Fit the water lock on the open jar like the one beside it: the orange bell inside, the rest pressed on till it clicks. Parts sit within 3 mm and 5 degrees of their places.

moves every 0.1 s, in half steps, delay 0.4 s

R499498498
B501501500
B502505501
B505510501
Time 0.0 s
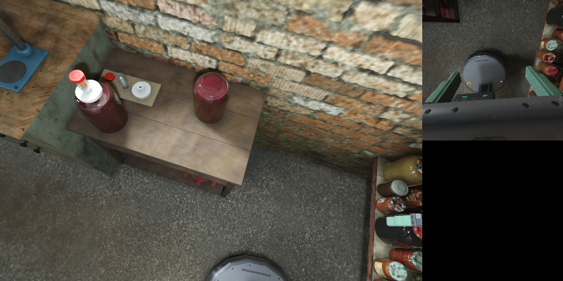C569 R630640248500600500598500479110e582557173

B508516502
R496500501 B510521503
B512526504
B515531504
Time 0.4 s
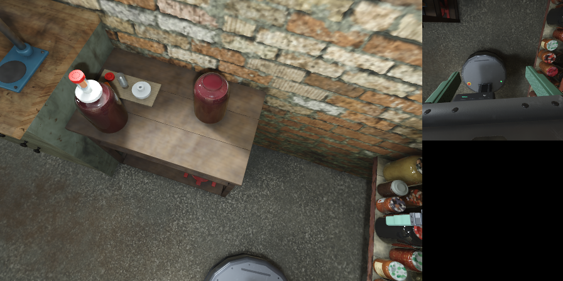C569 R629640249500600500598500480110e581557174

B517535504
B519539505
B521543506
B523548507
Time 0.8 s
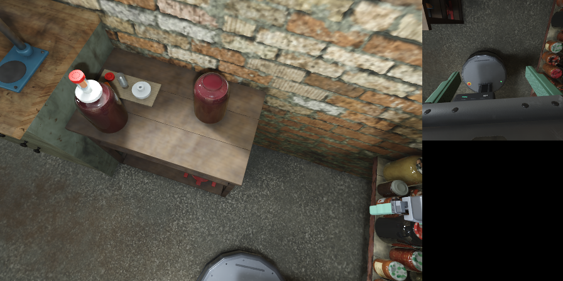C569 R620640256500600500598500480110e573557180

B525551507
B526555507
B528557507
B529560508
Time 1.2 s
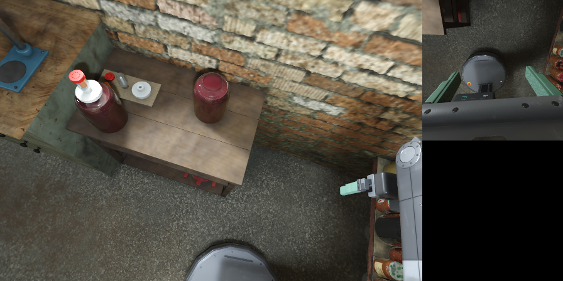C569 R602640269500600500598500482110e558557191

B530562509
B531564509
B532566509
B532567509
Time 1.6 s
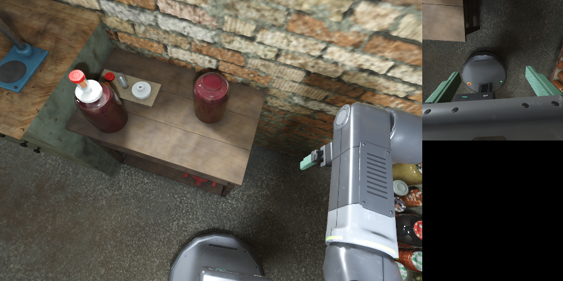C569 R578640286500600500599500484110e537557206

B532568509
B532568509
B532568509
B532567509
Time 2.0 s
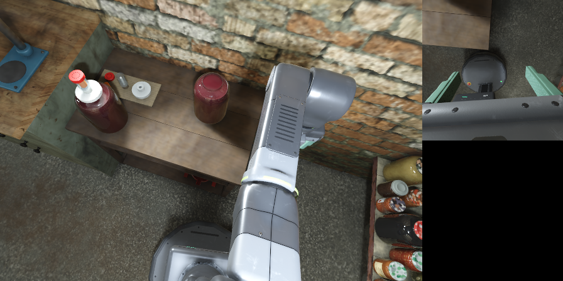C569 R550640305500600500599500487110e511557224

B532566509
B532564509
B531563508
B529561508
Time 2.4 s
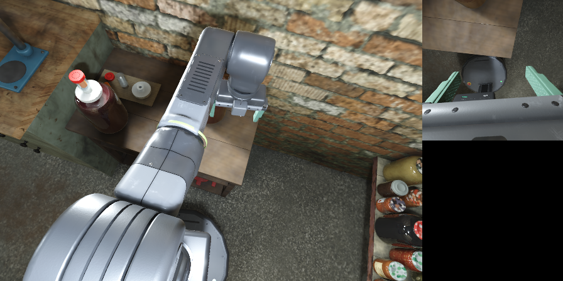C569 R519640323500600500599500489110e483557242

B528559508
B527556508
B525552507
B523549506
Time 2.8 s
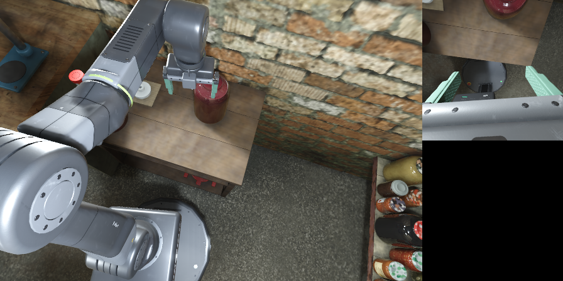C569 R490640341500600500600500492110e455557258

B522545506
B520541505
B518537505
B516533504
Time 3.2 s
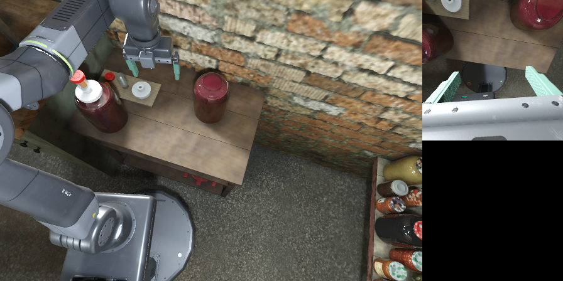C569 R465640355500600500600500494110e431557272

B514528504
B511522503
B508517503
B506513502
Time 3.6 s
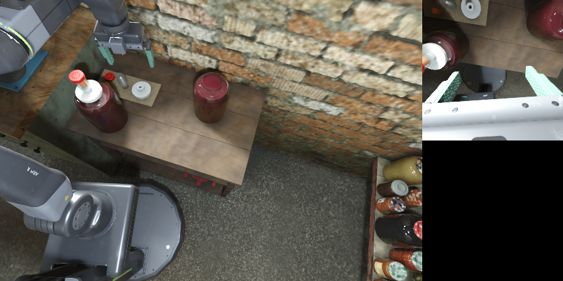C569 R446640365500600500600500496110e413557282

B504508501
hold
hold
hold
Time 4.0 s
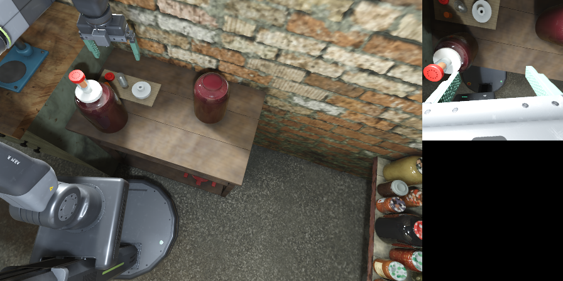C569 R436640370500600500600500497110e403557287

hold
hold
R498514505500500500493
R496534512500498500478
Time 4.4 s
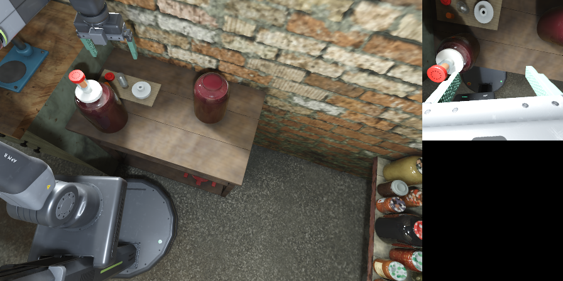C569 R435640370500600500600500497110e401557288

R494556524500492500500
R495572530500482500461
R493584535500474500500
R492588538502468499477
R493586535502464499500
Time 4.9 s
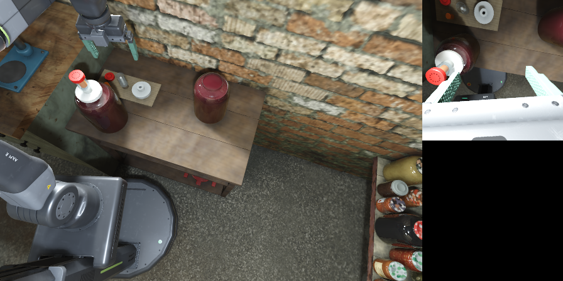C569 R435644372500600500600500497110e401557290

R493582531500464500500
R493578531500464500500
R493574531502464499500
R495574530502466499500
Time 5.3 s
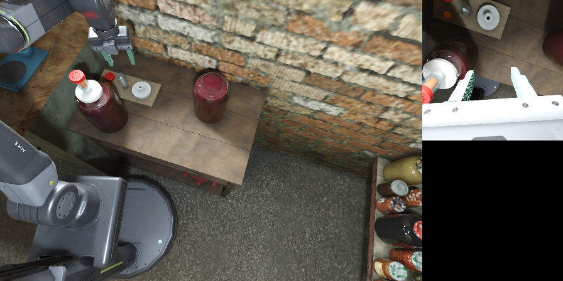C569 R433661379500600500599500515057e403561303

R495576530500466500500
R494580533500464500500
R492584533503464501500
R493588535503468501500
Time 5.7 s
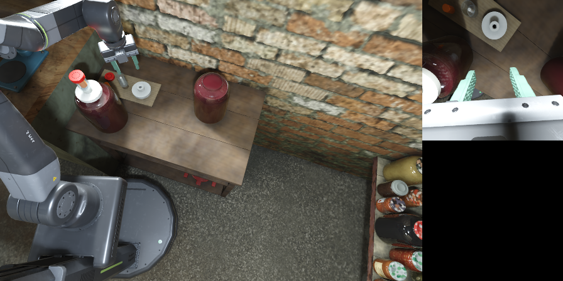C569 R432678387500600500591500541057e404567316

R493592535502472499500
R495588535502480499500
R494578528500490500500
R495558519
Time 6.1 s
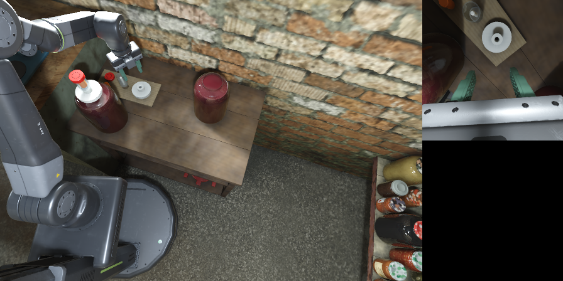C569 R431696394500600500577500564057e405576330

R496538512
R498516505
R500504500
hold
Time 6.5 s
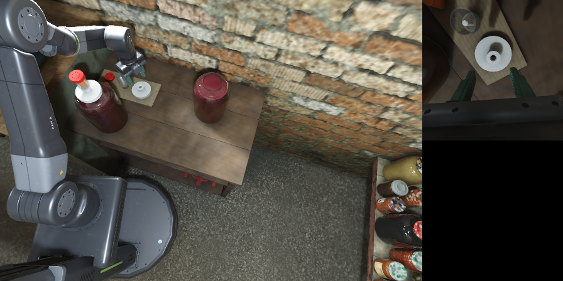C569 R430715401500600500567500574057e406588343

hold
hold
hold
R499498496
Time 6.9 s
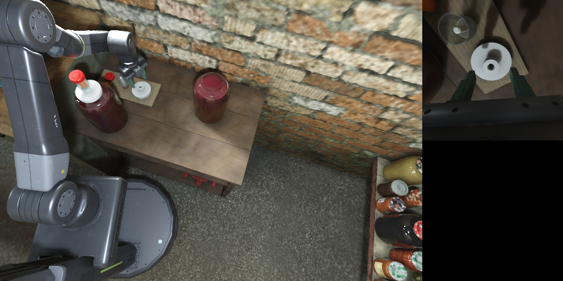C569 R429720403500600500567500574057e406592347

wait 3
R497512499
R497528497
R497542497
R499548496502500499500
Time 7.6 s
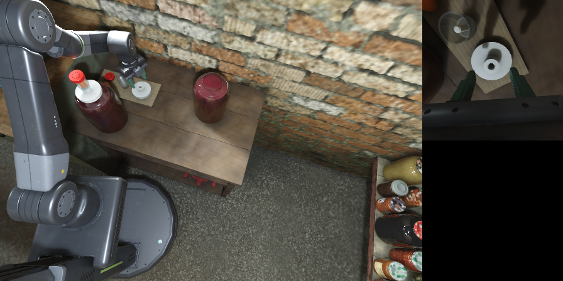C569 R429720403500600500567500574057e406592347

R499542498
R499532496
R499516498
hold
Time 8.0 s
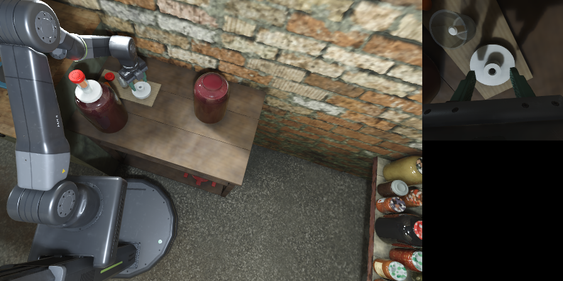C569 R429727403500600500567500574057e406595349

hold
R500498500500500500470
hold
R499498498
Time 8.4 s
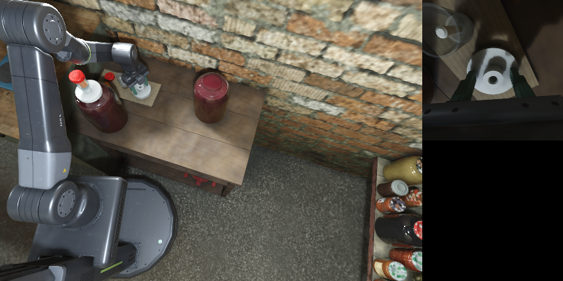C569 R428733402500600500567500574057e406599353

hold
hold
hold
R499496498
R501482497500500500495
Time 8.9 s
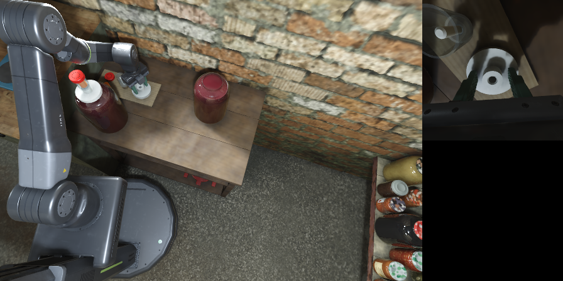C569 R428733403500600500567500574040e406599353

R503462497
R517440493
R528424489
R541414484
R546410481
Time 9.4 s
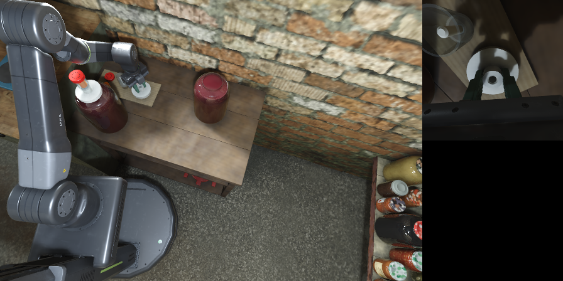C569 R429732403500600500567500574030e406598352

R552408479
R556410479
R563414479
R565418478
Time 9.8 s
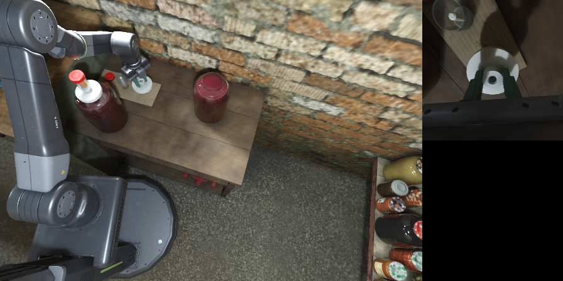C569 R434717401500600501567499574030e408589344

R568422475
R572424475
R578430475
R580436474
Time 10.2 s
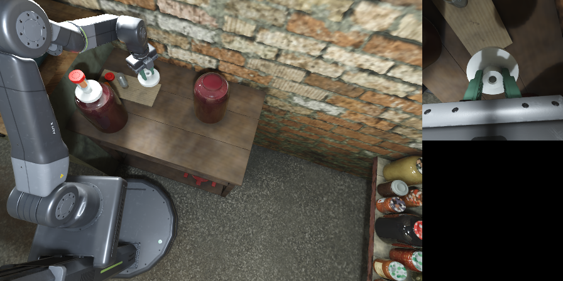C569 R446698397500600500567500574030e413580333

R584442473
R590448472
R594458471
R596468470
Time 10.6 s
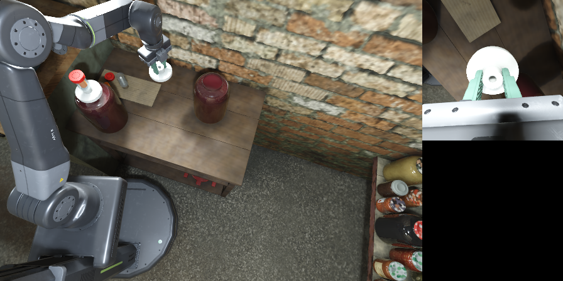C569 R462682392500600500567500575030e419575325

R598480471
R598490471
R591504474
R577514478
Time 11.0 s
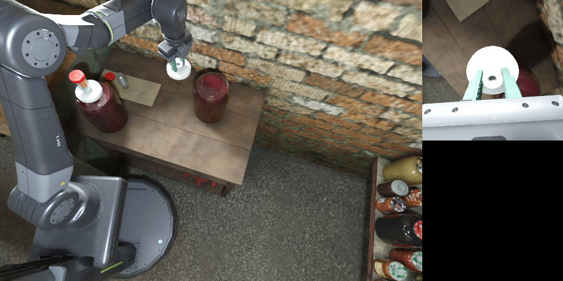C569 R482671386500600500567500574030e427575321

R554520485
R532518489
R515510494
hold
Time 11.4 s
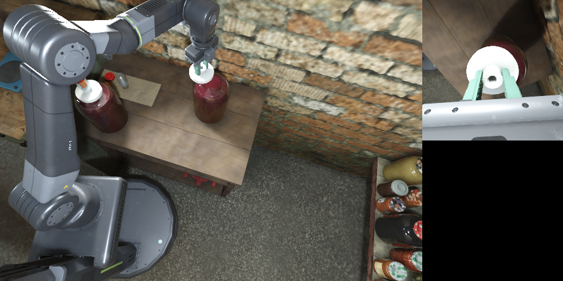C569 R503669381500600500567500574030e438580321

hold
hold
hold
hold
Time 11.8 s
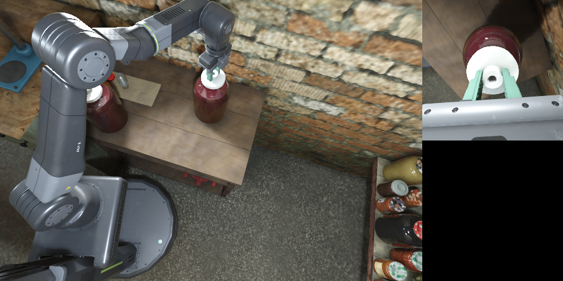C569 R511673379500600500567500574030e443584323

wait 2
R495508498
R493518499
R496522500
R497522499
R497524497
R497524499
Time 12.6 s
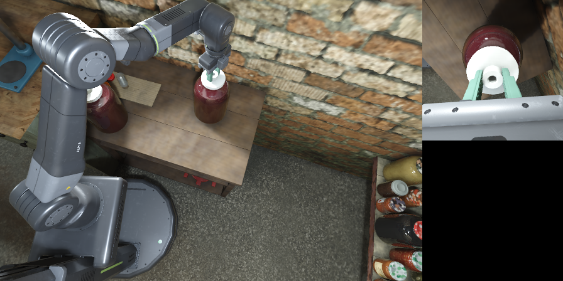C569 R511674379500600500567500574030e443584323

R497526499
R497534497
R497534497
hold
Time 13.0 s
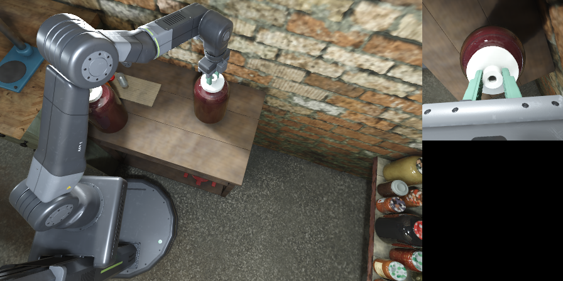C569 R511679379500600500567499575030e444585324

hold
R497518499500500500510
R497504499500500500513
R496502500
hold
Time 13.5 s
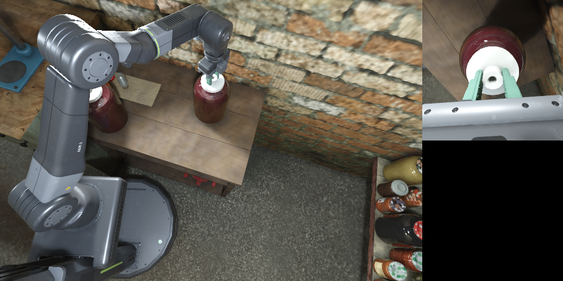C569 R511679379501600500566499575031e445586324

hold
R496502495
hold
R496498495
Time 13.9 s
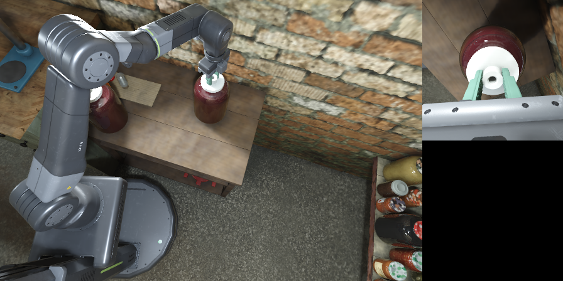C569 R511679379500600500566500575036e444586324

R496484495
R495466498
R488458503
R475462508500500500504
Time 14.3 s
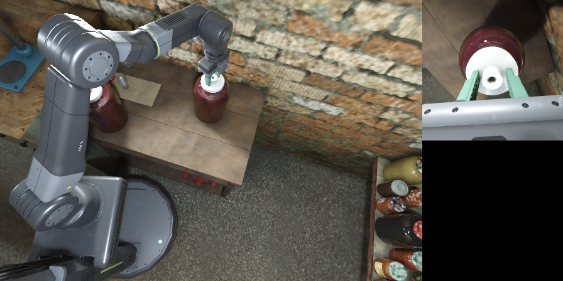C569 R511679379501600500566499575043e444585324

R448474516
R424486524500500500507
R404494530
R396500531500500500503
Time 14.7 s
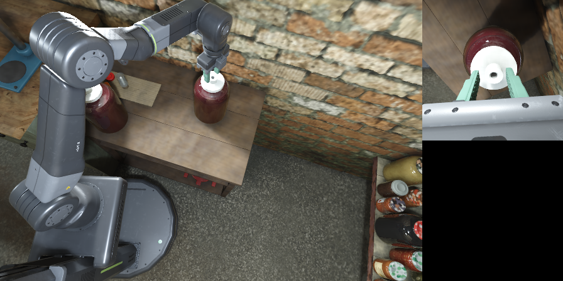C569 R509673379500600500566499575044e443584323

R395504534
R395508534501500502503
R394512532
R394514532
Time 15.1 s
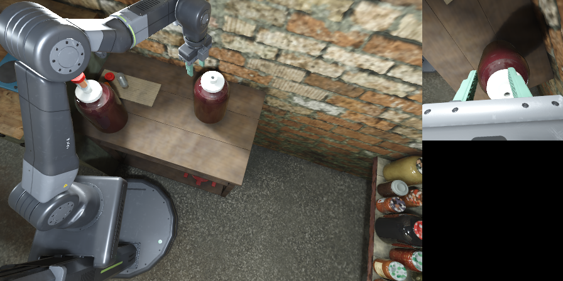C569 R492671385501600500566500575054e434579322

R396518531
R395524529
R397528528
R399532528
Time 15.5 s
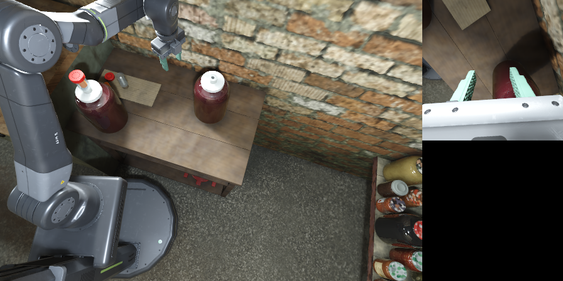C569 R470673392500600500566500575057e423575323

R401538527
R401544527
R404550524
R408554522
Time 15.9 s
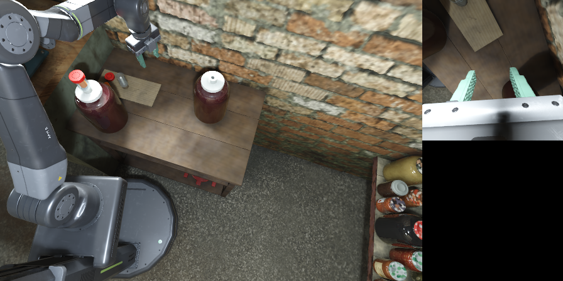C569 R448679399500600500566500575057e413574326

R414562517
R420568515
R434572512
R447570508
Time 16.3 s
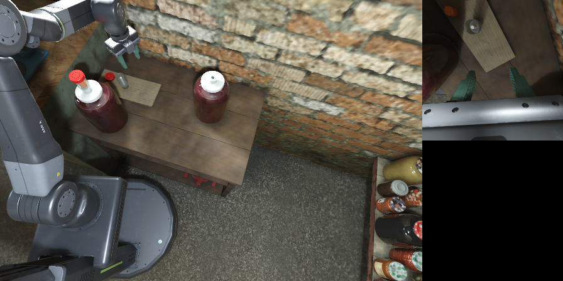C569 R427689404500600500566500575057e404577331

R467556503
R482540499
R495520498
hold
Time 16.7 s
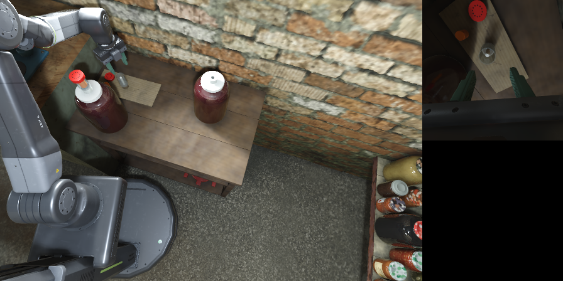C569 R411704408500600500567500575057e396583339

R499498498
hold
R499500498
R502510499
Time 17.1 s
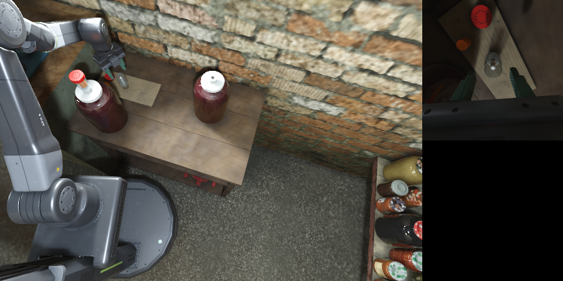C569 R408711408500600500567500575057e394587343

R502524499
R499538498
R499544498
R499546498
R502546499
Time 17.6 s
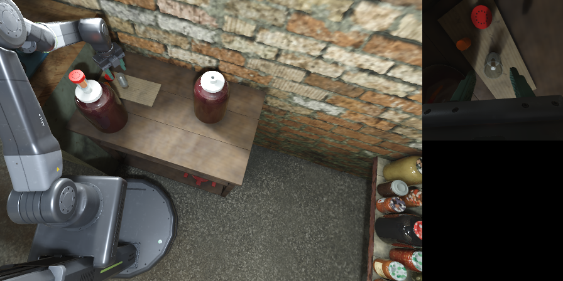C569 R408712408500600500566500575057e394588344

R501538497
R499526498
R499514498
hold
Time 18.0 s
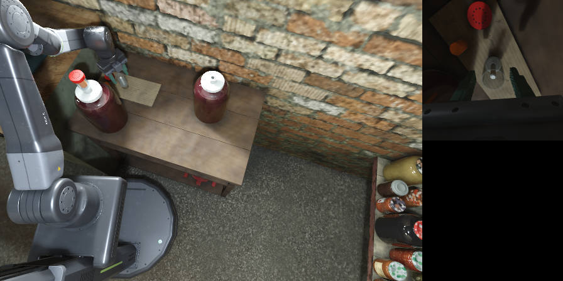C569 R408721408500600500566500575057e393593348

hold
R499498498500500500460
R499498498500500500460
R500498500500500500460
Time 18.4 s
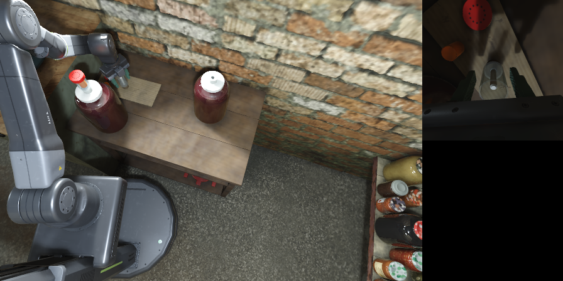C569 R408728408500600500566500575057e393597352

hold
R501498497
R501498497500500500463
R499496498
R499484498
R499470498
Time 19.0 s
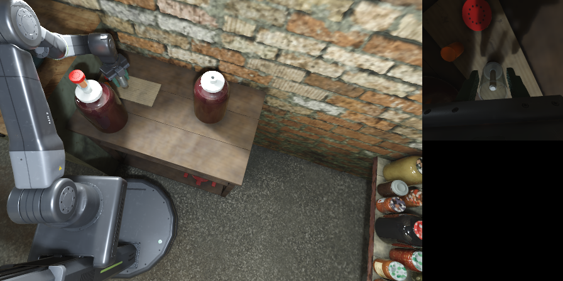C569 R408728408500600500566500575037e393597352

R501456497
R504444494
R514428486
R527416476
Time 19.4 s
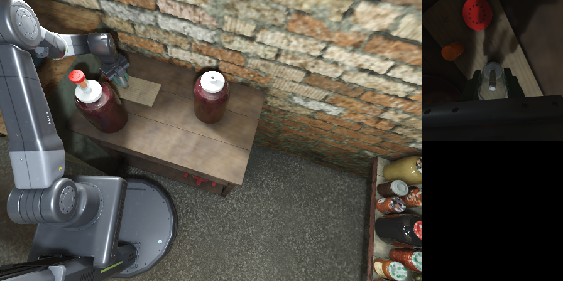C569 R408727408500600500566500575037e393596351

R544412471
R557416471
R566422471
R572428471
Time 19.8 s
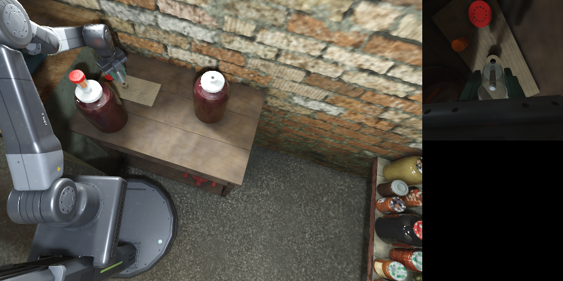C569 R409715407500600500566500575037e394589345

R579434470
R583438471
R588442471
R589448470
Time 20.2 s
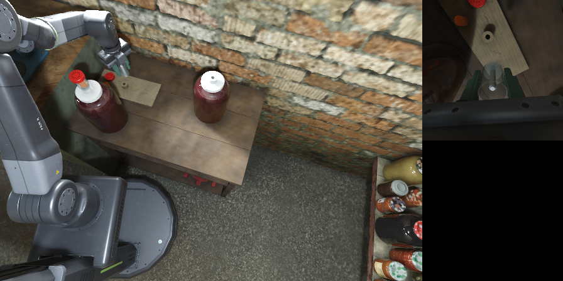C569 R420697401500600500566500575037e400578333

R590452472
R593456473
R595458475
R595460475
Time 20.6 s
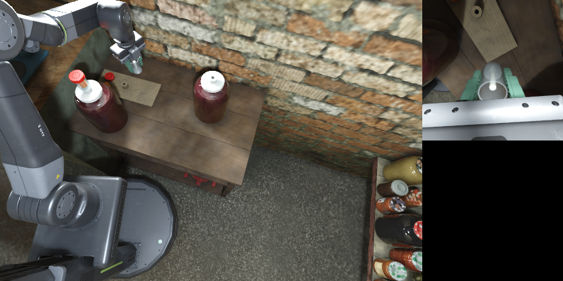C569 R438684395499600500566500575037e408573325

R597464474
R597466474
R597470474
R598472476
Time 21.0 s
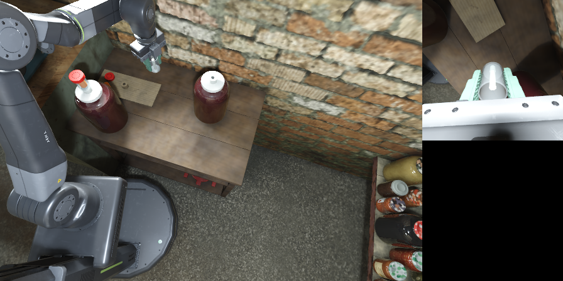C569 R458675390499600500566500575037e416571320

R601476477
R599478477
R592484478
R581488480501500497500
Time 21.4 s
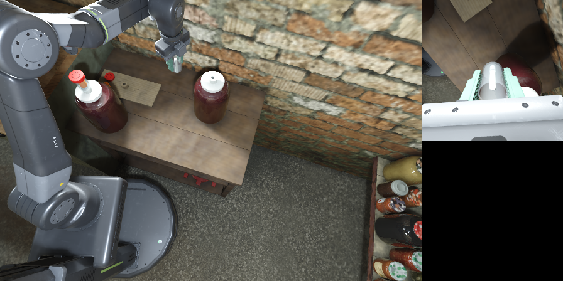C569 R480667385499600500566500575037e425573319

R559494487
R539498491
R517500495
hold
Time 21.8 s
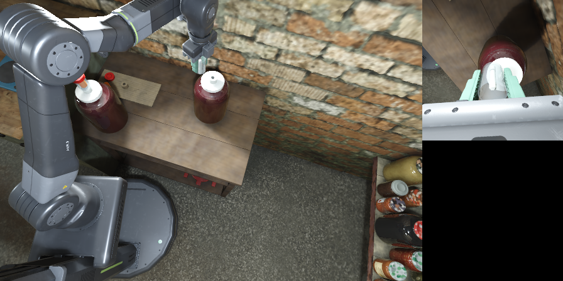C569 R501663380499600500566500575037e436578320

R497498499
hold
hold
R497508499
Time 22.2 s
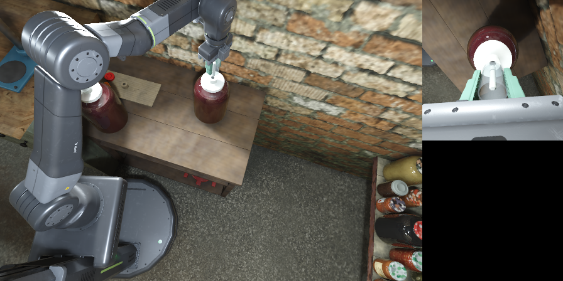C569 R511663379500600500566500575037e442581321

R496520500
R496526500
R497526499
R499528498
R499528498
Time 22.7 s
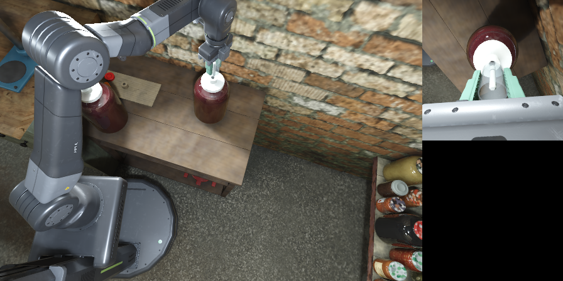C569 R511664379500600500566499575037e442582321

R497528499
R499530498
R499532498
hold
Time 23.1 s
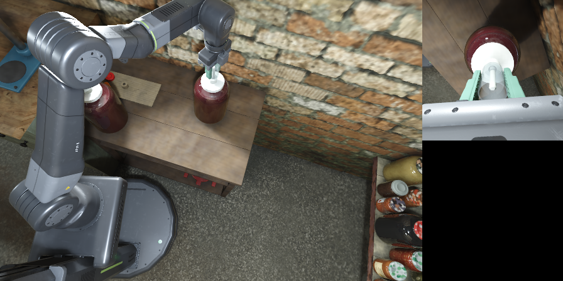C569 R511670379500600500566500575037e443583322

hold
R497518499500500500510
R497504499500500500513
R497502499
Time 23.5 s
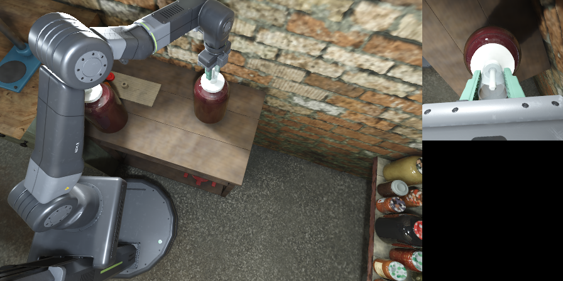C569 R511671379500600501566499575037e443584323

hold
hold
hold
hold
R497492497
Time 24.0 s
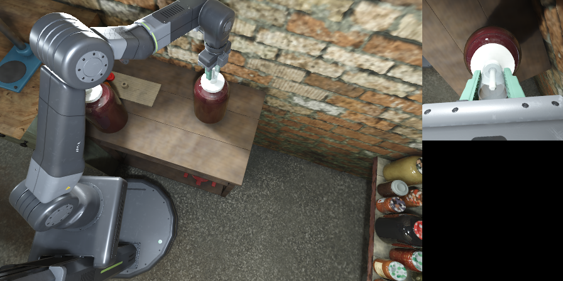C569 R511671379500600500566500575037e443583322

R499480496
R499464498
R499444498
R496434500
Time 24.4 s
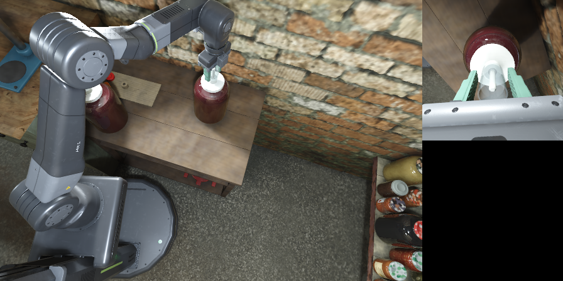C569 R511671379500600500566499575050e443583322

R488444503
R475464508
R455484516
R432496523500500500497
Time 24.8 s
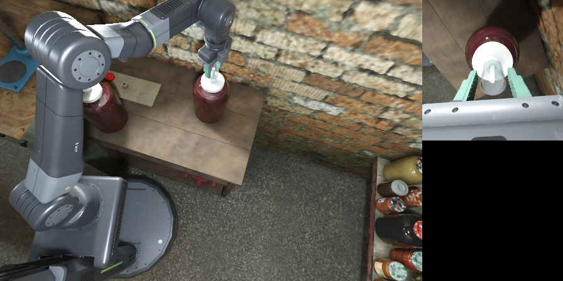C569 R511665379500600500566499575050e442582321

R413506531500496500500
R404510534500492500500
R402514535500492500500
R401518533500490500500
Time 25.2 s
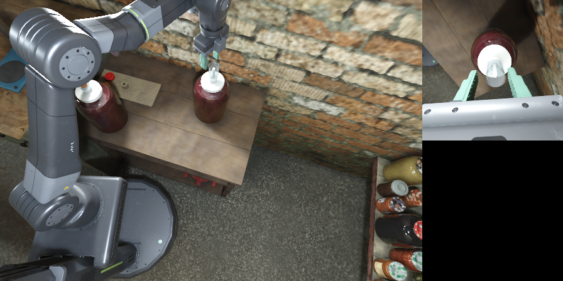C569 R506656381500600501566499575050e438579320

R401520531501490502500
R401522531501488502497
R402524531500488500500
R402528529500488500500
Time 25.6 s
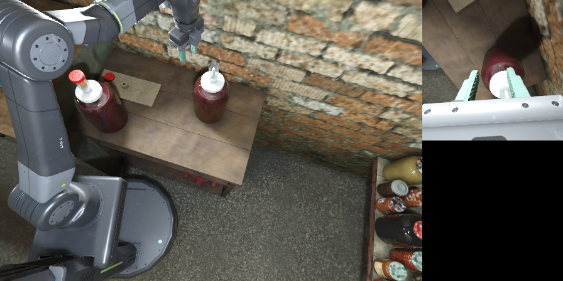C569 R486659388501600500563499577047e428575320

R403532526500486500500
R405534525500486500500
R404536524501486502500
R405540521501486502500
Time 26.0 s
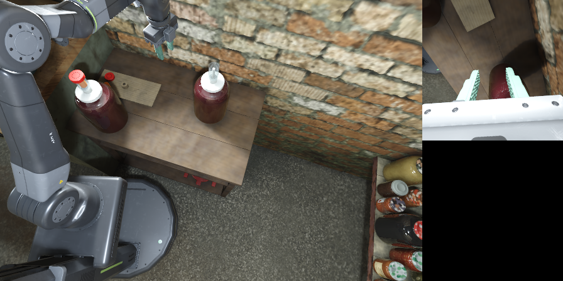C569 R466664395500600500556500583044e418573322

R407542520500488500500
R408546518500488500500
R409550515501488502500
R411554514501488502500
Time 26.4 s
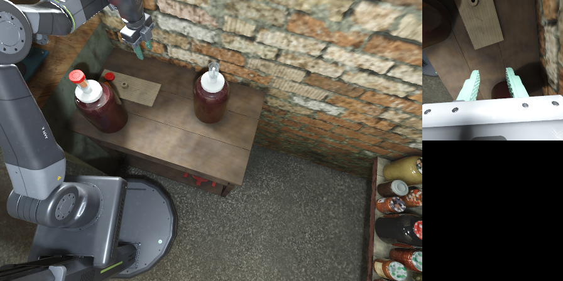C569 R445671401500600500548500588044e410573325

R414558511500488500500
R417560508502488499500
R419566502503490501500
R422570499501492502500
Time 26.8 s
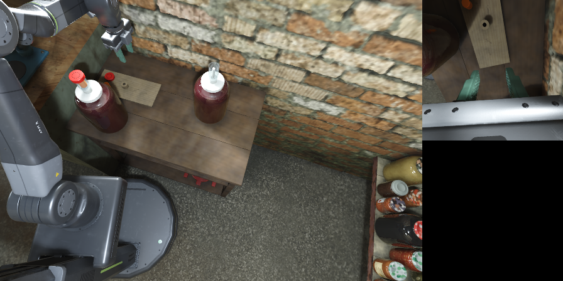C569 R425682405500600500539500592044e402575329

R429576496
R436578491500498500500
R447574487
R460568486
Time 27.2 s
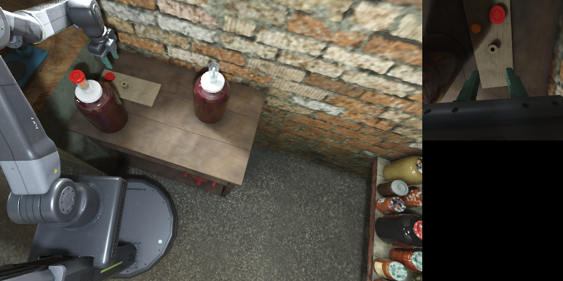C569 R407695407500600500531499595044e393579335

R476554488
R487538490
R495518493
hold
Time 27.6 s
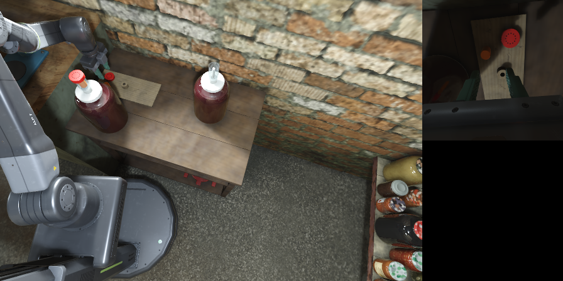C569 R393712406500600500529500596044e385586342

hold
hold
hold
hold
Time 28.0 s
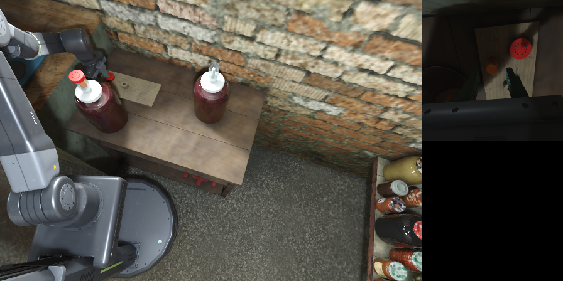C569 R389721404500600500529500596044e383590345

R502498499
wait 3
R501514497
R501528497500498500500
R501534497
R501528497
R501516497
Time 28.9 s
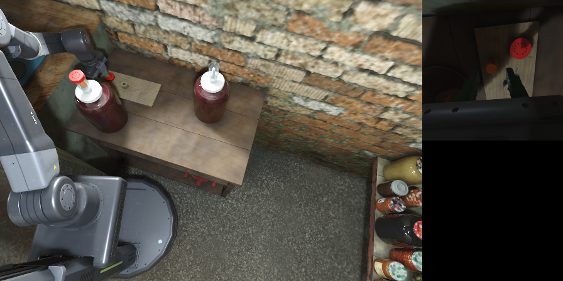C569 R390721404500600500529500596044e383590345

hold
hold
R499498498500500500475
hold
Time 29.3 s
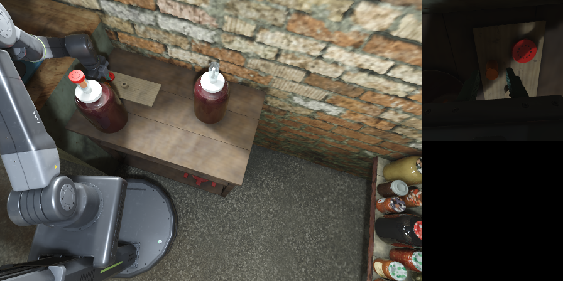C569 R390727404500600500529500596044e382594348

hold
hold
hold
hold
R501490497
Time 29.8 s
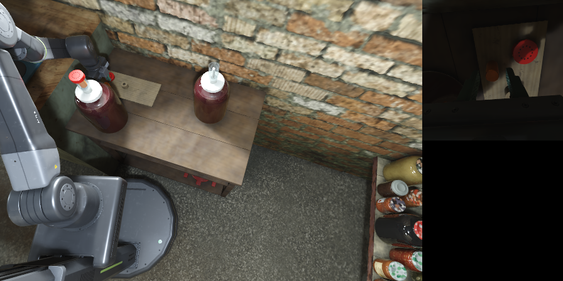C569 R390728404500600500528500596044e382595349

R501472497
R501448497
R503424497
R509406494
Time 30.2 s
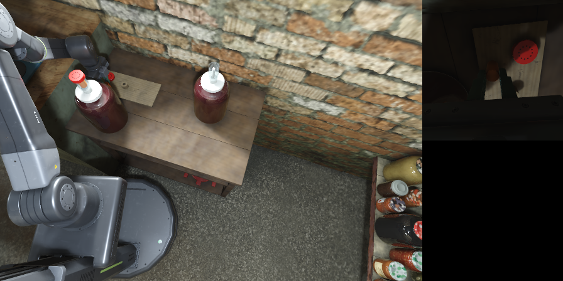C569 R390728404500600500528500596022e382595349

R515396490
R523394487
R530396484
R540400482
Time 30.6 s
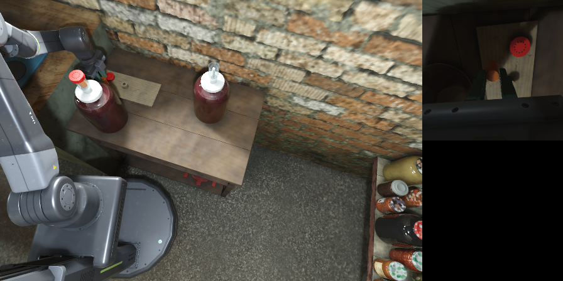C569 R390715403500600500529500596022e383588343

R550402480
R559408481
R567416479
R575424478
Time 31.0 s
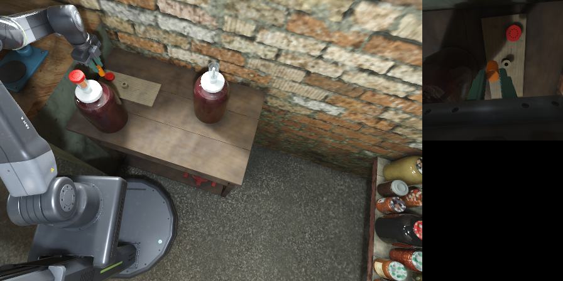C569 R396693401500600500529500596022e387577331

R581430476
R587436476
R592440476
R594448477
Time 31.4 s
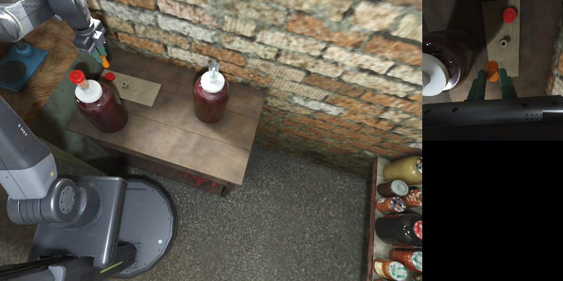C569 R409674397500600500529500596022e394569319

R597452478
R599458479
R601464479
R603468478
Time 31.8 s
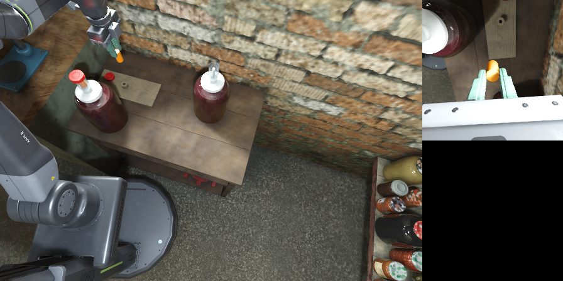C569 R428660392500600500528500596022e401565312

R603470478
R604474480
R605478482
R607482481
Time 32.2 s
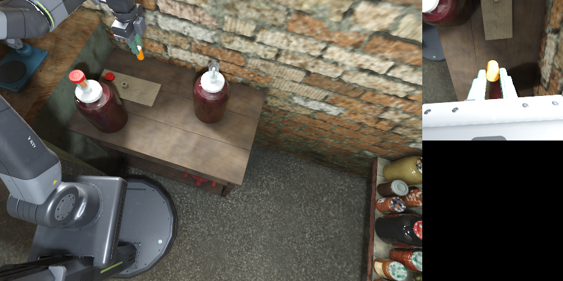C569 R450652388500600500528500596022e408564310

R607484481
R607488481
R607492481
R601494483
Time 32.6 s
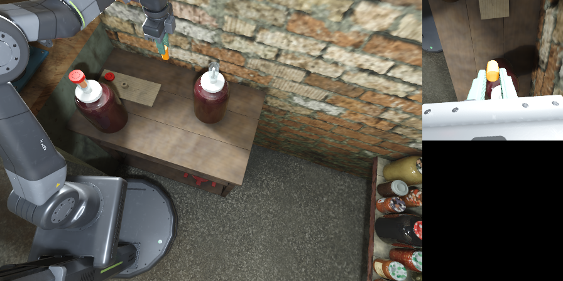C569 R472647384500600500528500596022e417567311

R593498484
R575502487
R552504490
R528504495
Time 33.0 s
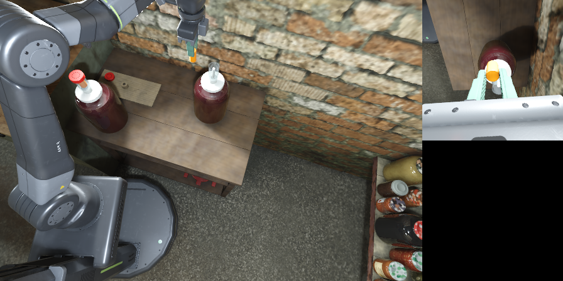C569 R496645381500600500529500596022e429572315

R511502496
hold
hold
hold
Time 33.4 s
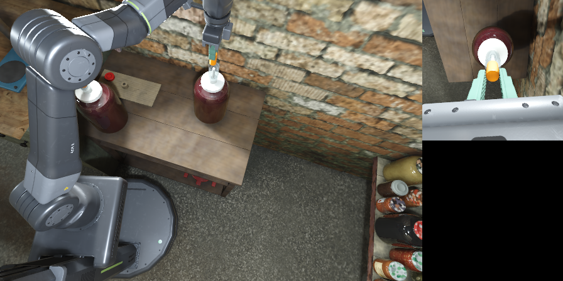C569 R511646379500600500529500596022e439579319

hold
hold
R493498499
hold
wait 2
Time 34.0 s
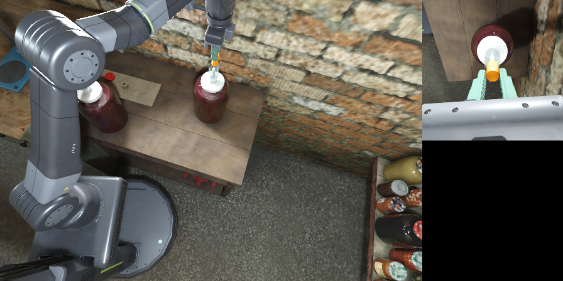C569 R512646379500600500529500596022e441580319

R499508496
R499518496
R499528498502500499500
R499532498
R497534499
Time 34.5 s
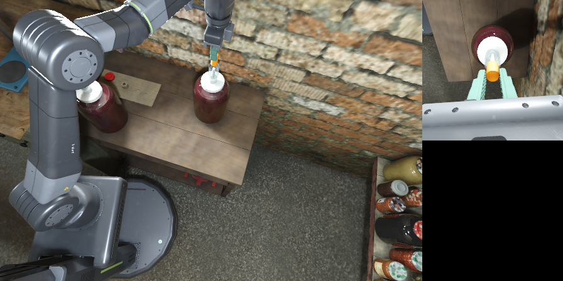C569 R511646379500600500528500596022e440580319

R497532499
R497528499
R499520496500500500509
R497510497
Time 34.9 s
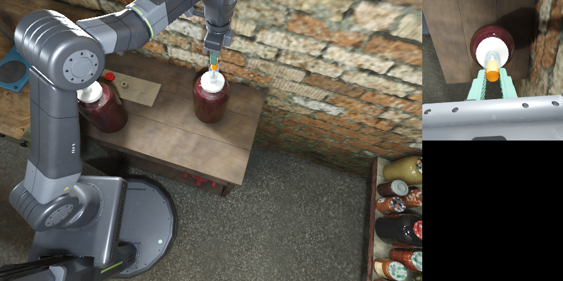C569 R511652379500600501529499596022e441580319

hold
R497498499
hold
hold
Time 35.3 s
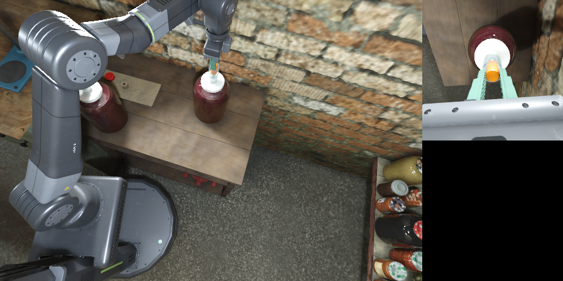C569 R511658379500600500528500596022e441581320

hold
R490488497
R478478498500500500506
R452478500
R427488501500502500513
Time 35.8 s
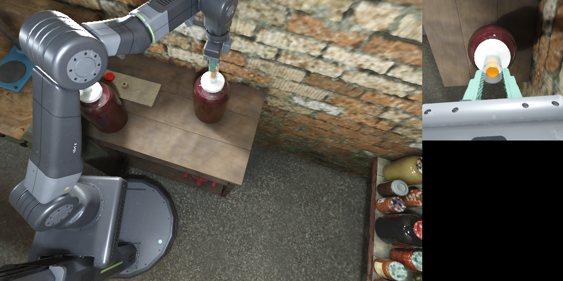C569 R511659379500600500529500596031e441581320

R406500503
R395506506500500500506
R390512510
R390518512500500500507
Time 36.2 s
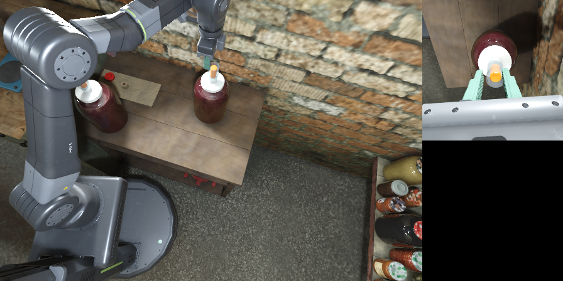C569 R504656379500600500529500596034e438578319

R392524515
R395526517501500502507
R395532518
R397536522501500504500
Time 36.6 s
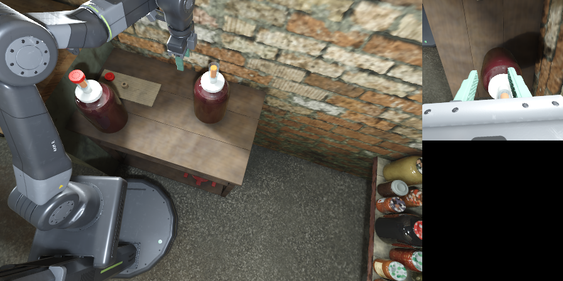C569 R482658381500600500529500596057e426571314

R398540524502500506500
R401542527502500506500
R404546528502500506500
R406550529503500507503
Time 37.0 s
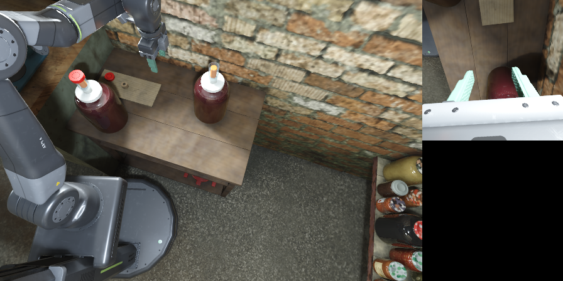C569 R460665385500600500529500596064e416567313

R409554530503500507500
R412556533503500507500
R415560536503500507500
R418562537503500507500
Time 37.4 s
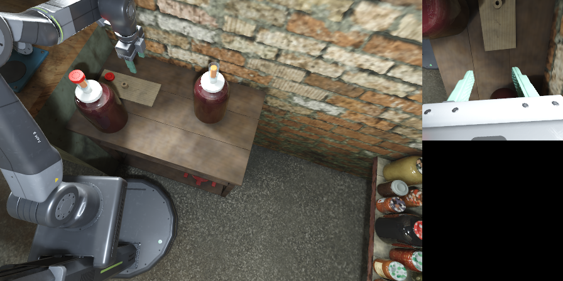C569 R439675391496600502529500596064e408568317

R421566538503500507500
R426570541503500507500
R428572542503498507500
R434574544502500506500
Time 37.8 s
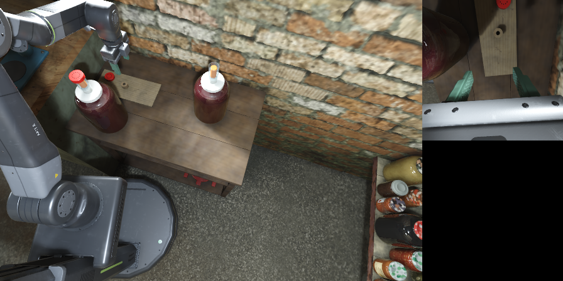C569 R420687399491600503529499596067e403572325

R438576544502500506500
R443578545
R452574541
R460568535
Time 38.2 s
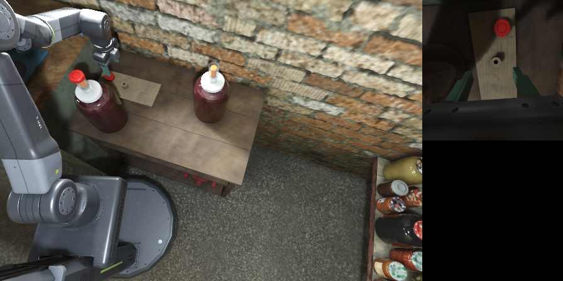C569 R404703408486599505529500596067e397581336

R474552528
R485538517501500502500
R494518507
hold
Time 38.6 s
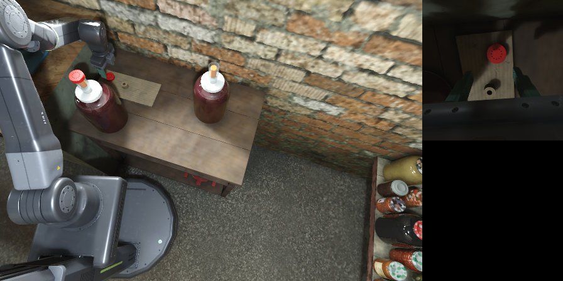C569 R393720417484599505529500596067e391593349

hold
hold
hold
hold
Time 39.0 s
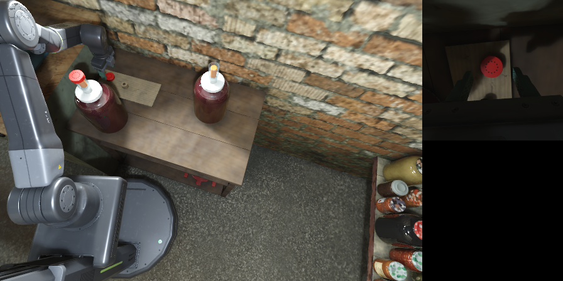C569 R389727420483598505529500596067e388601354

R504498499
hold
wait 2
R499510498
R497522497
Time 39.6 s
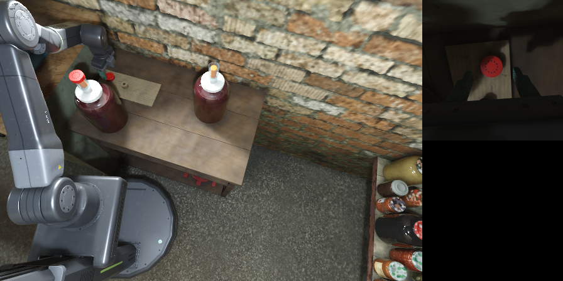C569 R390726420483598505529500596067e389601354

R493532499
R493536499
R494532500
R496524500
R497510499
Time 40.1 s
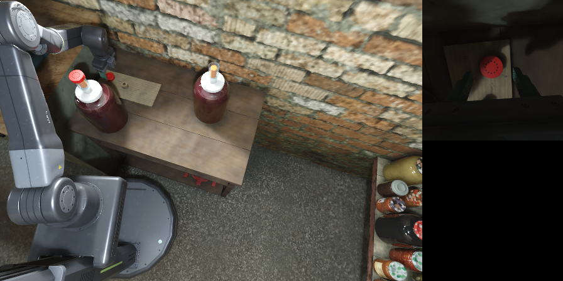C569 R390729420483598505529500596067e388602355

hold
hold
R501500497500500500460
R501500497500500500460
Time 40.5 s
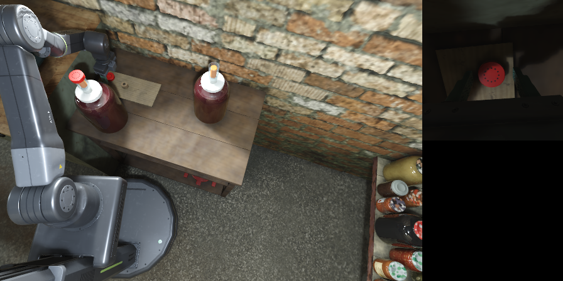C569 R388736421483598505529500596067e387607358

R500498500502500499460
R500498500
R499498498500500500460
R501498497500500500460
R501500497500500500490
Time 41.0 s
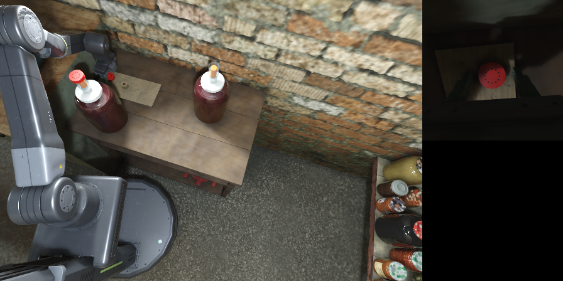C569 R388736420483598505529500596067e387607358

R501500497500500500490
R501490497500500500490
R503474497
R512454493
R528436484
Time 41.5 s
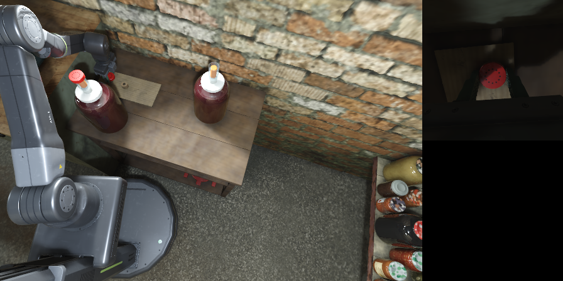C569 R388736421484598506529499596044e387607358

R542424476
R553418470
R558416468
R562416466
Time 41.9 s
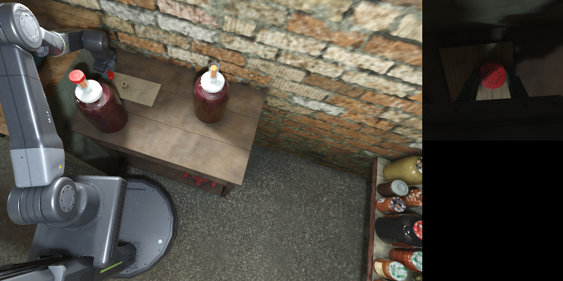C569 R389731420484599506529499596044e388603356

R565420468
R565422469
R569424468
R570424465
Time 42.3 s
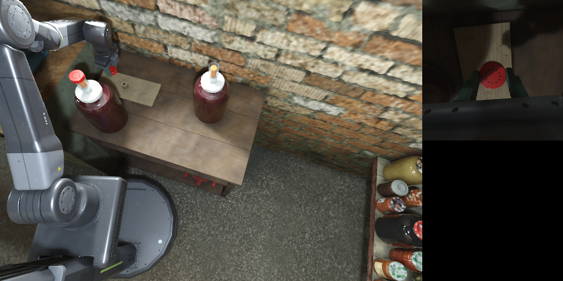C569 R400715414484598506529499596044e395591347

R571426467
R573430468
R576432469
R577434467
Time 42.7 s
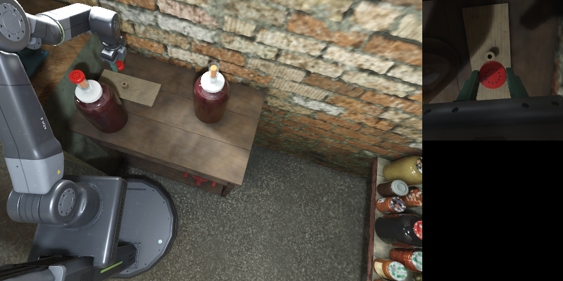C569 R414698408484598506529499596044e402581336

R579436466
R582438467
R582442469
R585446470
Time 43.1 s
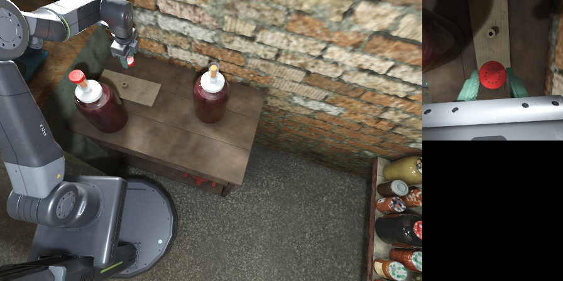C569 R430683401484598506529499596044e408574326

R587450469
R591452468
R591456470
R594462471
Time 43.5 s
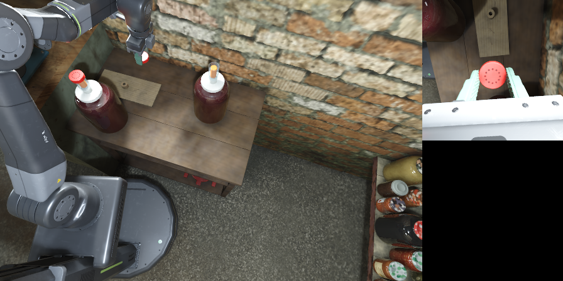C569 R448669395483598506529499596044e415571319

R596466470
R598470469
R598476471
R600484475
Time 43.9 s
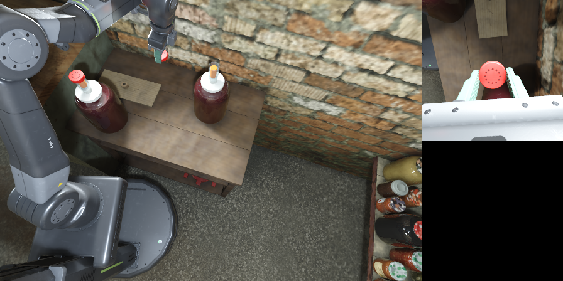C569 R467659389483598506529499596044e423571316

R596492476
R586500478
R569508483
R548512489
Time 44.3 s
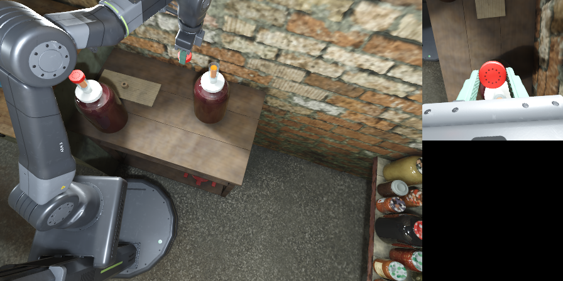C569 R489653383483598506529499596044e433575317

R526510494
hold
hold
hold
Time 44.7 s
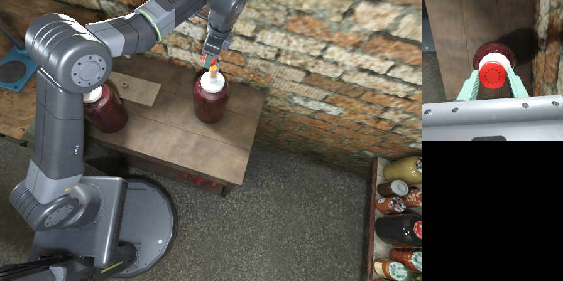C569 R508653379483598506529499596044e444582319

hold
hold
R495498498
hold
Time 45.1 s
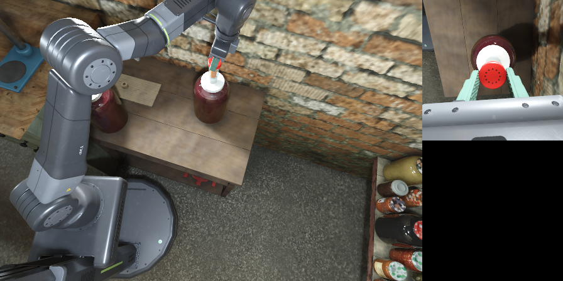C569 R511655378484598506529499596044e447584320

hold
R497498499
hold
R497500499
R499506498
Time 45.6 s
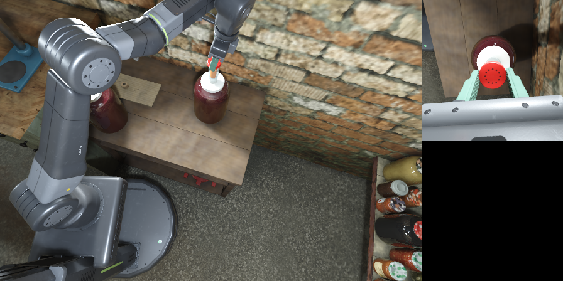C569 R511655379484598506529499596044e446584320

R499516498
R497520499
R497522499500502500500
R497522499
R497522499
R496526500
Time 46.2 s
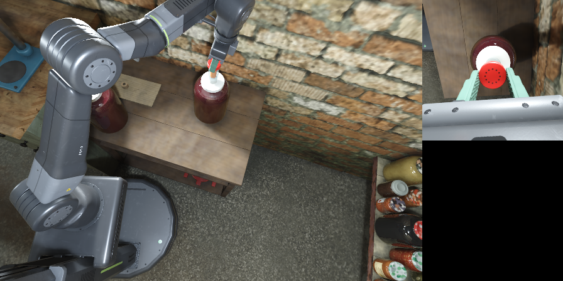C569 R511658379483598506529499596044e447584320

R496534500
R496534500
hold
hold
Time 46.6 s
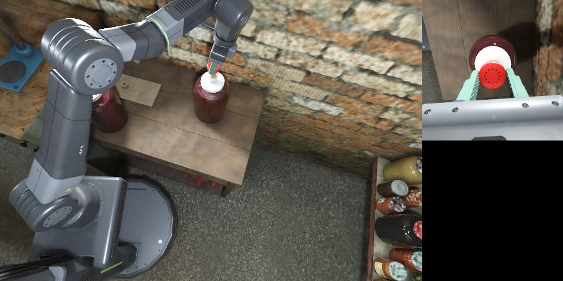C569 R511660379484598506529499596044e447585320

hold
R495518498496498501510
R497506497496498501513
R497502497
hold
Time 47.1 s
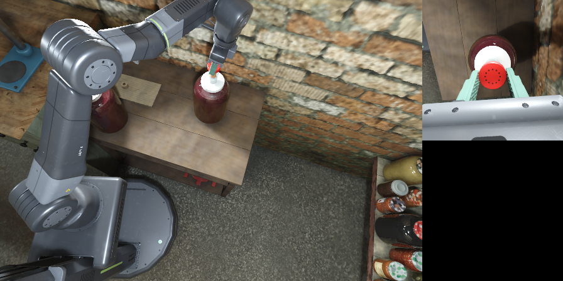C569 R511661379484599507530498595044e447585321

hold
R497496499500500500500
R501480497
R502462495
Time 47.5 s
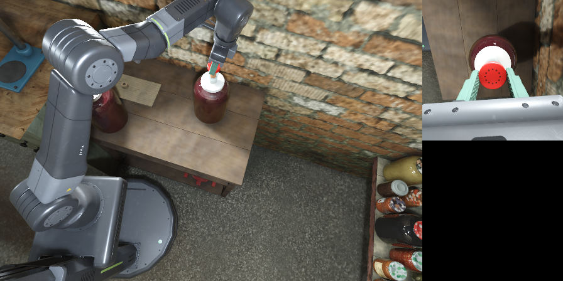C569 R511661379484598506529499596054e447585321

R499444487
R492434480500500500511
R474436461
R455448447500500500519
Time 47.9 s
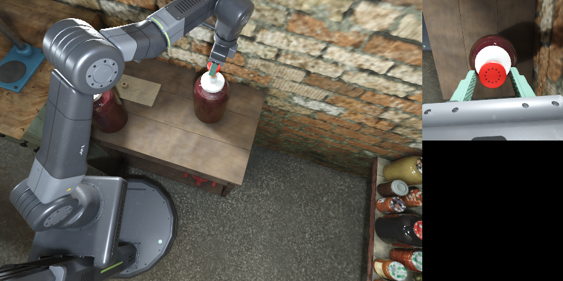C569 R511659379483598506529500596057e447585321

R446456442
R447464444500500500504
R459474456
R471482471
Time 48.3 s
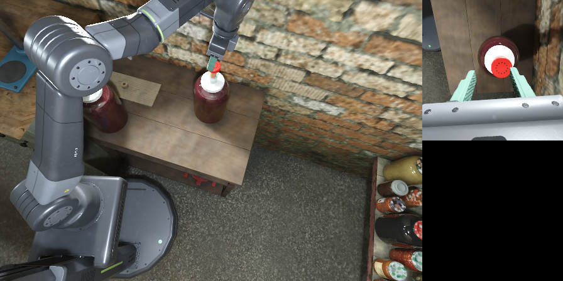C569 R508646373483598505529500596067e444580316

R483490485
hold
hold
hold
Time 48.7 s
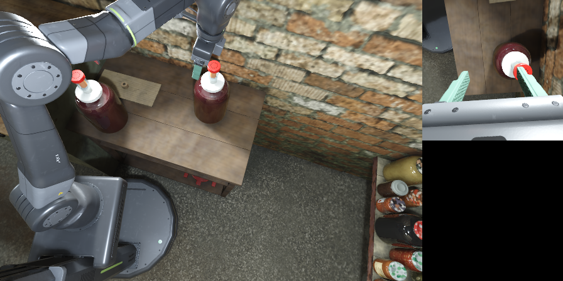C569 R499640363484598506529499596080e434570305

hold
hold
hold
hold
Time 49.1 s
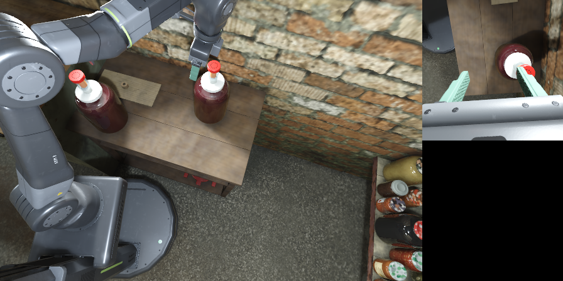C569 R497639362483598506529499596080e433568304

hold
hold
hold
hold
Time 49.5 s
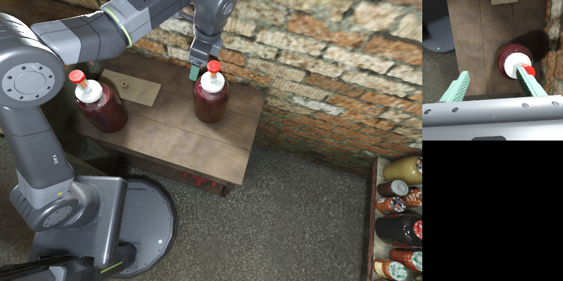C569 R497639362483598506529500596080e433568304

hold
hold
hold
hold
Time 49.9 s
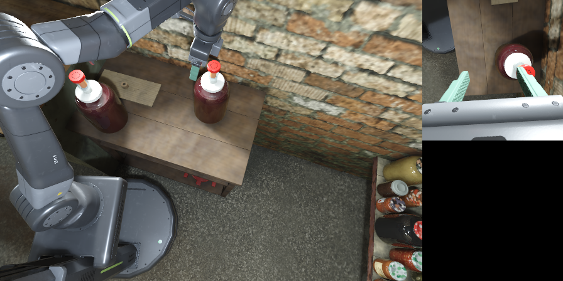C569 R497639362483598506529500596080e433568304

done
